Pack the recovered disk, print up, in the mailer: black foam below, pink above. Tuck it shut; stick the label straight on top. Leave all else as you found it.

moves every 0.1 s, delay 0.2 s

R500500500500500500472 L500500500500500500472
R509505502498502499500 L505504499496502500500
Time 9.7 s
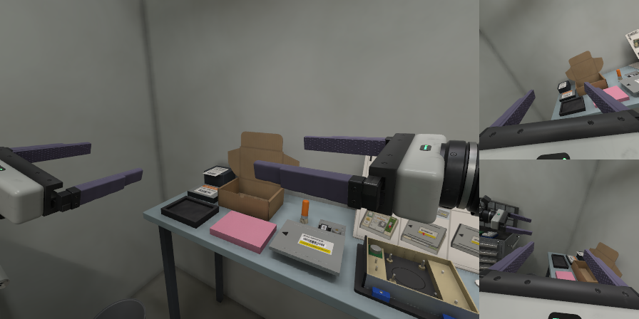C516 R519519328428507569568487573128e596584279 L437528348531507595590530469128e377580253 E504516

R522513505494504498500 L512511498491505499500
R534520507491506497500 L517515497488506498500
R541525509489508495500 L517516496487506498500
R544526509487508495500 L517516495486507499500
R545526509487508495500e520496486 L518516496486507499500
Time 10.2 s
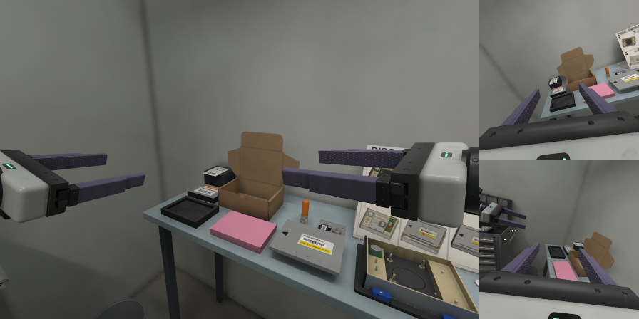C516 R533527331435519573573492567100e604584274 L443533347539521590588522457100e377575256 E504516

R545527509488509494500e518496486 L518515496486507499500
R545527509488509494500e518495486 L518515495486507498500
R541524508489508495500e515495488 L517515495487507498500
R532519506491506497500 L516514495488507499500
R520512504494504498500 L512509496491505499500
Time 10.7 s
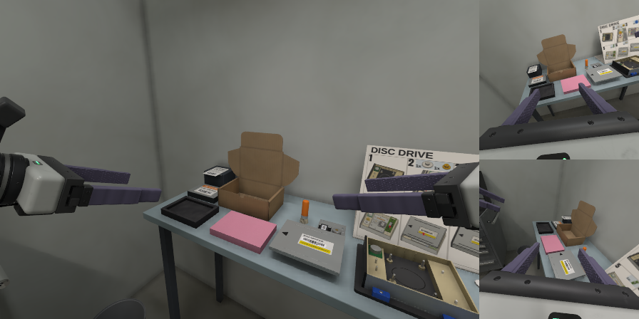C516 R557542337449542575583499556100e614582267 L453542344551542575581505442100e380571264 E504516

L505504498
R501500500
R500500500
hold
R500497500 L500497500
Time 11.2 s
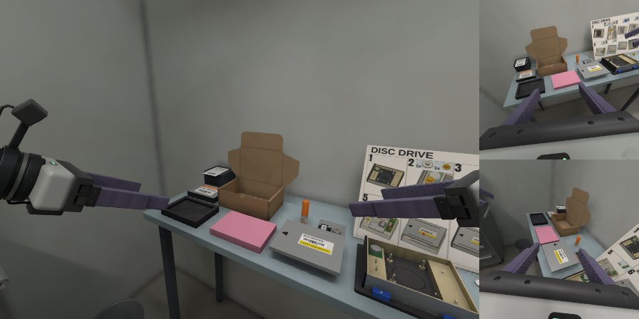C516 R562545338453547575585500553100e616582265 L456545343555547569579500438100e381571267 E504516

R500490500e500489501 L500490500e500490501
R500482500e500482501 L500482500e500482501
R500479500e500479501 L500479500e500479501
R500482500e500481500 L500482500e500482500
R500488500e499486498 L500488500e500486498
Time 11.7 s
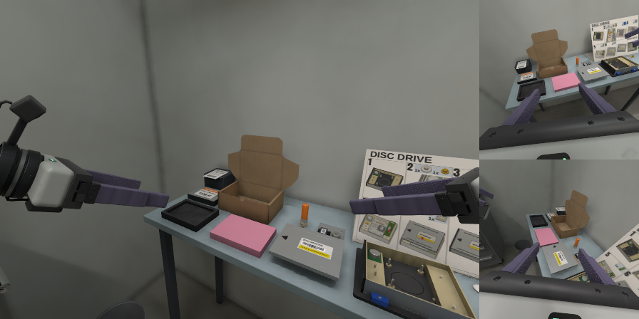C515 R562543338453547575585500553100e616580266 L456543343555547569579500438100e381570268 E504516

L500495500e500494498
hold
hold
hold
hold
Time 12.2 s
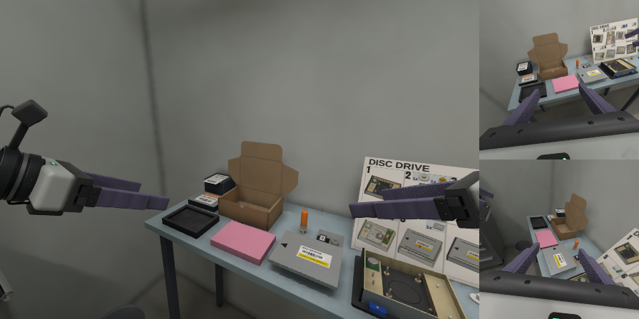C516 R562545338453547575585500553100e616582265 L456545343555547569579500438100e381571267 E504516

Re504496498
Re514490489
Re523483481
Re523481480
R499499500500500500500e521480481
R499499500e519479481
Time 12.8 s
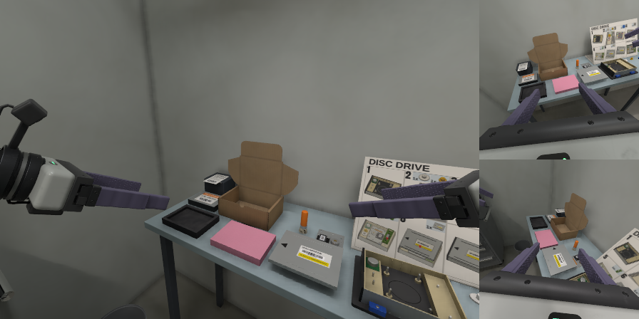C515 R562545338453547575585500553100e624576259 L456545343555547569579500438100e381571267 E504516

R500500499e515482483
Re508491490
hold
hold
hold
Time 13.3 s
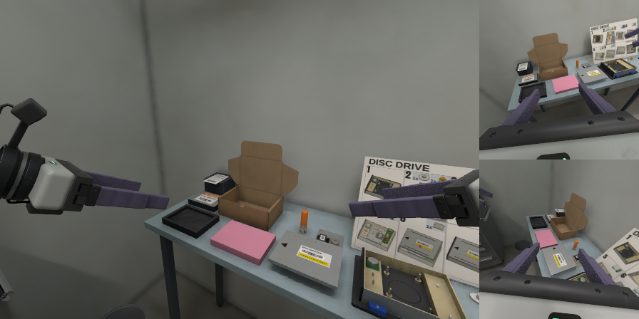C516 R562545338453547575585500553100e630568252 L456544343555547569579500438100e381571267 E504516

B500500501
B500500507
B501500517
B502500528
R499500501 L499500500 B502500539
B502500548
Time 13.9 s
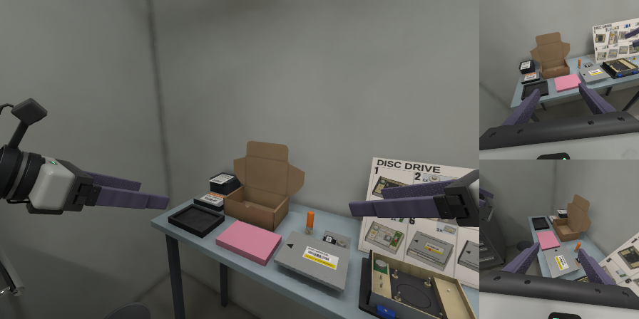C515 R562545338453547575585500553100e630569252 L456544343555547569579500438100e381571267 E504516

L499500499 B503500556
L499501500 B503500562
R499500501 B504500568
L499500500 B504501573
B504501576
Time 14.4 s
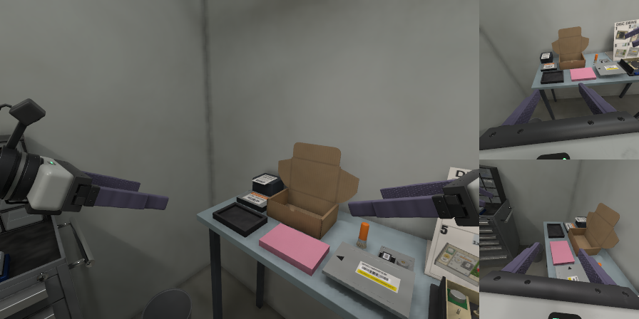C515 R562545338453547575585500553100e630569253 L456545343555547569579500438100e381571267 E504516

B504500576
B504500576
B504500574
B503500571
B503500566
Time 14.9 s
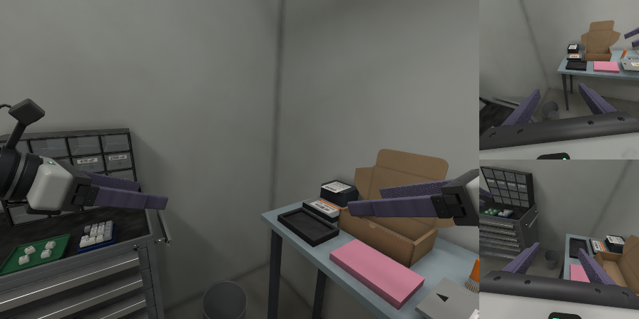C516 R562545338453547575585500553100e630568253 L456545343555547569579500438100e381571266 E504516

B503500560
B503500553
R501500499 L501500500 B503500544
B502500535
B501500525
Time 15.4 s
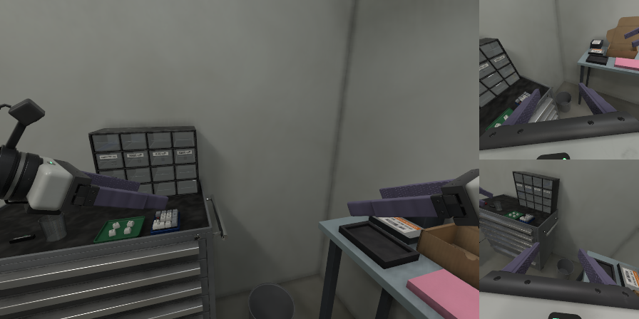C516 R562545338453547575585500553100e630568253 L456545343555547569579500438100e381571267 E504516

L501500500 B500500514
R501500499 B502501504
B510500499
B522500499
L501501502 B535500500
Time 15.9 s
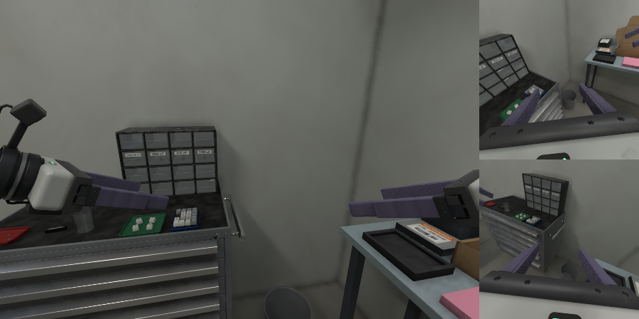C515 R562544338453547575585500553100e630569253 L456544343555547570579500438100e381571267 E504516

B545500500
R500501502 B553500500
B559500500
B562500500
B561500500
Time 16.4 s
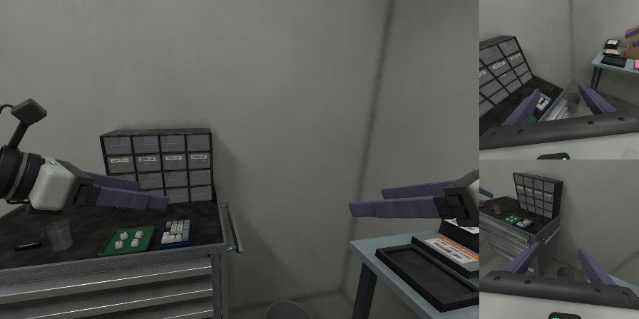C515 R562545338453547575585500553100e630569252 L456544343555547569579500438100e381571267 E504516

B558500499
B553500499
B544500500
B534500500
B522500500
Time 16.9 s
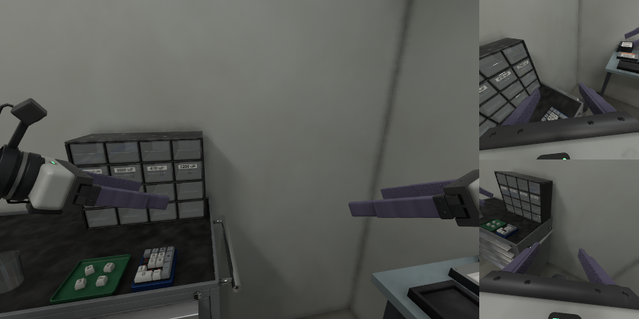C516 R562545338453547575585500553100e630568252 L456545343555547569579500438100e381570266 E504516

B510500500
B502500497
B502500491
B505500483
B508500475
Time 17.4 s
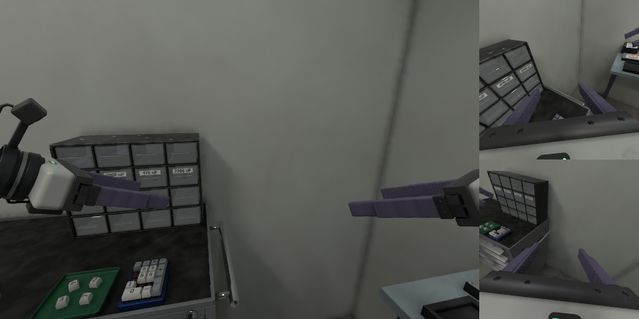C515 R562544338453547575585500553100e630569253 L456544343555547569579500438100e381571267 E504516

R501500500 L501500501 B510500467
B512499461
R501501500 B515499454
R501501500 B517499448
B518499442
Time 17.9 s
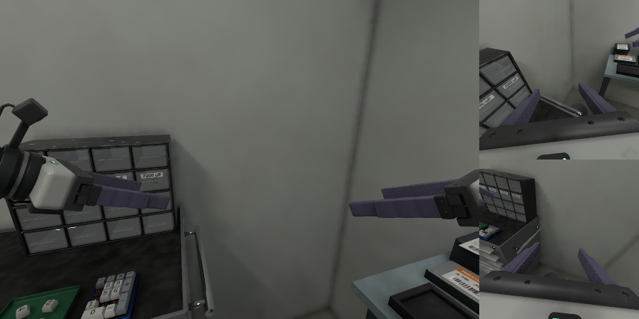C515 R563545338453547575585500553100e630569252 L456544343555547569579500438100e381571267 E504516

L501500500 B519499437
B520499433
B521499429
R501500500 B522499425
B523498422
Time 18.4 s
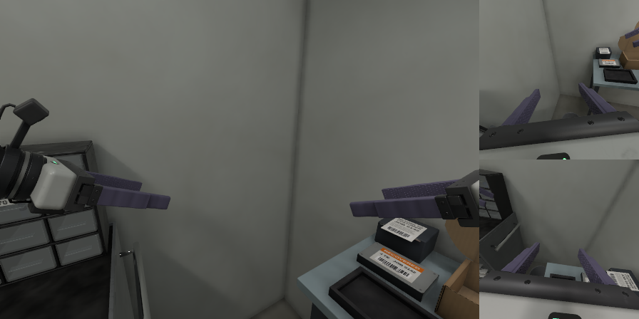C516 R563545338453547575585500553100e631569252 L457545343555547569579500438100e382571267 E504516

L501500500 B524498421
B525498420
B525498419
B524498419
B524498420
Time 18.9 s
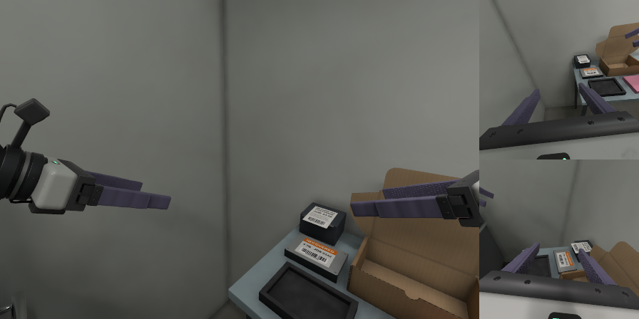C516 R563544338453547575585500553100e631568252 L457545343555547569579500438100e382571267 E504516

R500500499 B523499422
B522499425
B522498428
B521498432
L500500500 B519499437
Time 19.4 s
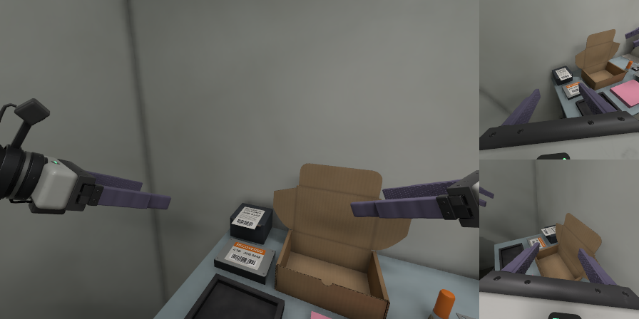C515 R563544337453547575585500553100e631569252 L457545343555547569579500438100e382571268 E504516

R499500500 B517499442
B516499447
L500500500 B514500453
L499500500 B512500460
R499499500 B510500467
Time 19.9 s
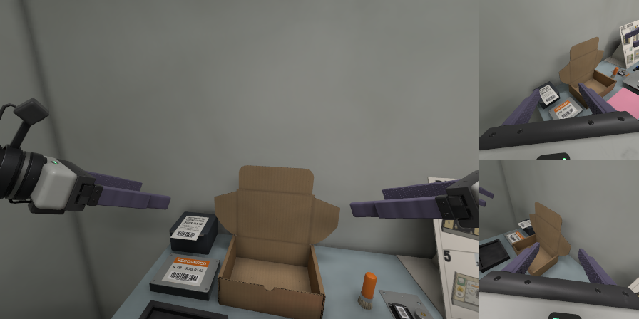C516 R563545338453547575585500553100e630569251 L457545343555547569579500438100e381570267 E504516

B508500474
B506500482
R499500500 L499500499 B503500490
hold
hold
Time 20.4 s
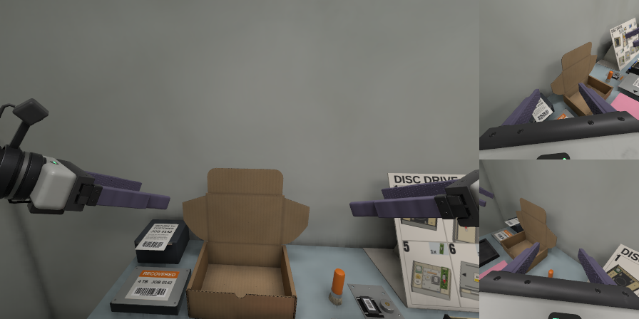C516 R563545338453547575585500553100e630569252 L456545343555547569579500438100e381571267 E504516

hold
R500500500
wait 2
E500504
E499523
E497550
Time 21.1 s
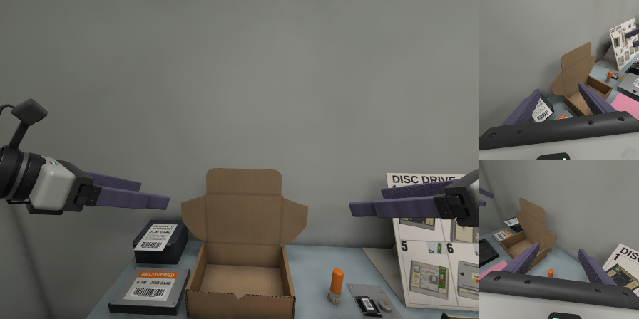C516 R562545338453547575585500553100e630568252 L456545343555547569579500438100e381571267 E504516

E496571
E496573
E497553
hold
hold
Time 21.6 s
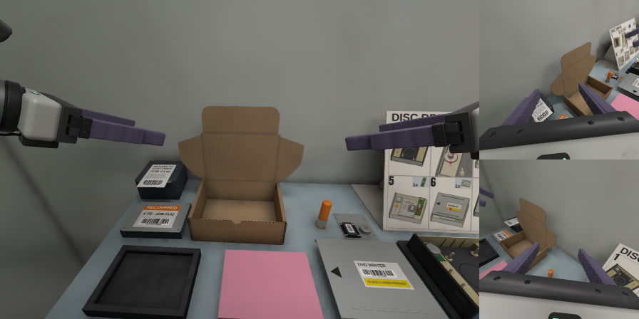C534 R561537340452547574584500554100e630561255 L454537344554547570580500439100e381563266 E503534

hold
hold
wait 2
L505511492497496501460
L511522483493492503460
L514528478491490504460
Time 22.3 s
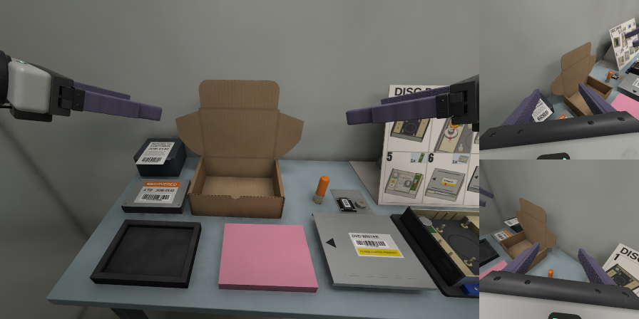C536 R560537340452547574584500555100e630561256 L454537343553547571580499440100e380563266 E503536

L515531476489488504500
L516533475489488504460
L516533475489488504472
L516533474489488504500e516489523
L516532474489489504500e514477521
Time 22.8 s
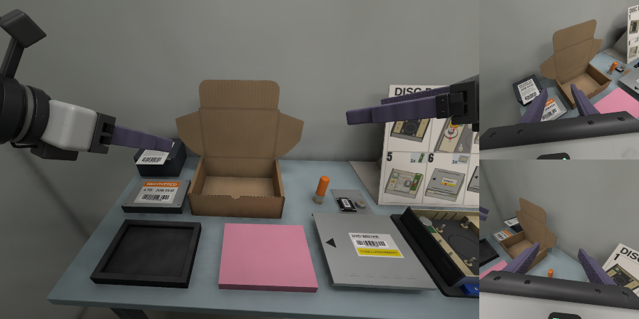C536 R560537340452547574584500555100e630560256 L463554331534563570591496459057e386561274 E503536

L516532474488488504500e518474524
L516533473488488504500e522474525
L516533473489488504500e526477525
L516531473489489504500e529478524
L513527476490490503500e528482519
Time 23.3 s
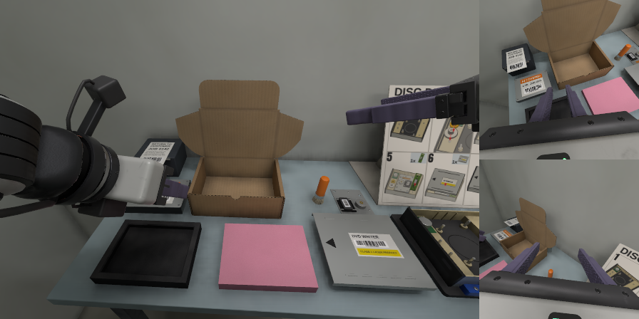C536 R560537340452547574584500555100e630561256 L472572316513579560598497483034e397548288 E503536

L510521482492492502500e521487513
L506511490495496501500e511493507
hold
L500500499
L500500500
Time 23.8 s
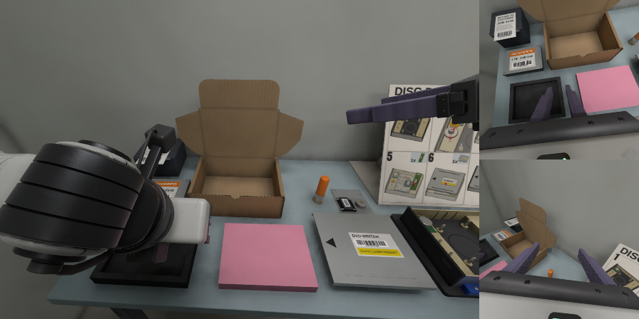C536 R560536340452547574584500555100e630560256 L478582307501586550600500497034e407541294 E503536

L500502500
L500510499e497499498
L501518498e497497498
L501522499e496494499
L500522500e496496498
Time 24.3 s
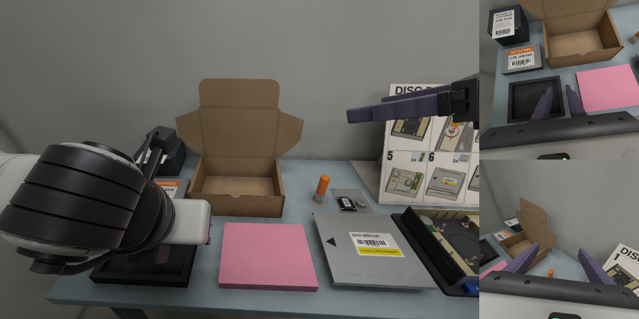C536 R560536340452547574584500555100e630560256 L478586307502587550600500497034e406541294 E503536

L500518500e497503498
L500513499e498506499
L500507499
hold
L500501500
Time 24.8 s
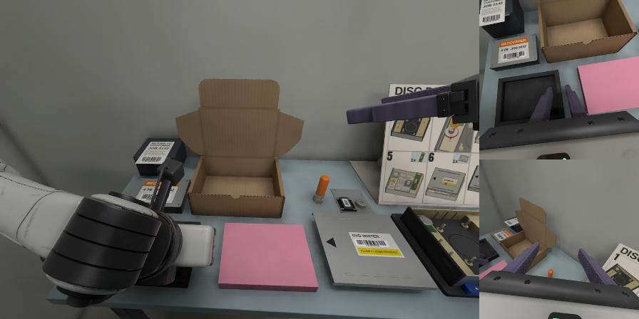C536 R560536340452547574584500555100e630560256 L478595306502586550600500497034e405541293 E503536

L500500500500500500476
L500500500
hold
hold
hold
hold
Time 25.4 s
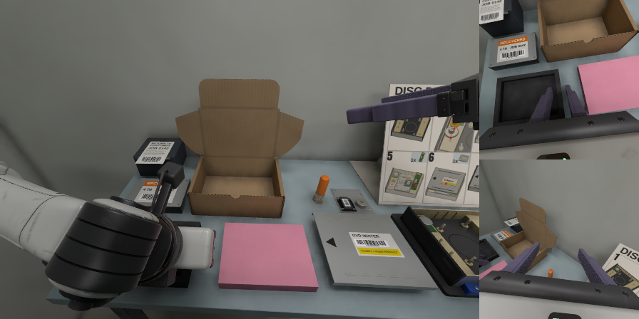C536 R560536340452547574584500555100e630560256 L478596306502586550600500497017e405542293 E503536

hold
L500500500500500500497
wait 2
L500486500e500479499
L500471501e499466498
L502464502500500500496e500466497
L505463505499500500508e503465496
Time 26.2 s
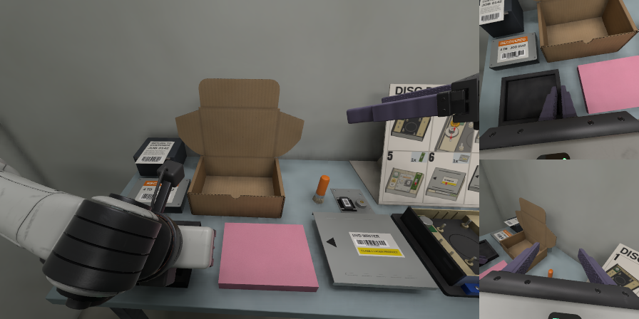C536 R560536340452547574584500555100e630560256 L478591306502586550600500497011e404533293 E503536

L513466514e510472500
L522471523e519481505
L528478530
L531485533501500500500
L533493534
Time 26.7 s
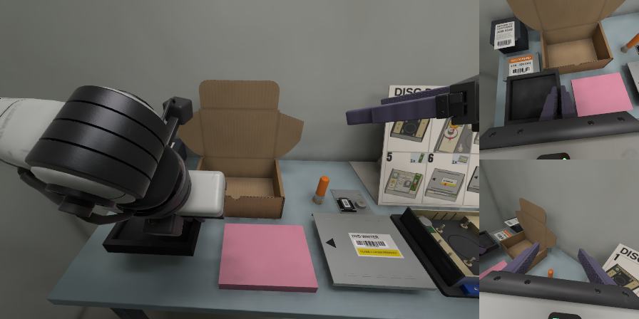C536 R560537340452547574584500555100e630561256 L485574314501587549600500497010e412521294 E503536

L535499534
L535503534
L535505534
L535505534
L534505533
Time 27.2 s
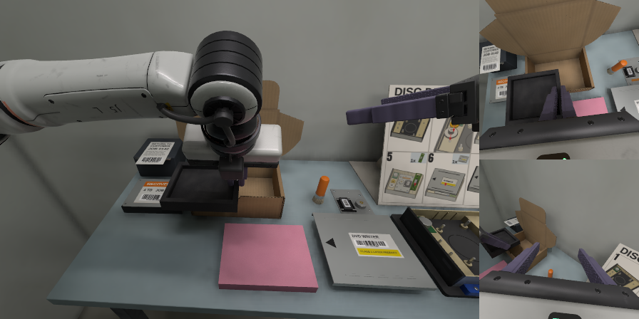C536 R560537340452547574584500554100e630560256 L504572333501587549600501497010e430522300 E503536

L529504528
L521503521
L511502512
hold
hold
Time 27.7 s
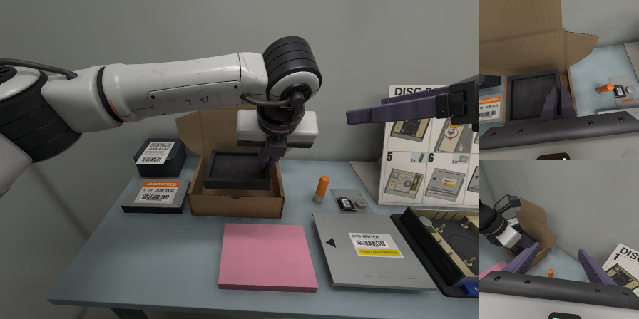C536 R560537340452547574584500555100e630560256 L518574348501587549600500497010e444523301 E503536

hold
L500514502500500501500
L500528504
L500535503501500501500
L500535500
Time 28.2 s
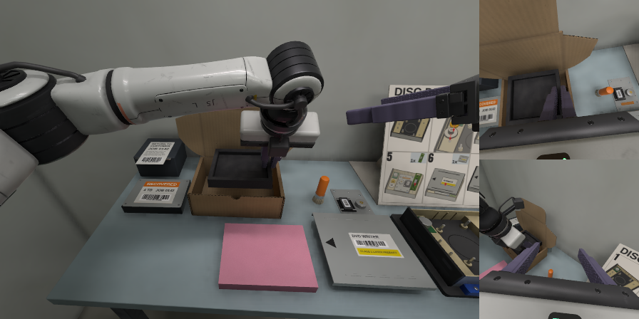C536 R560537340452547574584500555100e630561256 L519578349501587550600501497010e445526302 E503536

L500528499
L500519500
L500514500
L500512500499500500510
L500507500499500500505
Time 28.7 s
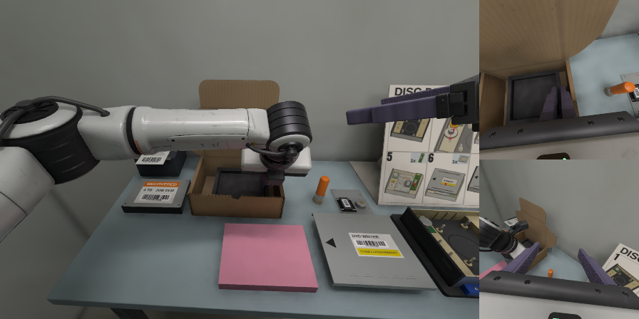C536 R560537340452547574584500555100e630560256 L519593350500586550600502497010e444533303 E503536

L500502500
hold
hold
hold
hold
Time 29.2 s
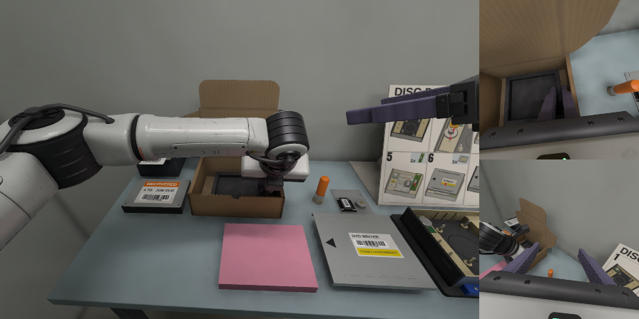C536 R560537340452547574584500555100e630560256 L519596350500587550600501497015e445534303 E503536

hold
L500488500
L500475500
L500463500
L498458499500501500500
L489464496499505502500
L478475491497510503500
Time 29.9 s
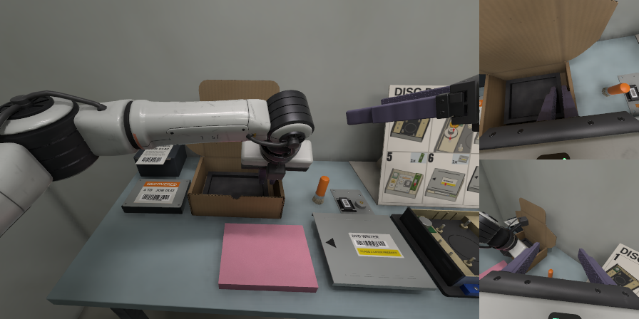C536 R560537340452547574584500555100e630561256 L519583350501587550600501496015e444527302 E503536

L471487488496514504500
L468497486496516504540
L467500486496517504540
L466500485495517505540
L466500485495516505540e462500489
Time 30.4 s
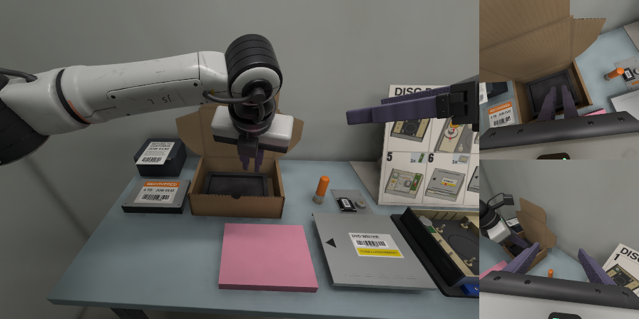C536 R560537340452547574584500555100e630561256 L505574343507589544596506473015e425524300 E503536

L467500485495516504540
L467500486495517504540
L467501487495517505540
L468501489495516505540
L470502492495516505540
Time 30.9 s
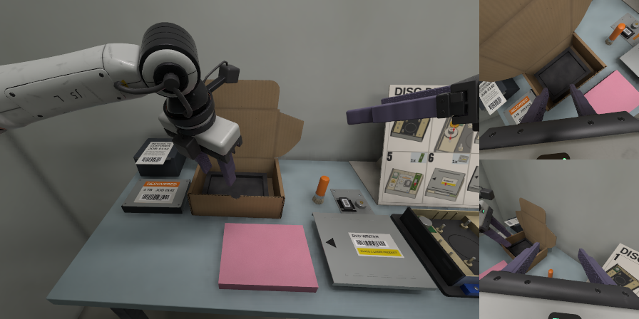C536 R560536340452547574584500555100e630560256 L486574335512593534581510443055e405526292 E503536

L472504497495516505540
L475506501495516504523
L477507505496517504500
L478508509496517505500
L479509510496516505500
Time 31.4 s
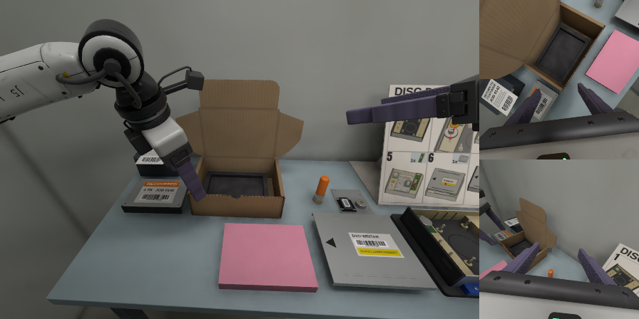C536 R560536340452547574584500555100e630560256 L471576333513597521558510419112e396529286 E503536

L480509511496516504500
L479508512496516504500
L480508512496517505500
L480509511496517505500
L480509511496516505500
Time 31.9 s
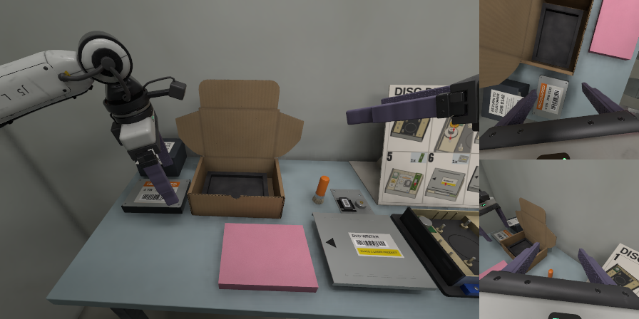C536 R560536340452547574584500555100e630560256 L459580338510599509529506404116e395532287 E503536

L479508511496516505500
L481507510497514504500
L487509508498507503500
L492509506499501502500
hold
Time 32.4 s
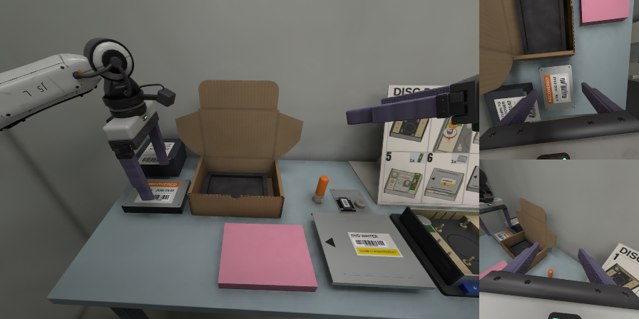C536 R560536340452547574584500555100e630561257 L449583343505600501498501400114e397533289 E503536

hold
R482505504499495498516 L496499503
R464510505498489497500 L498488500499497501460
R453512505497485496500 L501476495499498500460
R450511502498483495500 L502468490500498499460e498485496
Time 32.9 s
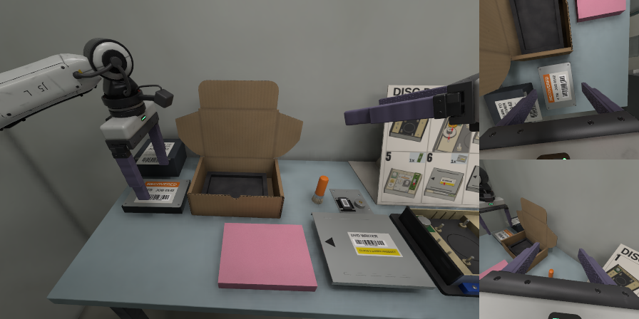C536 R555538341449548571581499559100e627561261 L448582343504600500498501400116e397531288 E503536

R448512502498483495500 L497473488502495494460e485490487
R447515503497483496500 L491483486504491490460
R447517503497484496500 L490488486505489488475
R449518502498485496500 L491488486505489487500
R451520502498486496500 L490489486505489487500
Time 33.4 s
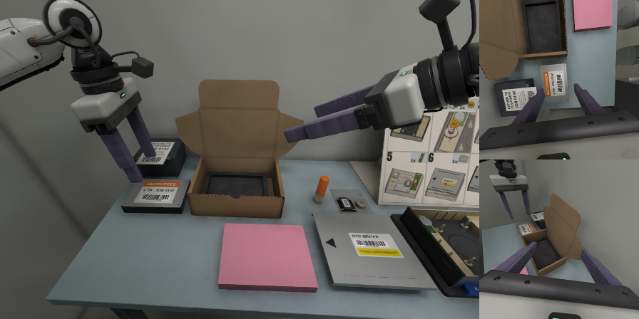C536 R527545342434557549557497582116e611561279 L447569337514599506509505400076e388529279 E503536

R452523503498487497500 L490489487504489487500
R453525503499488498500 L490489487504490487500
R454527502499489497500 L489488487505490487500
R455527501498489497500 L489488487505489486500
R455527502498490498500 L489488487505489486500
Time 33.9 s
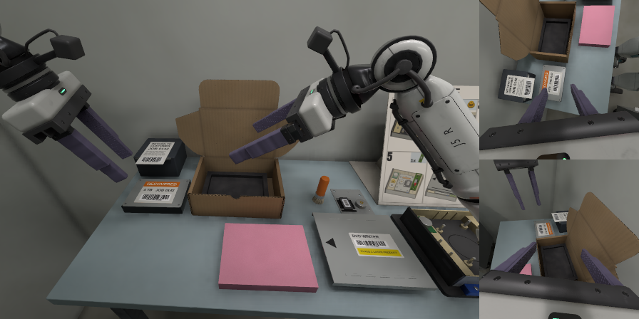C536 R499558343428563528534497594116e593563290 L441562329535591521531510406060e374533260 E503536

R455527503499490498500e462505510 L489488487505489487500
R455527502499490497500 L489487487505490487500
R455527502499490497500 L488487487504490487500
R457526503499490497500 L488488487504489487500
R464522502499491498500 L488487488505489487500
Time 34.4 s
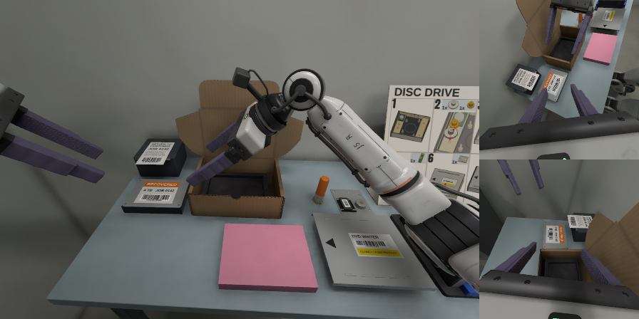C536 R474574343428568510513499599116e571564295 L435556322550577539553509416060e366537236 E503536

R473517501499494499500 L488487487505490487500
R486509502500497499500 L488487488505490488500
R496503501 L489488489505491489500
L494493493503495493500
hold
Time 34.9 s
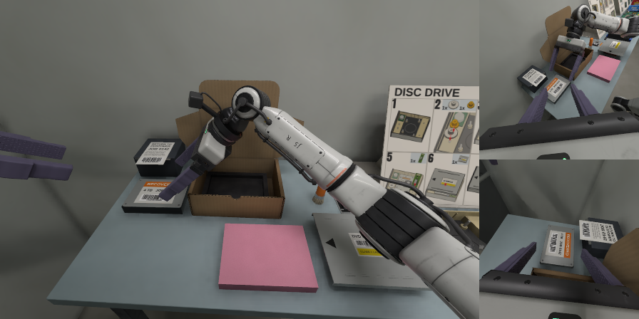C536 R459583344430571500500500600116e558561296 L428548315556559558571502429060e367541210 E503536

hold
R500500501
hold
R498501500
R490509500
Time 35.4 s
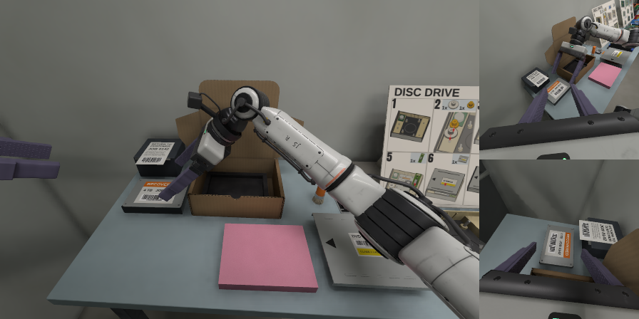C536 R459583344430571500501500600116e558561296 L428547314557556560572500431060e367541209 E503536

R481519500
R477523500
R478522500
R482518501
R487513501
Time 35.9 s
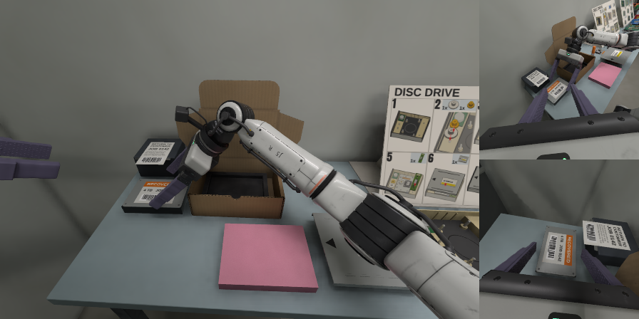C536 R449592344430571500500500600116e551563295 L428547314557556560572500431060e367541209 E503536

R493507500
hold
hold
R500500500500500500464
hold
hold
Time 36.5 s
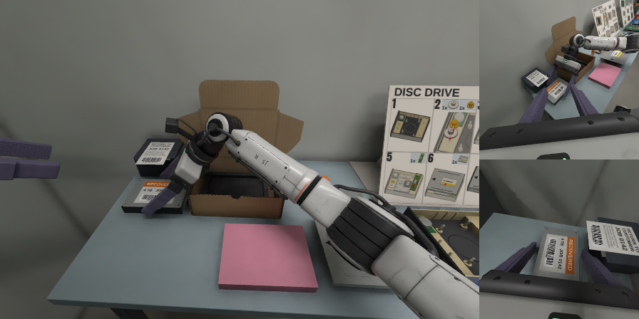C536 R446596344430571500501500600116e547564294 L428547314557556560572500431060e367541209 E503536

hold
hold
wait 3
R501489494
R502478487
R502466483
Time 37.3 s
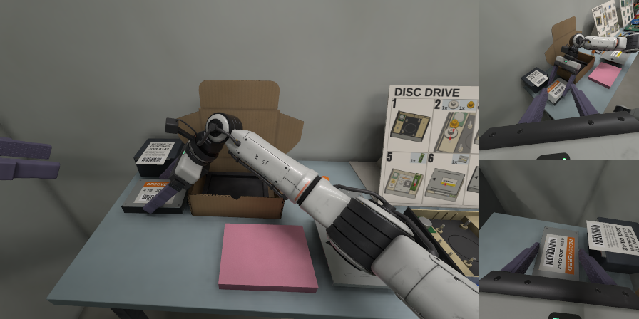C536 R446596344430571500501500600101e548564294 L428547314557556560572500431060e367541209 E503536

R504459483500500501500e509492504
R505453488
R509454496
R523469503
R539487509
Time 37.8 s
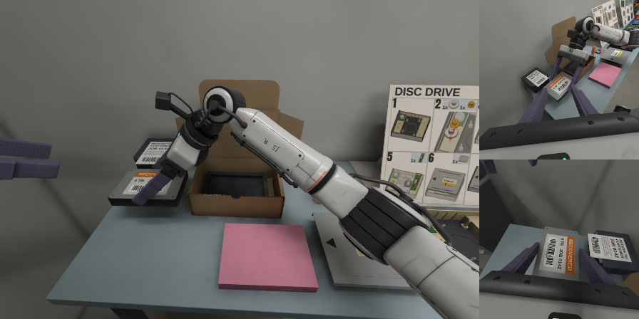C536 R448576336430571501501500600101e552557296 L428547314557556560572500431060e367541209 E503536

R547497512500501501500
R548501511
R548502510
R548503511e528508495
R548503511500501500500
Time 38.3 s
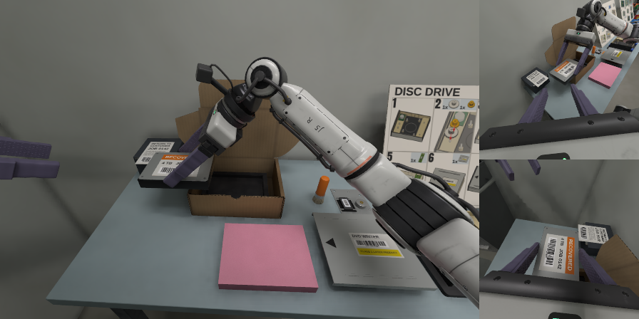C536 R471571341429571501502500600101e570559296 L428547314557556560572500431060e367541209 E503536

R545503511
R538502509
R529501507
R516499503
R505498501
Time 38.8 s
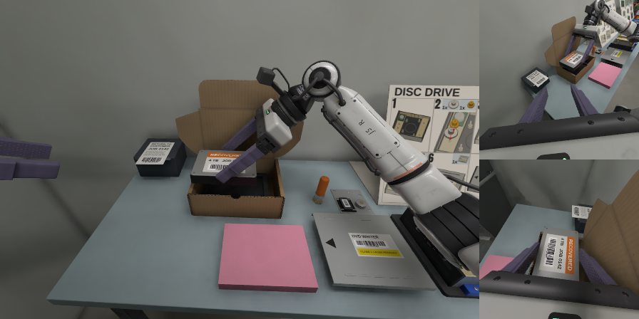C536 R494573347429571502503500600101e583561293 L428547314557556560572500431060e367541208 E503536

hold
hold
hold
hold
Re503497500
Re509490500
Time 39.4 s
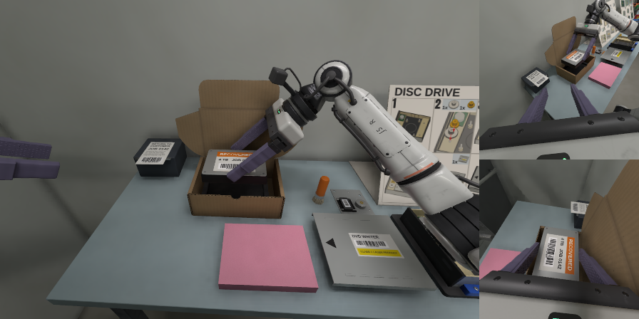C536 R497574348430571502503500600101e583561293 L428547314557556560572500431060e367541209 E503536

Re513484500
Re515481499
Re514479499
Re512479499
Re509482499
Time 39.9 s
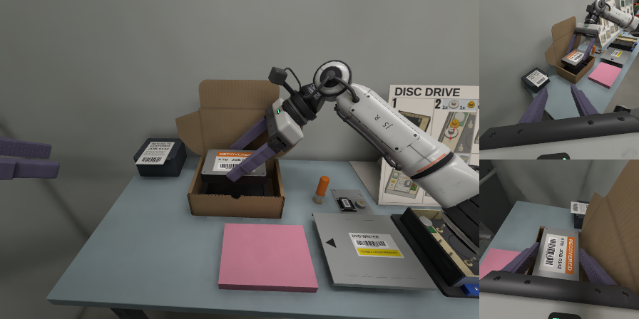C536 R497573348430571502503500600101e590553293 L428547314557556560572500431060e367541209 E503536

Re506487499
Le500503500
hold
hold
hold
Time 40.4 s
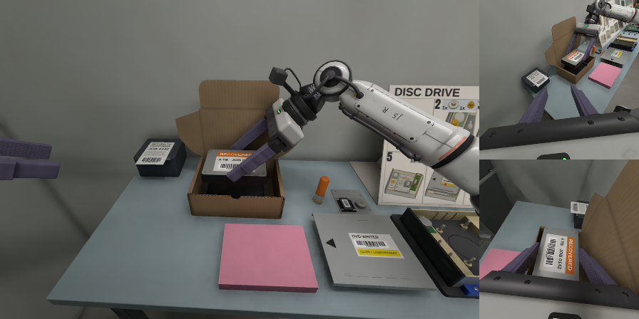C536 R497573348430571502503500600101e592547293 L428547314557556560572500431060e367542209 E503536

R501511500
R501523501
R501528502
R501524502
R501519500
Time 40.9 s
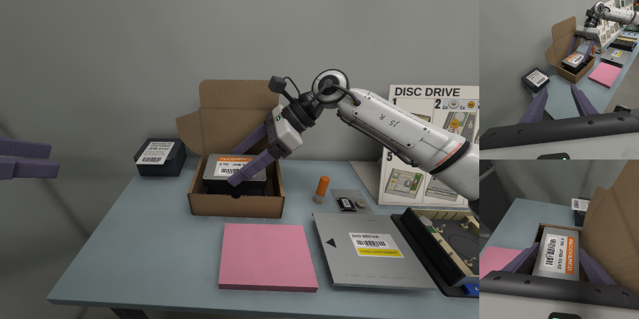C536 R497580348430571502503500600101e593552292 L428547314557556560572500431060e367541209 E503536

R501514500
R500511500
R501509500
R502505500
R504504500500500500510
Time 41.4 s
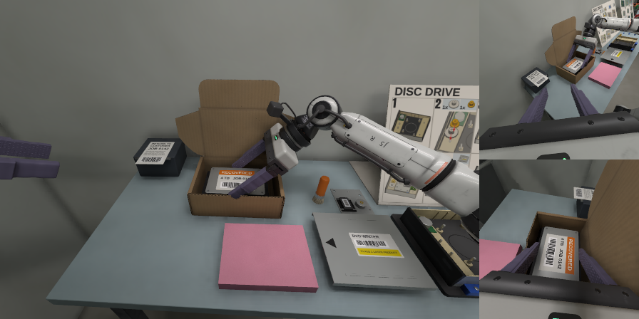C536 R497590349430571502503500600101e593556291 L428547314557556560572500431060e367541209 E503536

R503501500500500500504
hold
R501500500500500500500
hold
hold
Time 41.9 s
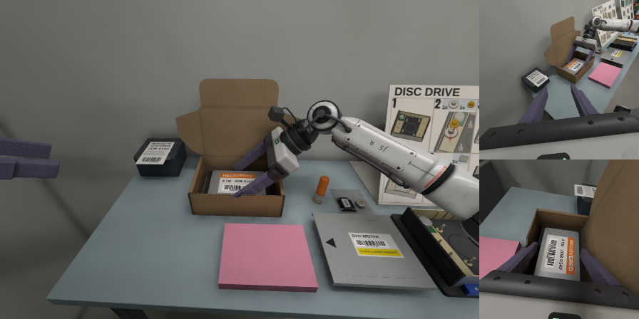C536 R498591349429571502503500600107e593557291 L428547314557556560572500431060e367542209 E503536

hold
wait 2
R500488499
R500475499
R500463498
R501459493
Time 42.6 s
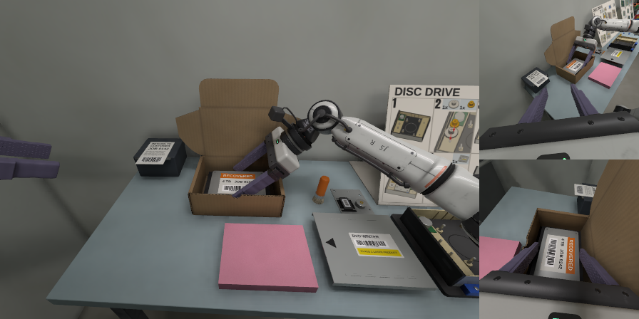C536 R498588349429571502503500600105e593554292 L428547314557556560572500431060e367541209 E503536

R502471475
R503488458500500500523
R503498450
R503501448e528501482
R503503448e527499481
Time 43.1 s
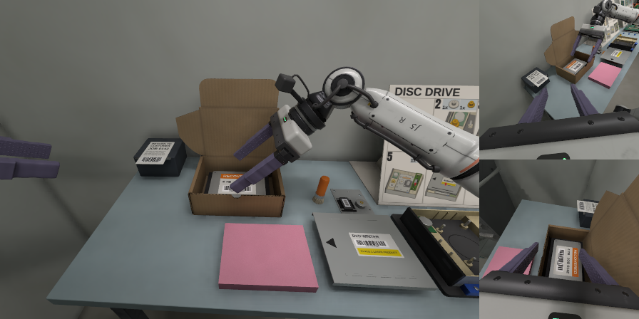C536 R499574336430571503503499600105e603550287 L428547314557556560572500431060e367541209 E503536

R505505449499499500500e524501481
R513511454499499497500
R522517462499499493500
R527520477499499491500
R526518492499499491500
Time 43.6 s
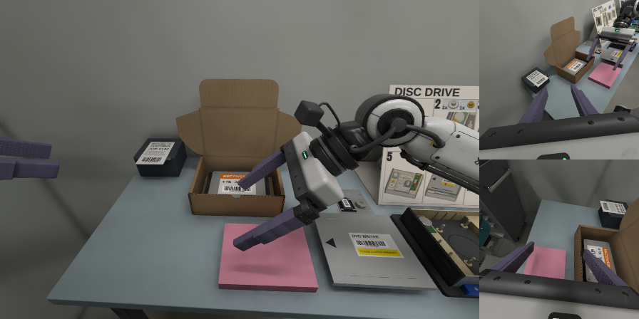C536 R504578309432573503503499600128e617550277 L428547314557556560572500431060e367541209 E503536

R515511499
R505504500499499498500
hold
hold
R500510497507500499500
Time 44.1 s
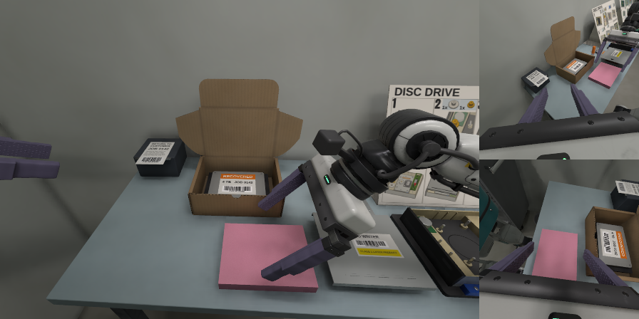C536 R513584305440580501502500600128e620549274 L428547314557556560572500431060e367541209 E503536

R500521495512500499500
R499524496509500500500
R500522499504500501500
R500514503
R500506506499500500500
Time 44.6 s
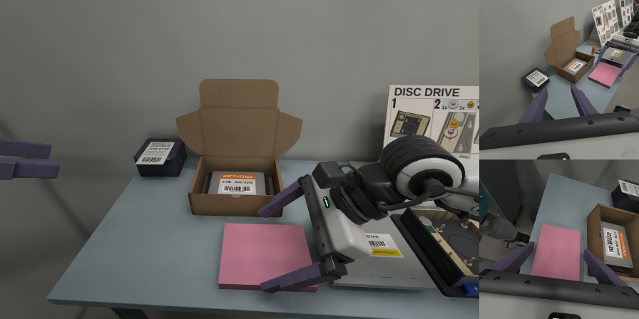C536 R513593304440579511502487599128e623553270 L428547314557556560572500431060e367541209 E503536

R500505506493500500500
R501507503487500500480
R500505499491500500500
R500502497497500500500
hold
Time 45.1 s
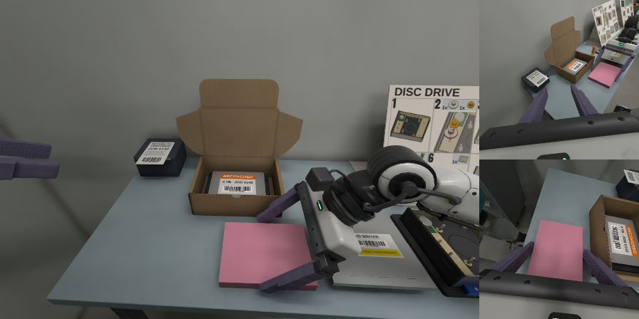C536 R513597306440580502502499600128e620555272 L428547314557556560572500431060e367541209 E503536

hold
R500500500
hold
hold
hold
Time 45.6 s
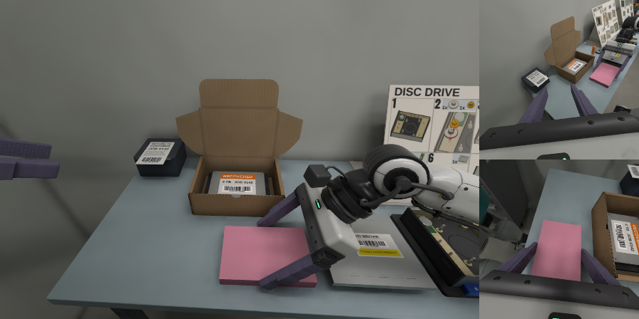C536 R513597305440580501502500600110e620555272 L428547314557556560572500431060e367541209 E503536

R500486500 L511503508500505500500
R500472500 L523507516499510501500
R499466502 L531510522499513502500
R498464505 L535510524499515502500
R494464515e490481514 L537510525499516502500
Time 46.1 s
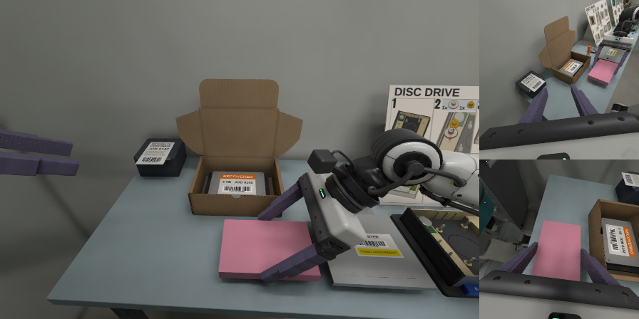C536 R513587305440580501502500600109e620551274 L436550320564557551563500422060e365539222 E503536

R491469526501500500500 L537510525500516502500
R488478535502500500500 L536510525500516502500
R486487541502500500500 L536510524500516502500
R485496545503500500500 L536510524500515502500
R485501546 L535510524499515502500
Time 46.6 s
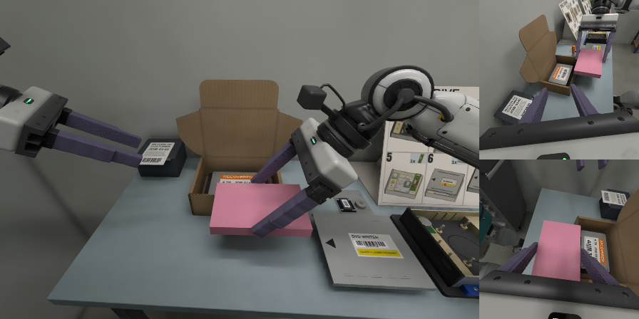C536 R508573321440580502501498600109e609544284 L457556334574561528535501406060e370538254 E503536

R485503545503501500500 L535510525499516502500e533498551
R485504544503501500500 L534510524500515502500e535497545
R488503537503501501500 L528508520500512501500
R491502528 L521506515500509501500
R495501515502501500500 L512503508501505501500
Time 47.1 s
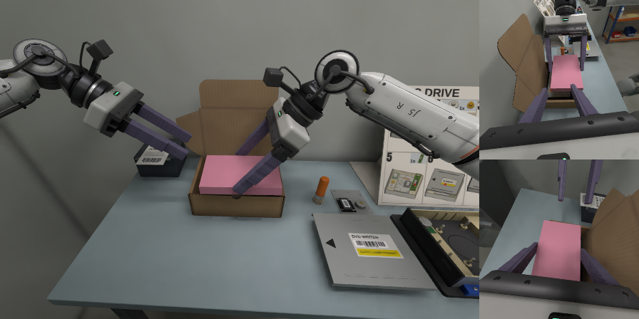C536 R499574344440580505501495600109e593543293 L475561347577564504506499400060e388537281 E503536

hold
R500500501 L499499500
hold
hold
R501513500 L516506500
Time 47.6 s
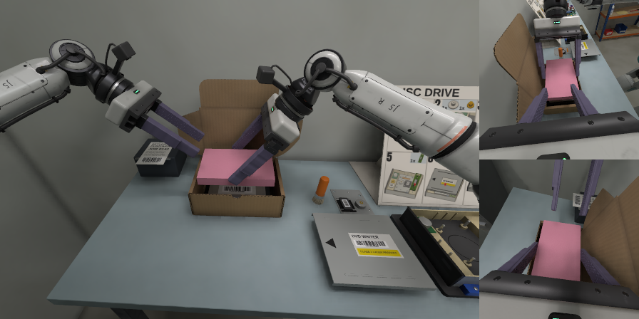C536 R498574348440580507502493600109e591543294 L478562349577564501501500400060e392537284 E503536

R501524500 L533512499
R501526499 L544518499
R500520497 L544520499
R500514498501500500500 L530526499
R500509500503500500500 L514530500
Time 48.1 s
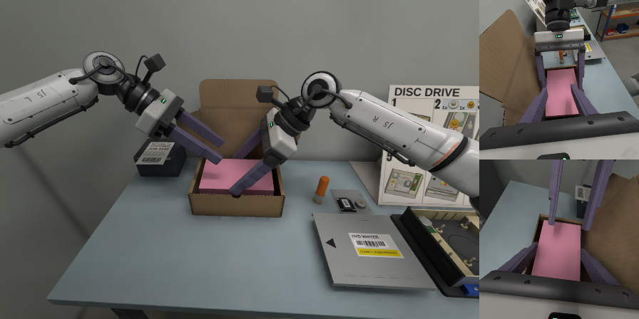C536 R498584347440580507502493600109e592548293 L495569349576565501501500400060e399540290 E503536

R500502501507500500500 L504526500
R500498502509500499503 L500518499
R500498501506500499500 L499513500e498501499
R500500501502500500500 L499511500e499502499
L499510501e500503500
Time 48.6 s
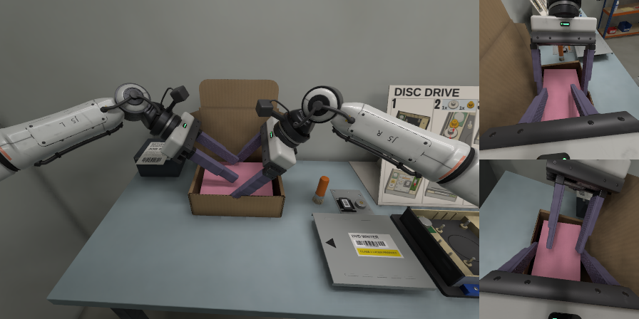C536 R498585348440579515502482598109e595549292 L499581349577564501501501400060e400544290 E503536

L500507500e500503500
L500506500
L500505500
hold
L500502500
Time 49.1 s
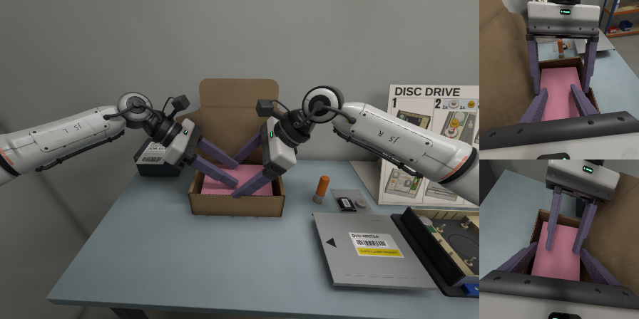C536 R498586348440579515502482598112e595549292 L499584349577564502502501400060e400546290 E503536

L500497500499500500500
L500493500
L500493500
hold
hold
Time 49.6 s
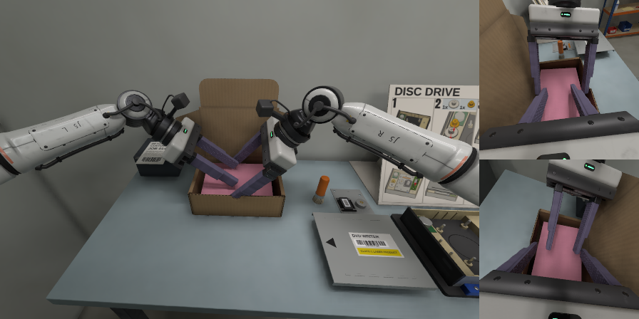C536 R498586348440579515502482598112e595549292 L499582349577564501502500400060e400545290 E503536

hold
hold
hold
hold
hold
hold
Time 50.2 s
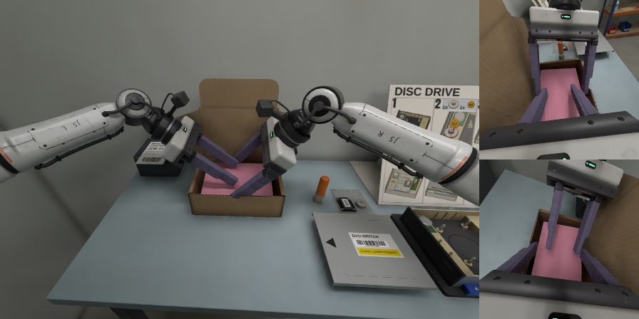C536 R498586348440579515502482598112e596549292 L499582349577564501502500400060e400545290 E503536

hold
hold
hold
hold
hold
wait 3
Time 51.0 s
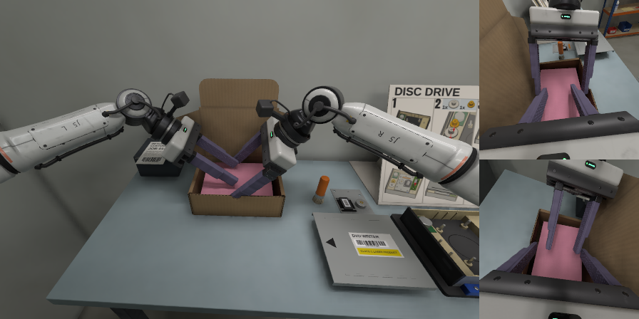C536 R498586348440579515502482598112e596549292 L499582349577564501502500400060e400545290 E503536

hold
hold
hold
hold
hold
hold
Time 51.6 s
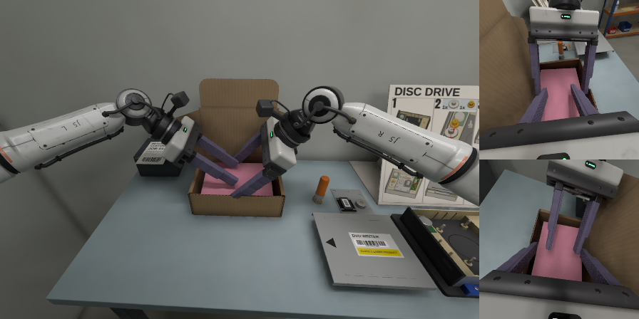C536 R498586348440579515502482598112e596549292 L499582349577564501502500400060e400545290 E503536

hold
hold
hold
hold
hold
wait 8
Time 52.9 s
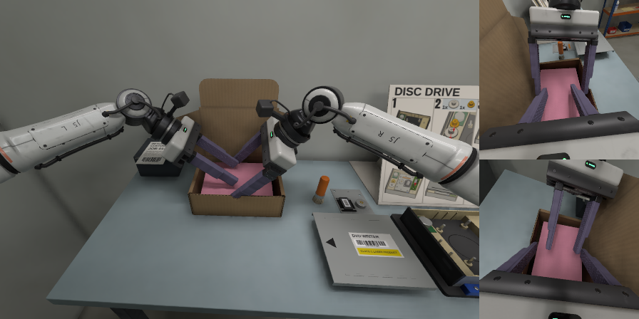C536 R498586348440579515502482598112e596549292 L499582349577564501502500400060e400545290 E503536

hold
hold
hold
hold
hold
hold
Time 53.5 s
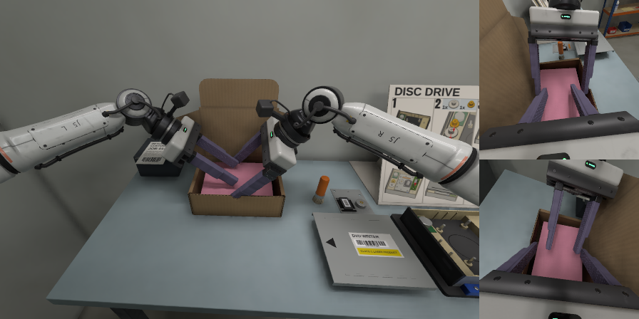C536 R498586348440579515502482598112e596549292 L499582349577564501502500400060e400545290 E503536

hold
hold
hold
hold
hold
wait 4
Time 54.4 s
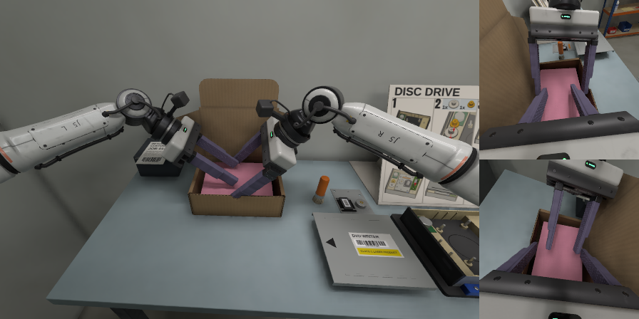C536 R498586348440579515502482598112e596549292 L499582349577564501502500400060e400545290 E503536

hold
hold
hold
hold
hold
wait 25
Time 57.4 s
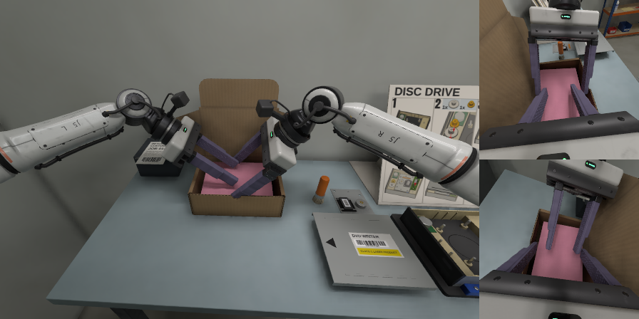C536 R498586348440579516502482598112e596549292 L499582349577564501502500400060e400545290 E503536

hold
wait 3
L500503500
L500506500
L500507499
L500506499
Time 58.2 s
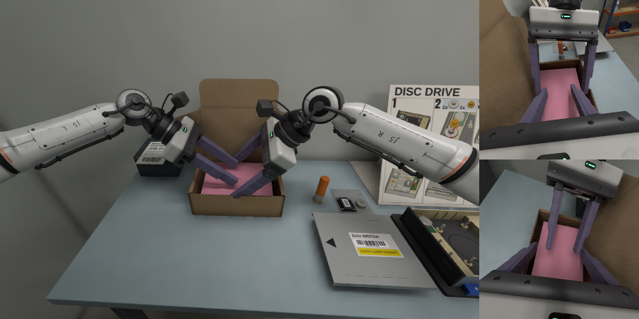C536 R498586348440579516502482598112e596549292 L499583349577564501502500400060e400546290 E503536

L500504500
L500501500
L500495500
L500489500
L500491500
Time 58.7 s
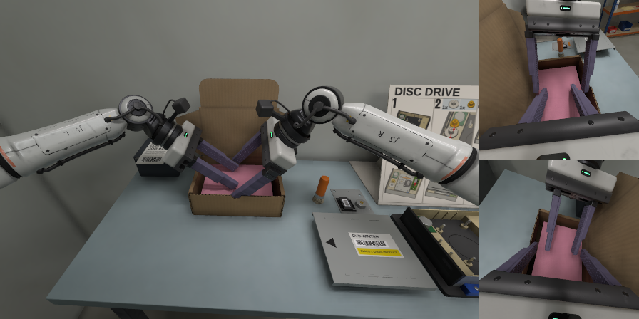C536 R498586348440579516502482598112e596549291 L499585349577564501502500400060e400546290 E503536

hold
hold
hold
R500492500495500500500 L498484500
R501483500491501500460 L493468501500498501480
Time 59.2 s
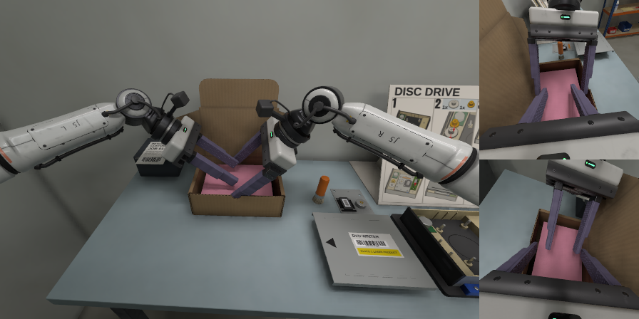C536 R498586348440579516502482598112e596549291 L499582349577564501502500400060e400545290 E503536

R505470500492502500460 L478464501499494502500
R512462500494503500460 L465467501498490503500
R526463499496506500500 L457469500498489504500
R538469498497510500460 L456470500498488505500e479479481
R544472498498512500462 L456472503497487505500e482479481
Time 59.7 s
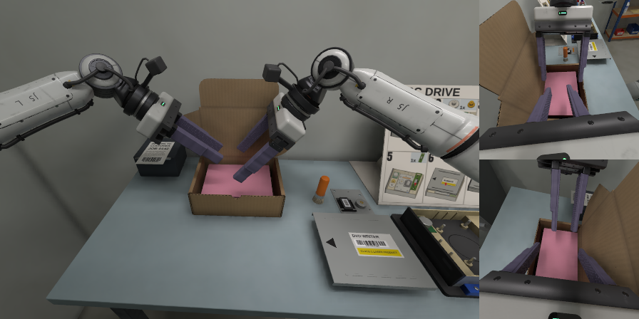C536 R505570348441580509508495600078e595541292 L485564349573567510515498401040e392536284 E503536

R545473499499512500500 L457474506497486505500
R544474501498513500500 L464479510497485506500
R543475503498515500500 L473485515497484507500
R537480509498516500500 L482492521497483506500
R530487515498517499500 L489497525497483506500
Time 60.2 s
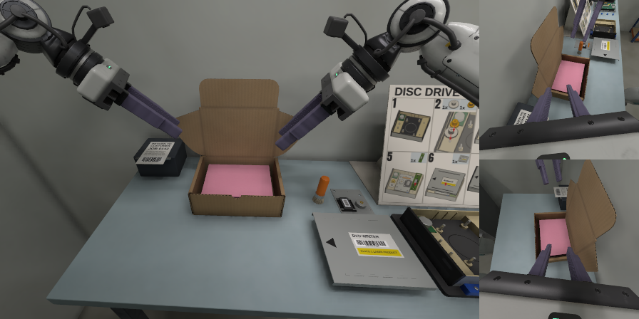C536 R529555349444580521533498594040e610534283 L463552353560576525543496410040e386527277 E503536

R521494522497517499500e501487497 L494501526498484506500
R515498525498517500500e497490501 L496502524498486506500
R510500526498517500500 L498501514499491504500
R507502524498515499500
R503501514500509499500
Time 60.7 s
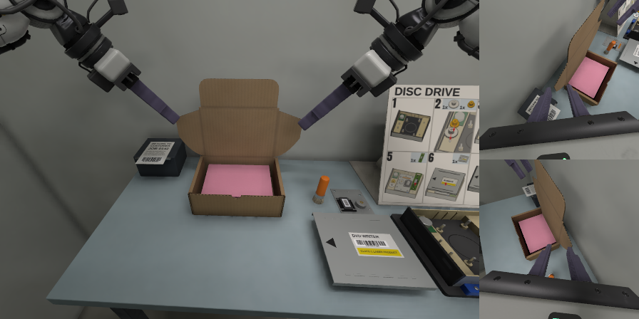C536 R540551360454582534562502578040e610529282 L459551365545582535565497424040e392521281 E503536

L499499500
hold
hold
R493513507 L507513506
R487525512499500500491 L514525511499499500492
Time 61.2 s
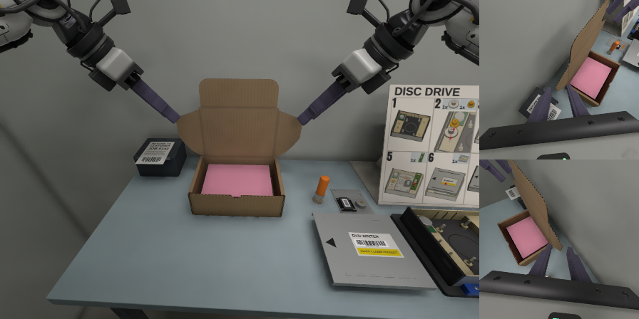C536 R541551364457582538568502573040e609528283 L459551365544582536566498425040e392521281 E503536

R486527509497503498500 L516528508498497502500
R487521501496506495482 L514522499496494505482
R489512490494509493500 L511513489494491508500
R489506484492511492485 L509506484492489509473
R485506483490512492500 L516505482491489509500
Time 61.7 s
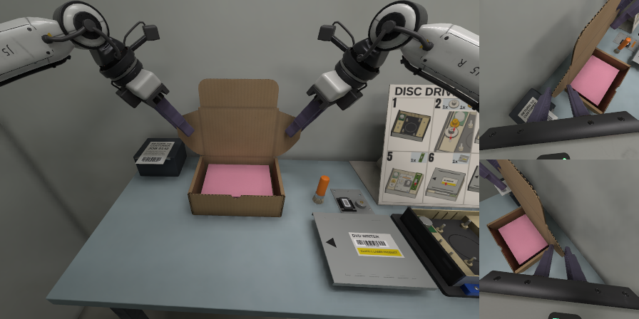C536 R535562366466587535575502567023e603530288 L465562367535587535573498431023e397521286 E503536

R485507486490511492500 L513506486491489508500
R490504492494507495500 L508503491495493505500
R496500496
hold
R499499500500499500487 L501499500500500500487
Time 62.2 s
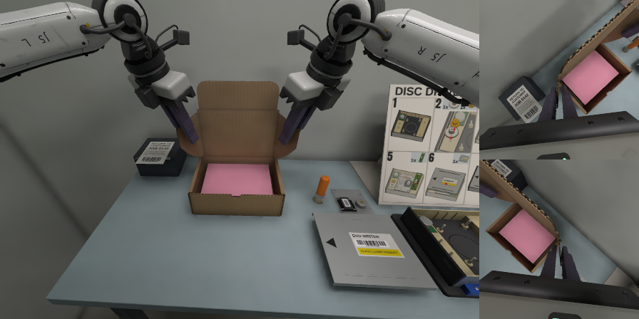C536 R530564359481594528584501554013e594525291 L471564360520594528582500443013e405516289 E503536

hold
hold
hold
R502500500500503501500 L498500499499498499500
R502501500500510502500 L499501499499492497500
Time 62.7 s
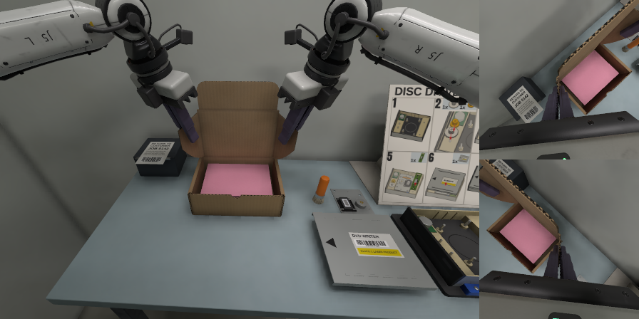C536 R529564359482594528583499556003e593524291 L472564360518594529582502442003e407515290 E503536

R500501498501516503500 L501501498500485497500
R499501498501519503500 L503501497501481497500e499493497
R498501498501520503500 L503501496501481497500
R497501498502519503500 L504502496502481497500
R497502497503519502500 L504502496503481497500
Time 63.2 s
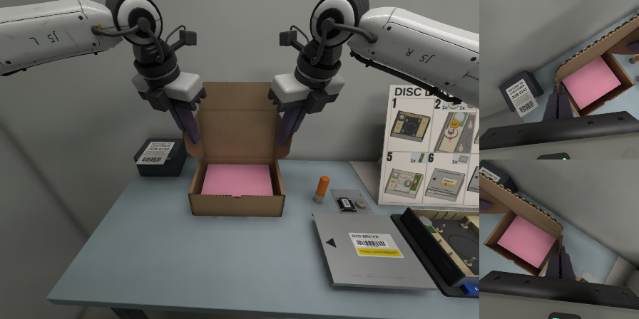C536 R527565358490593534594498533002e592522292 L473564359511593534593502464002e408512289 E503536

R497502497504519502500 L505502496504482497500
R497503497505518502500 L505503496505484498500
R498505495509514502500 L504505494509487498500
R498507493513511501500 L503507492513490498500
R499508491515509501500 L502508491515492498500
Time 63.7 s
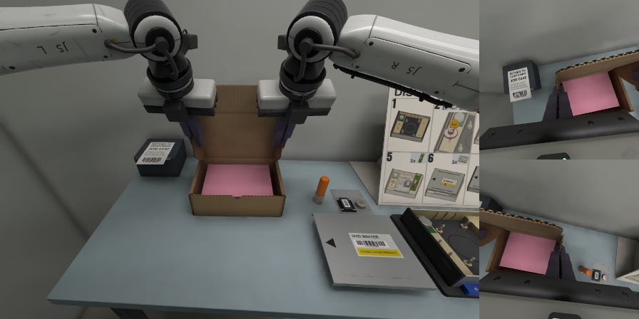C536 R525566356499588547600500501002e591521291 L476566356502588547600500496002e409509288 E503536

R499508491515506500500 L502509491515494498500e495496495
R500509491515504499500 L501510491515497499500
R500509491516502499500 L500510491516499499500
R500510492516501498500 L499511491516499500500
R500510493516500498500 L499512492516499500500
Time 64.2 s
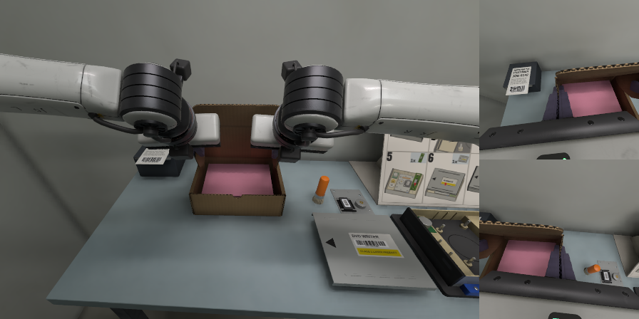C536 R524570351503568574600504492002e596525290 L476570352499568574600497504002e405509286 E503536

R500511494516500498500 L499512493516500500500
R500509495514500498500 L499511494514500500500
R500505497507500499500e494504503 L500507496507500500500
Re496498501
hold
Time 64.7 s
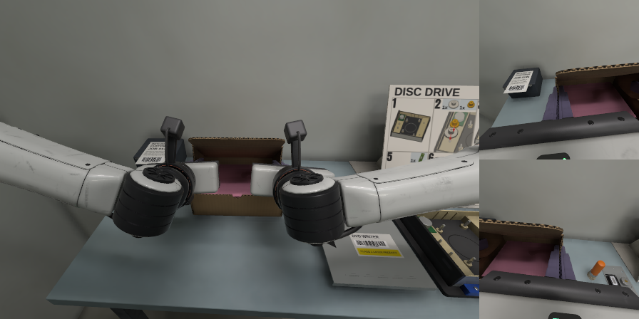C536 R524576348503545589600505495002e596531291 L476575349499544590600496503002e408516290 E503536

hold
L500502499499500500514
hold
hold
hold
L499500497
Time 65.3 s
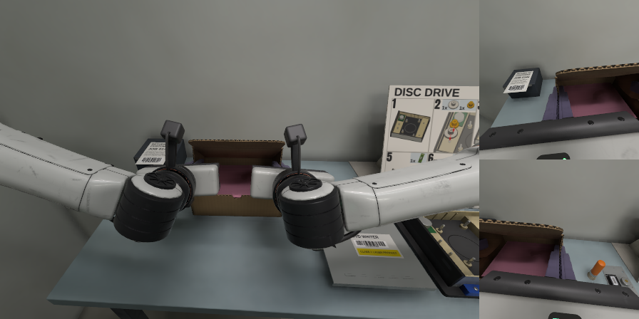C536 R524575348503545589600505495002e596530291 L476575348499545589600496503014e408516290 E503536

L499498484498500500500e500493497
L499496470496501501540
L498494468495504503540
L497493474495507504540
L496493487496511506525
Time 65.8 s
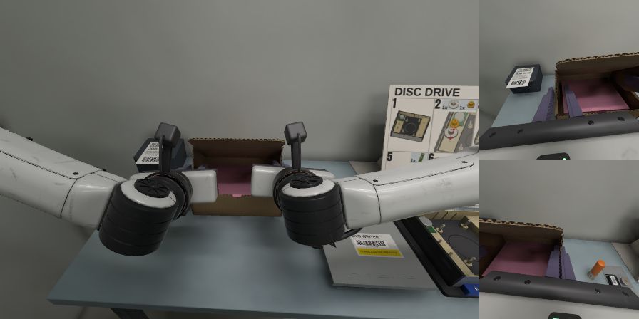C536 R524575348503546589600504495002e596530291 L476574339501549587600497501048e406512288 E503536

L496494499498515508500e471495477
L495494503499516508500
L495494503498516508500
L495494503498516508500
L495494503498516508500
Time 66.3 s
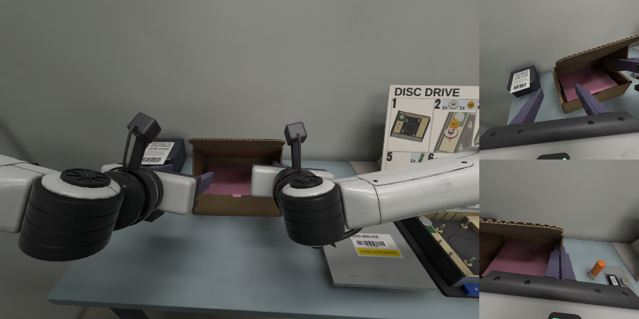C536 R524575348503546589600505495002e596530291 L474570335515555583597509476082e391510275 E503536

L495494502498516509500
L495494502499517509500e483501477
L496495502500517508500e485502479
L496495503501517507500e488505482
L497497503503516506500e487511485
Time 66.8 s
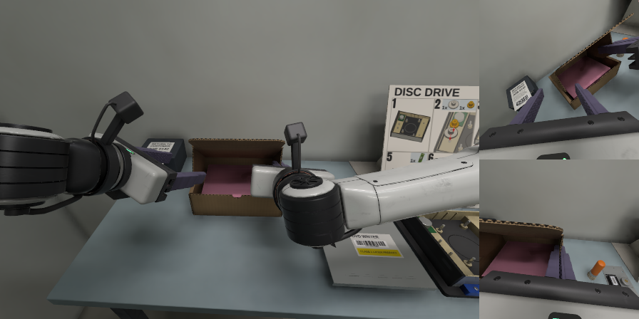C536 R524575348503546589600504495002e596530291 L471567336530561574582523447082e380512262 E503536

L498499503506516505500e488519489
L499500504508516504500
L501501504509516503500
L502502504509516502500e491518491
L501502503509516502500e493518492
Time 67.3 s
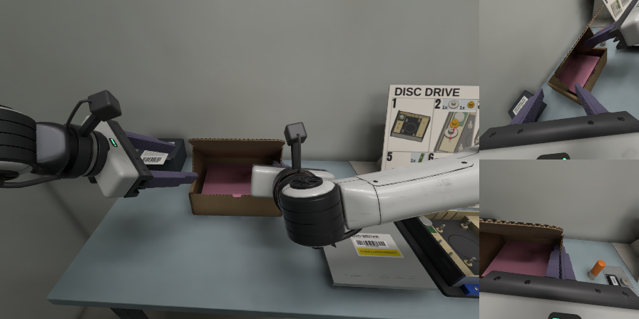C536 R524575348503545589600505495002e596530291 L470566338546557567559537428082e374520255 E503536

L501502503509516502500
L501502503510516502500e495513494
L501502503510516502500
L501502502510516502500
L501502502510515502500
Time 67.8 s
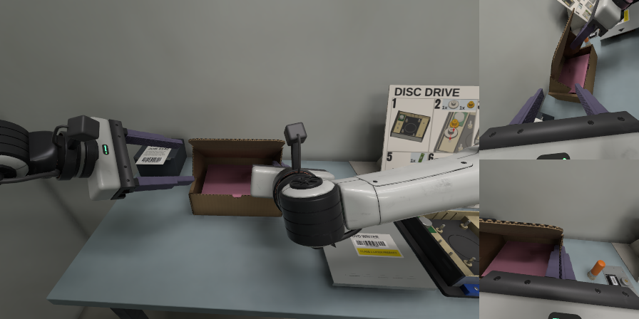C536 R524575348503546589600504495002e596530291 L471567340564548560534552422082e370528251 E503536

L501502502510515503500
L501502502510516503500
L502503502510516502500
L509505505508513501500
L516507508506509501500
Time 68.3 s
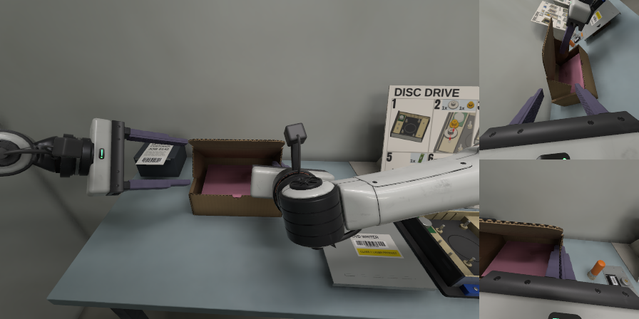C536 R524575348503546589600504495002e596530291 L471568341578542547508567426082e370534253 E503536

L519509509503505500500
L519510509
L512506505501500500500
L504502502
hold
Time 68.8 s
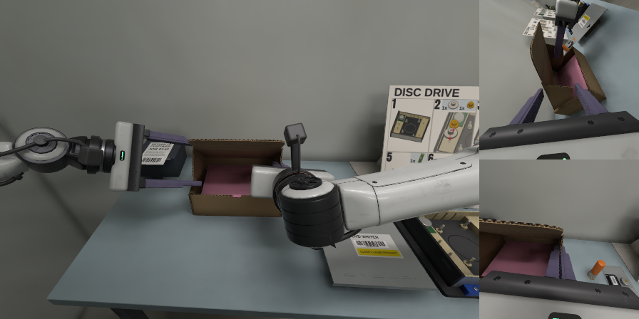C536 R524575348503546589600504495002e595530291 L480573346583539540499572431082e375536263 E503536

L500500500500500500474
hold
hold
hold
hold
hold
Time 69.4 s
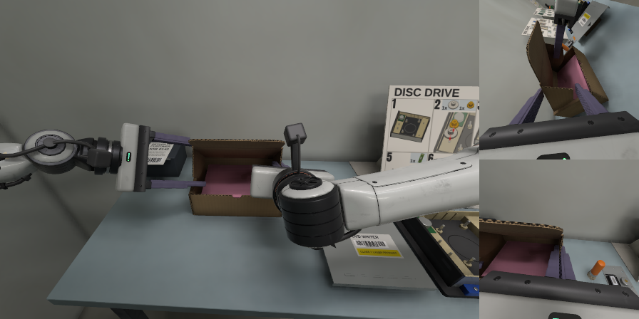C536 R524575348503546589600504495002e596530291 L480573346583539541499573431067e375536263 E503536

hold
hold
R500501500500501499514
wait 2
R500500501
hold
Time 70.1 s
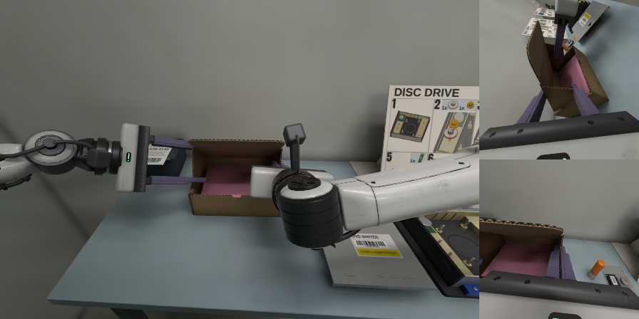C536 R524576348503546589600504494015e595530292 L480573346583539541500573431064e375536263 E503536

hold
R500499491499500500500
R500497474497500501500
R501492468495497500500
R504487474495493499500
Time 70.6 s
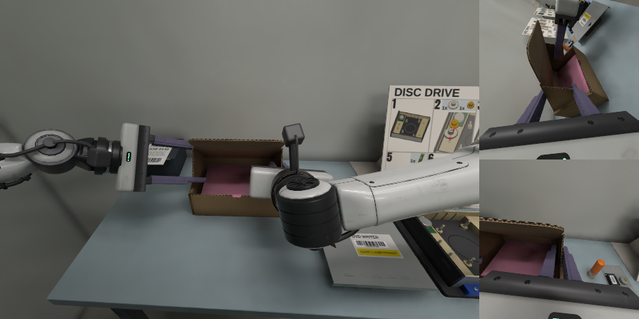C536 R524575345504547588600504494016e595530291 L480573346583539541500573431064e375536263 E503536

R509482488496489499500
R512478502497484499500
R513476510497482498500e547491460
R513476512498481498500e541494458
R512476512498481498500
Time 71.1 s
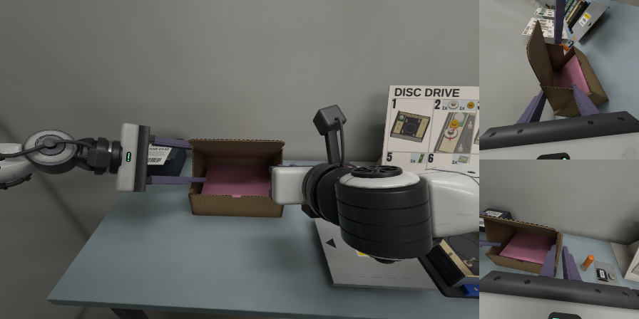C536 R528566337487554583599502514016e614524278 L480573346583539541500573431064e375536263 E503536

R513476512498481498500
R513475512499481499500
R514475511499481499500
R511477510499481498500
R506481509499481498500
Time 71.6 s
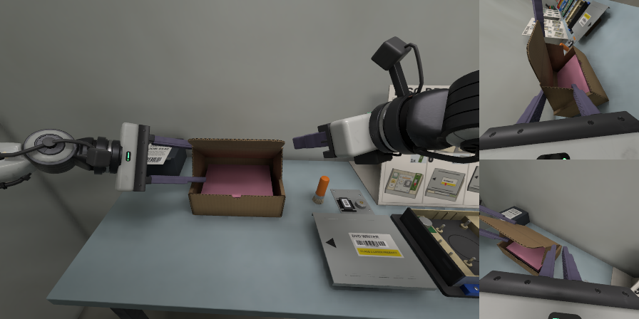C536 R535552344461557572588500548016e629525260 L480573346583539541500573431064e375536263 E503536

R498485507498481498540
R489490505498481498540
R480496503499481498540
R474500501499481498540
R471502501498482498524
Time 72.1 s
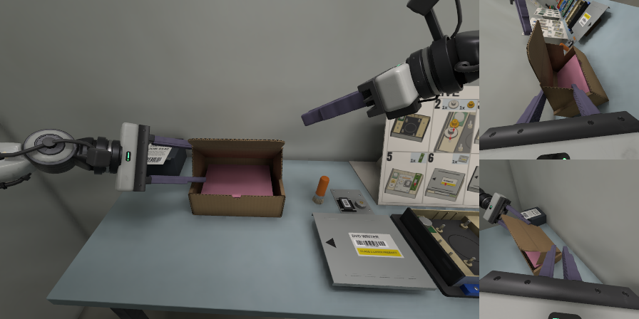C536 R534543348440561552565499576037e626525265 L480573346583539541500573431064e375536263 E503536

R470502501498482498500
R471504498499484499500e479499523
R473507495500487499500
R477511492500492499500
R483515488
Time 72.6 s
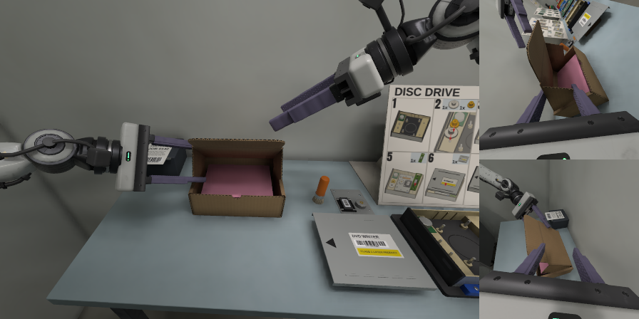C536 R518545348428564528536500593072e615525278 L480573346583539541500573431064e375536263 E503536

R489520486
R494524487
R495528490
R496531497
R498527504504500499500
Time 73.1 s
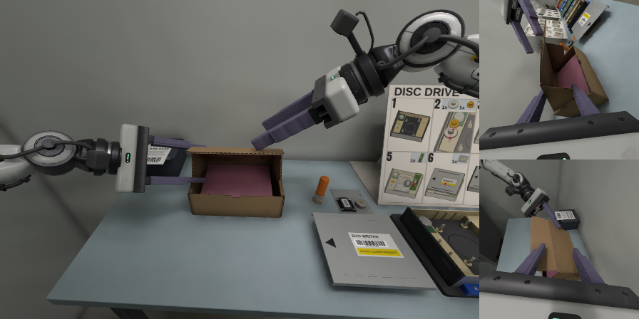C536 R512554341427564525532500595071e616529277 L480573346583538541500574433064e375537263 E503536

R501518510511500499500
R502509508513500499480
R500506503511501499500
R499505500507501499500
hold
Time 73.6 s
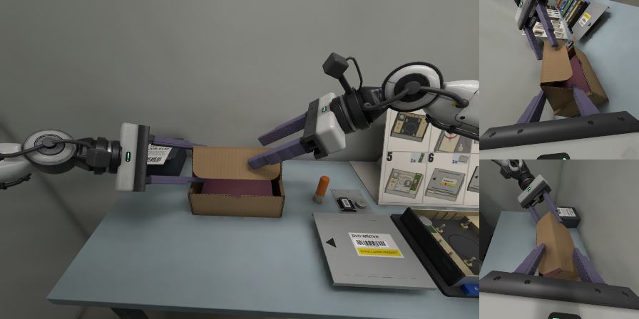C536 R510562343427560533531487594072e619533275 L480573346583539541500573431064e375536263 E503536

hold
hold
hold
hold
hold
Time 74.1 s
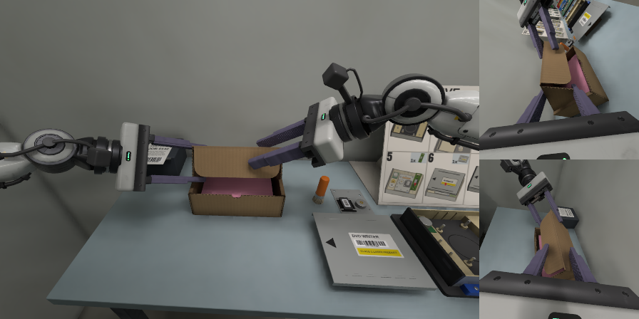C536 R510563343427559535532483593053e619533275 L480573346582539541500573431064e375536263 E503536

L500500500500500500514
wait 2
L500500500
L492497497
L479490491
L471487487498499499460
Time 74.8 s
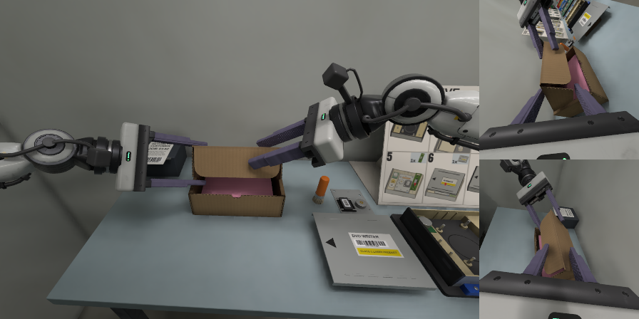C536 R510563343427559535532483593053e619533275 L479572345582539541500573431078e374536262 E503536

L471490487494498497460
R501504499504500499500 L476494492490496495460
R501511495511500499500e510500489 L484500497487494494500
R501517492516501499500e512503486 L489503499486492493500
R501518492517501499500 L490505500485492493474
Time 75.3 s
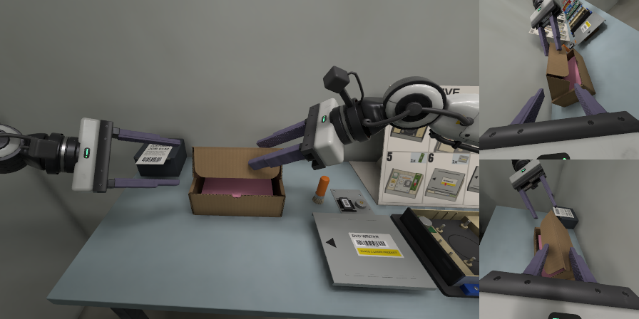C536 R510565342427556540531475592053e621534273 L466568340582539541509562422062e369538249 E503536

R500518492515500499505 L489505500485492493500
R500518493512500499500 L489504500485492493500
R500514494504500500500 L490504500485492492500
R500508496492500500500 L490505500485492492500
R500503497484501500500 L490505500485493493500
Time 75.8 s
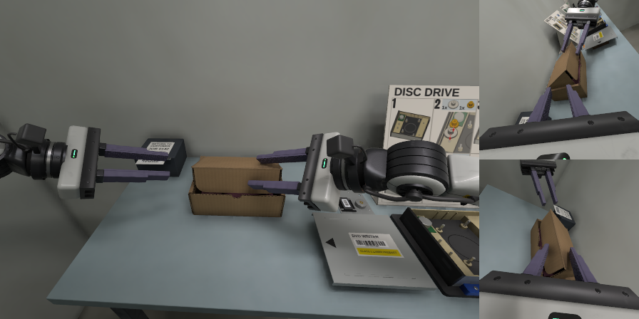C536 R510573337428545552532454583053e626540268 L460570339582539543530535411036e368538245 E503536

R499502497482501500500 L489504500485493493500
R499505497482500501500e493490508 L489504500485492493500
R499505497482500501500 L489504499485492493500
R499507497482500500500 L490503499486492493500
R499511497483500500500 L490504500486492493500
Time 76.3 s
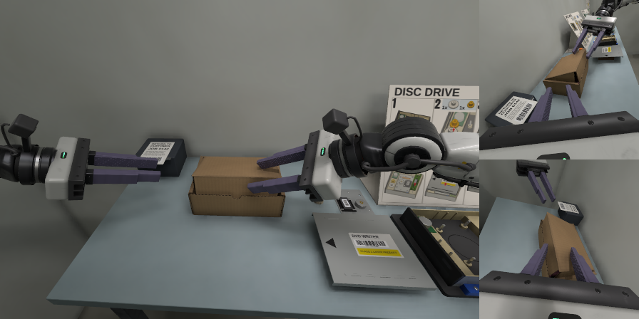C536 R510574336428559537533482593058e622534271 L454572339581539544546503411036e367539242 E503536

R499514497487500500500 L489504501485492492500
R499514497493500500500 L489504501485492492500
R499512498 L490504502485493493500
L490504504485493493500
R502497503500500500460 L490505506485492493500
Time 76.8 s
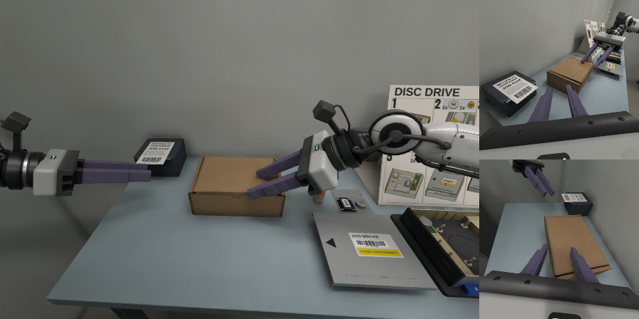C536 R510580335428564525533500594058e620536275 L448574339580540545557471423036e366540240 E503536

R505485509500500500460 L490505507485492493500
R510479521500501500460 L490504507486492493500
R517484534500502500460 L489504508486492493500
R520489538500502500474 L490505508485492493500
R518493533e494501505 L490505508485492493500e501496506
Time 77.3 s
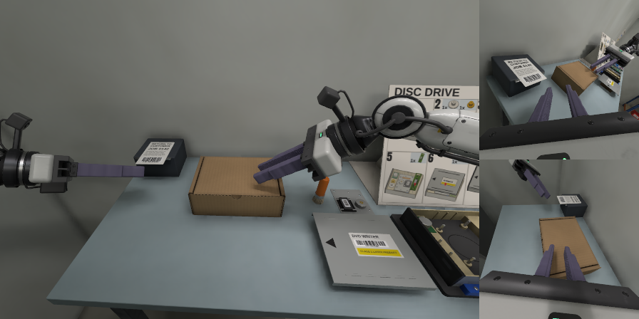C536 R515574344428564526534500594018e618535276 L442577343579541545561443444036e367540241 E503536

R511496522500501500500e495497504 L489504509485492492500
R504498509e498497501 L490503509486492492500e503498506
L490504508485492493500e502495506
L490502508486492493500
L490505508486492493500
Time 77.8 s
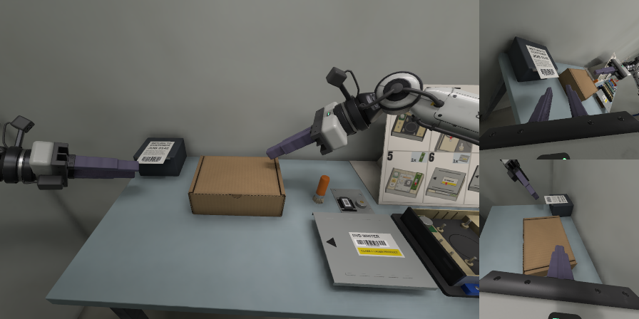C536 R519571354428564527535500594000e616535278 L436579347579542545557422473036e367538244 E503536

L490505508485492493500
L489504508485492493500
L489504508485493493500
L490504508486493493500
L491504508486492493500
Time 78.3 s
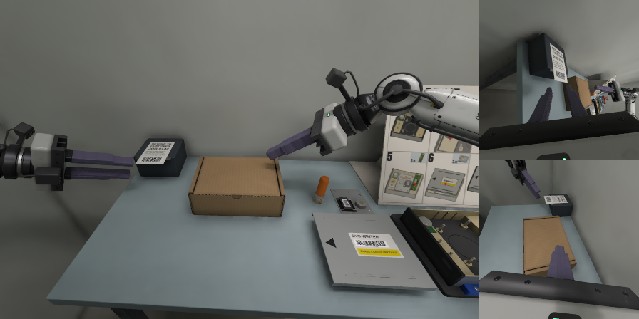C536 R520571354429565527535500594000e616535278 L430581352578543545546411505036e369537248 E503536

L493503506490494495500
L497502502496498498500
hold
hold
hold
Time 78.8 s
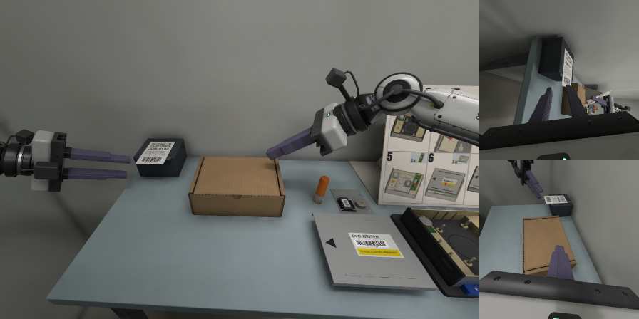C536 R520571354429565527535500594000e616535278 L427583354578544545538410522036e369537251 E503536

L507499505
L513499509
L516498509
L515497509
R500500500 L515497508
L513497507
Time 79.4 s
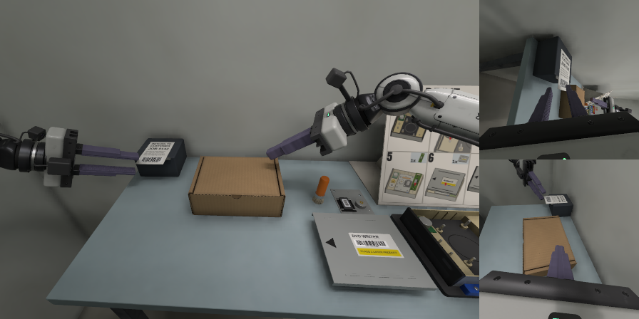C536 R520571354429565527535500594000e616535278 L433582358578544545538410521036e371536255 E503536

L508498504
hold
L499500500500499500500
L500500500500499500464
L500500500500500500500
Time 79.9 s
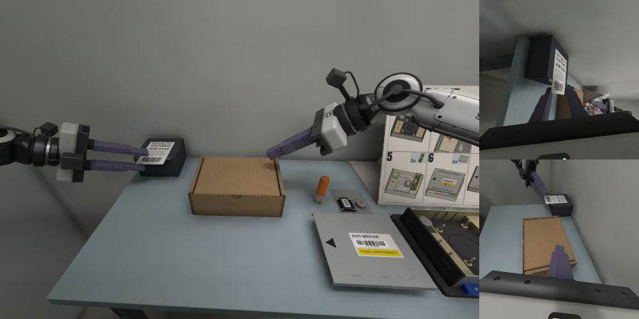C536 R520571354429565527535500594000e616535278 L437581360578544545538410522036e372536257 E503536

hold
hold
hold
hold
hold
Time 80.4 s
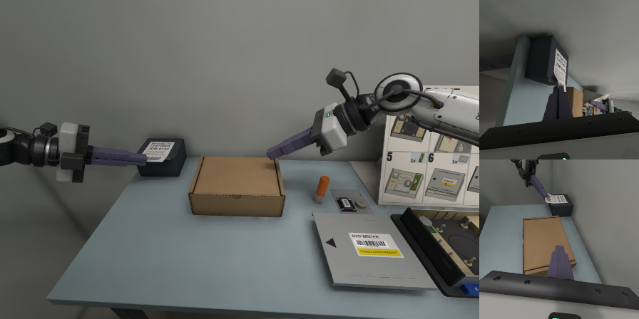C536 R520572354429565527535500594000e616535278 L437581360578543545538410522002e372536257 E503536

hold
L500491500501500499500
L500480500502500497500
L501470499504500493500
L505464498506500488500
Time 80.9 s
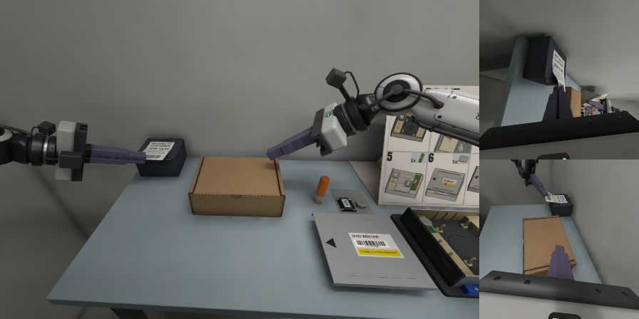C536 R520572354429565527535500594000e616535278 L437577360579541546535409520000e372535256 E503536

L519474492506500490500e497501493
L534487486504500494500
L544495482502500496500
L547501481
L548502480501501499500
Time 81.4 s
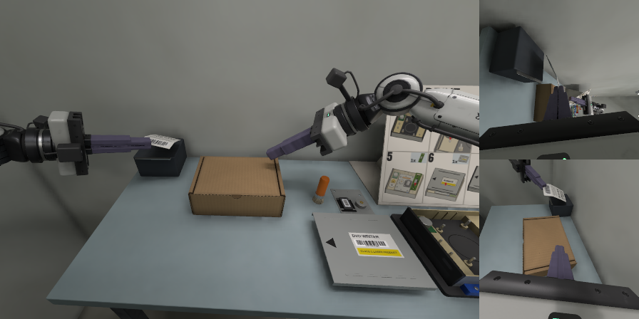C536 R520571354428564527535500594000e616535278 L451565355584525549522403512000e370536252 E503536

L549503480501501499500
L549503480
L548503480500500498500
L548503480
L547503480501501499500
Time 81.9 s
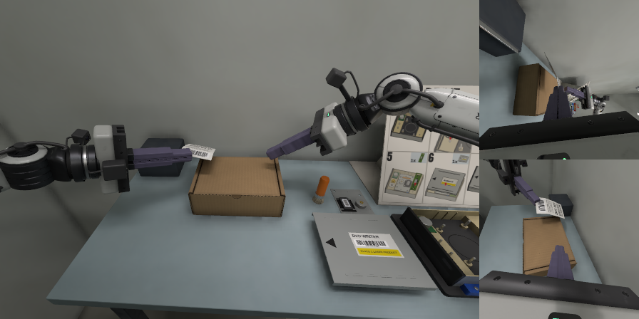C536 R520571354429565527535500594000e616535278 L478567344585522548519403511000e372537257 E503536

L540502483
L530502487
L516501493500500499500
hold
hold
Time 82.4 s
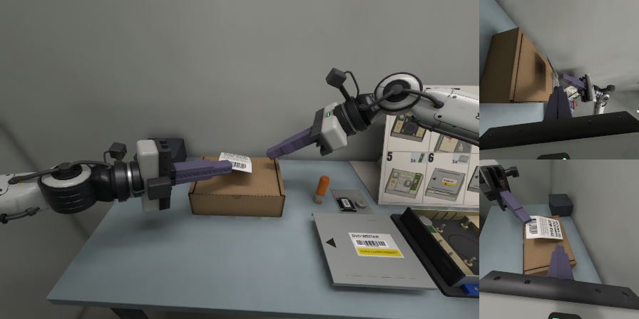C536 R520571354429565527535500594000e616535278 L497568337585521548518402511000e377537266 E503536

hold
R495501502 L500509500
R489503505 L500518500
R484504506 L500520500
R484504505 L500518500
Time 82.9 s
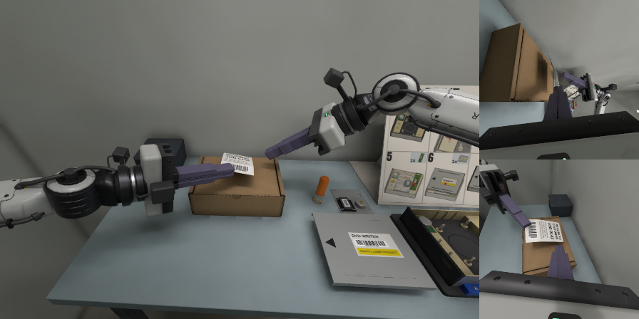C536 R517572355429565527535500594000e614535280 L497572337585521548518402510000e377541267 E503536

R487503505 L500514500
R490503504 L500511500
R494501502 L500506500
R498500501 L500502500
hold
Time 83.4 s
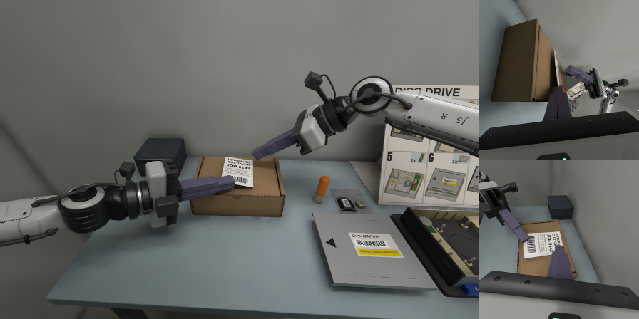C536 R511574357429565527535500594000e609535284 L497579337585521548518402510000e377548266 E503536

hold
R485502501 L500500499500499500500
R471505503 L500500498500498500500
R472509503
R481511502
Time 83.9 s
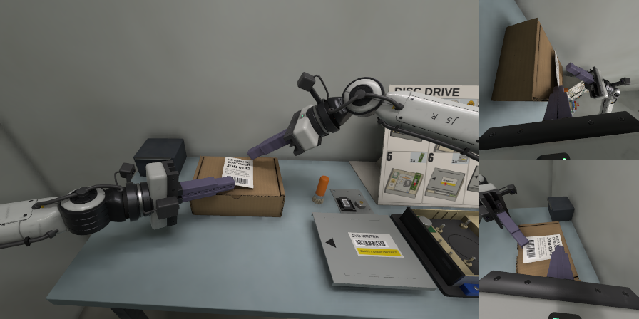C536 R504575358428565527535500594000e605535287 L497579336584521549518402511000e377548266 E503536

R489514501
R494514501
R499509500 L500497500
L501495500500500500514
R500505500 L501497499
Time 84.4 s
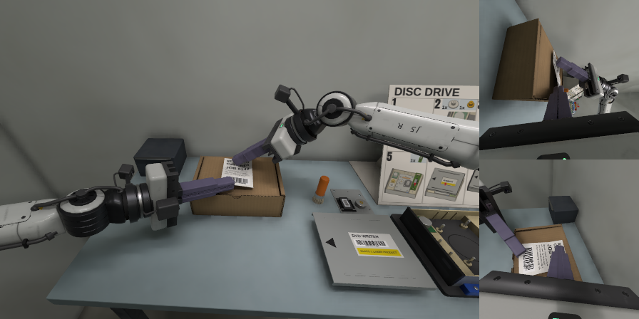C536 R498580359428564527535500594000e602537289 L497578337584521550518402511000e377548266 E503536

hold
hold
L499500500
hold
L498500500
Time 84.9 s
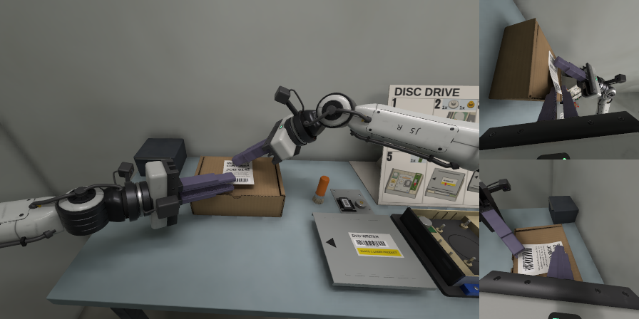C536 R498580359428564527535500594000e601537289 L497577336584521550518402511014e377547266 E503536

L489499494
L478498488
L472495488499502502500
L471493491499505503526
L473490497498509505500
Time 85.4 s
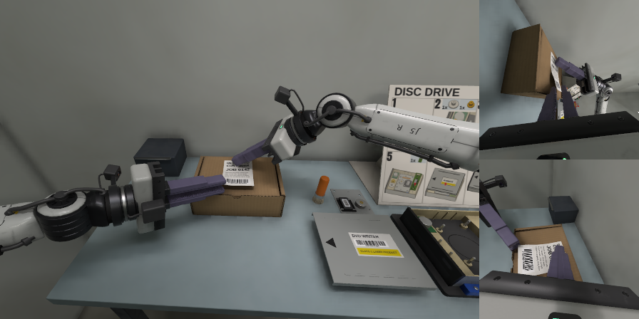C536 R498580359428564527535500594000e602537289 L489576332584522549519402511014e372544258 E503536

R501504500 L473490502497511507500
R501501498 L471489504497512509500
R501495494 L467488505497513510500
R500492488 L466486505496513510500
R500495480 L470486503496512509500
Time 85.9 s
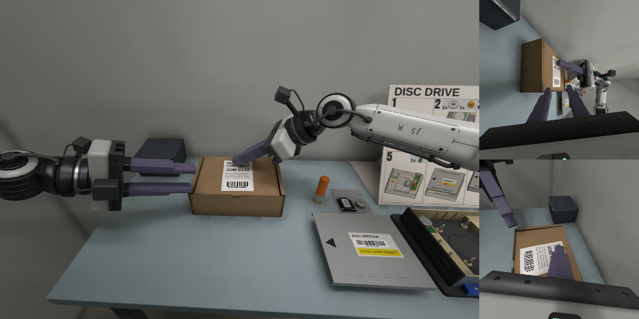C536 R498579357428564527535500594000e602537289 L472570332589536530534407510040e370534251 E503536

R500500480 L478490502498510507500
R500500490 L490495502
hold
R500500500
L501500500
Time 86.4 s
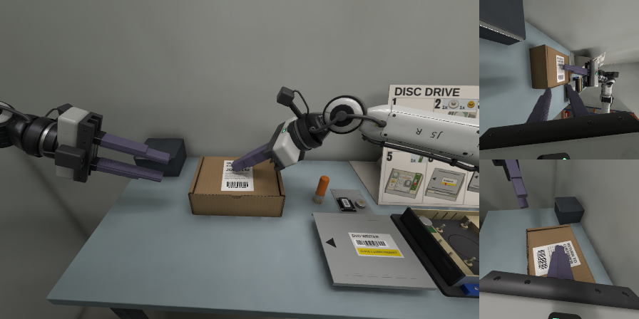C536 R498578351429564527536500593000e606535286 L462566333588545516544411508040e371531254 E503536

hold
R500501500
R500505498
R500510495
R500508496
R500504498
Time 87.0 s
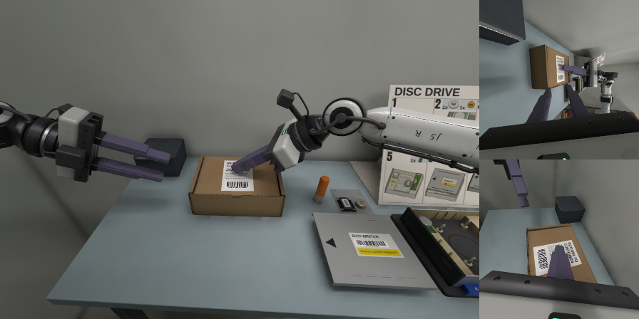C536 R498580350428564527536500593000e606536286 L463566333588545516544411508040e371531254 E503536

hold
R501503499
R501498496
R500493491
R499493484
R499499479
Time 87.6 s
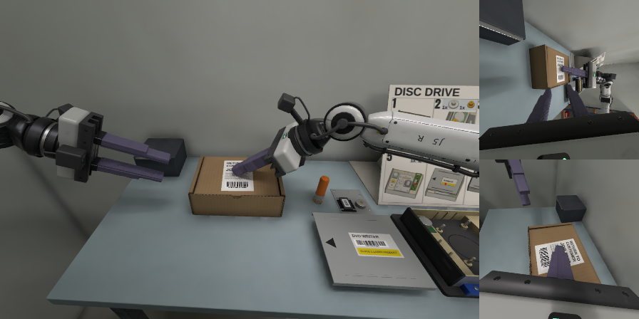C536 R498580348428564527535500593000e608535285 L463566333588545516544411508040e371531254 E503536

R499506483e507494494
R499510491500500500500
R500508497
hold
hold
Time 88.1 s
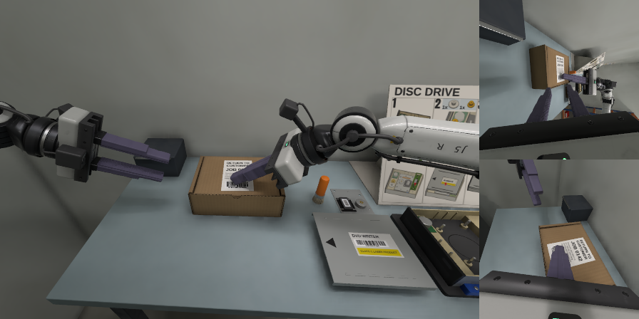C536 R498581340428564528536500593000e610532283 L463566333588545516544411508040e371531254 E503536

hold
hold
R505491499499501500540
R512478497500502500500
R525473493501504501500
R538478489501506501500
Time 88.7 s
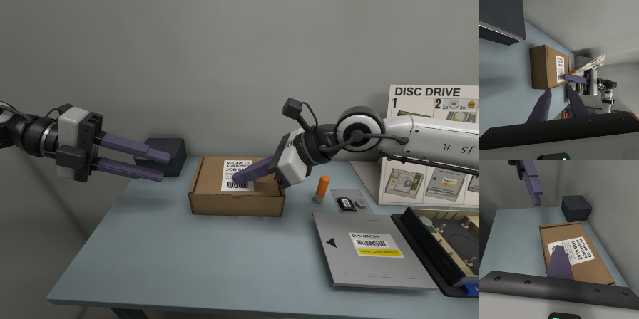C536 R501576340429564529537500593000e613531280 L463566333588545516544411508040e371531254 E503536

R543481488501507502500
R543481488501507502500
R544481488501506502500
R542482488500506502500
R535485490500505502500
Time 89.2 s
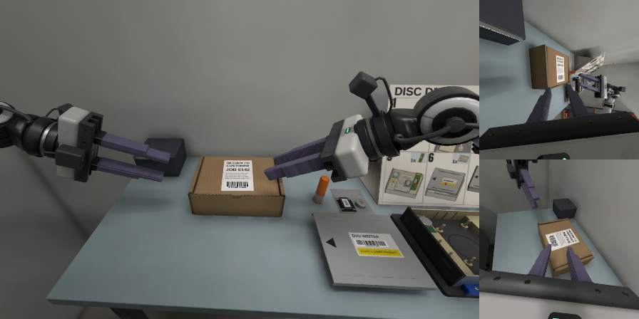C536 R524564334431560539549499587040e630530261 L463566333588545516544411508040e371531254 E503536

R527488493500504501500
R515494497
R504499499
R500501500500500500500
hold
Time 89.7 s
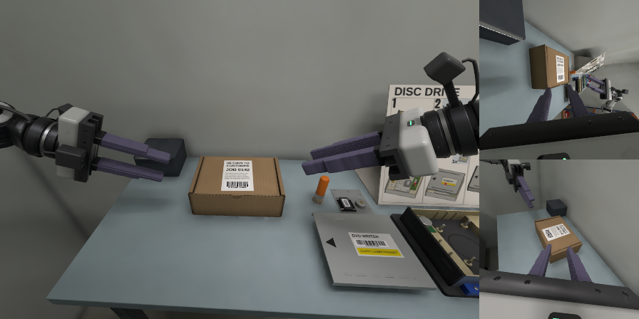C536 R536559330432559544554500584040e635532250 L463566333588545516544411508040e371531254 E503536

R500500500
hold
hold
hold
hold
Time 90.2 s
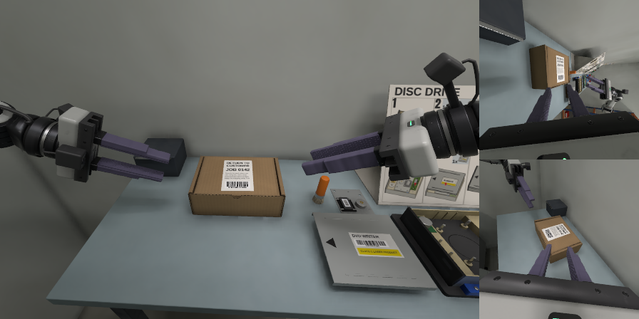C536 R536559330432559544554500584040e635532250 L463566333588545516544411508040e371531254 E503536

hold
hold
hold
hold
hold
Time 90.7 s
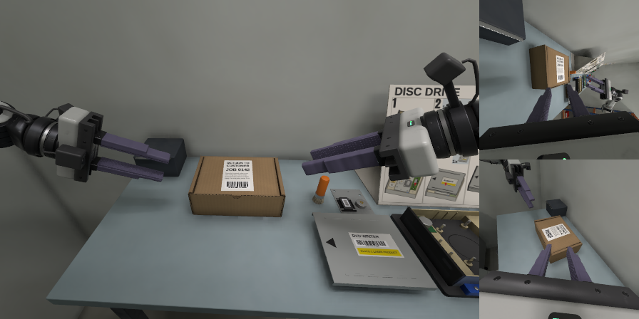C536 R536559330432559544554500584040e635532250 L463566333588545516544411508040e371531254 E503536

done
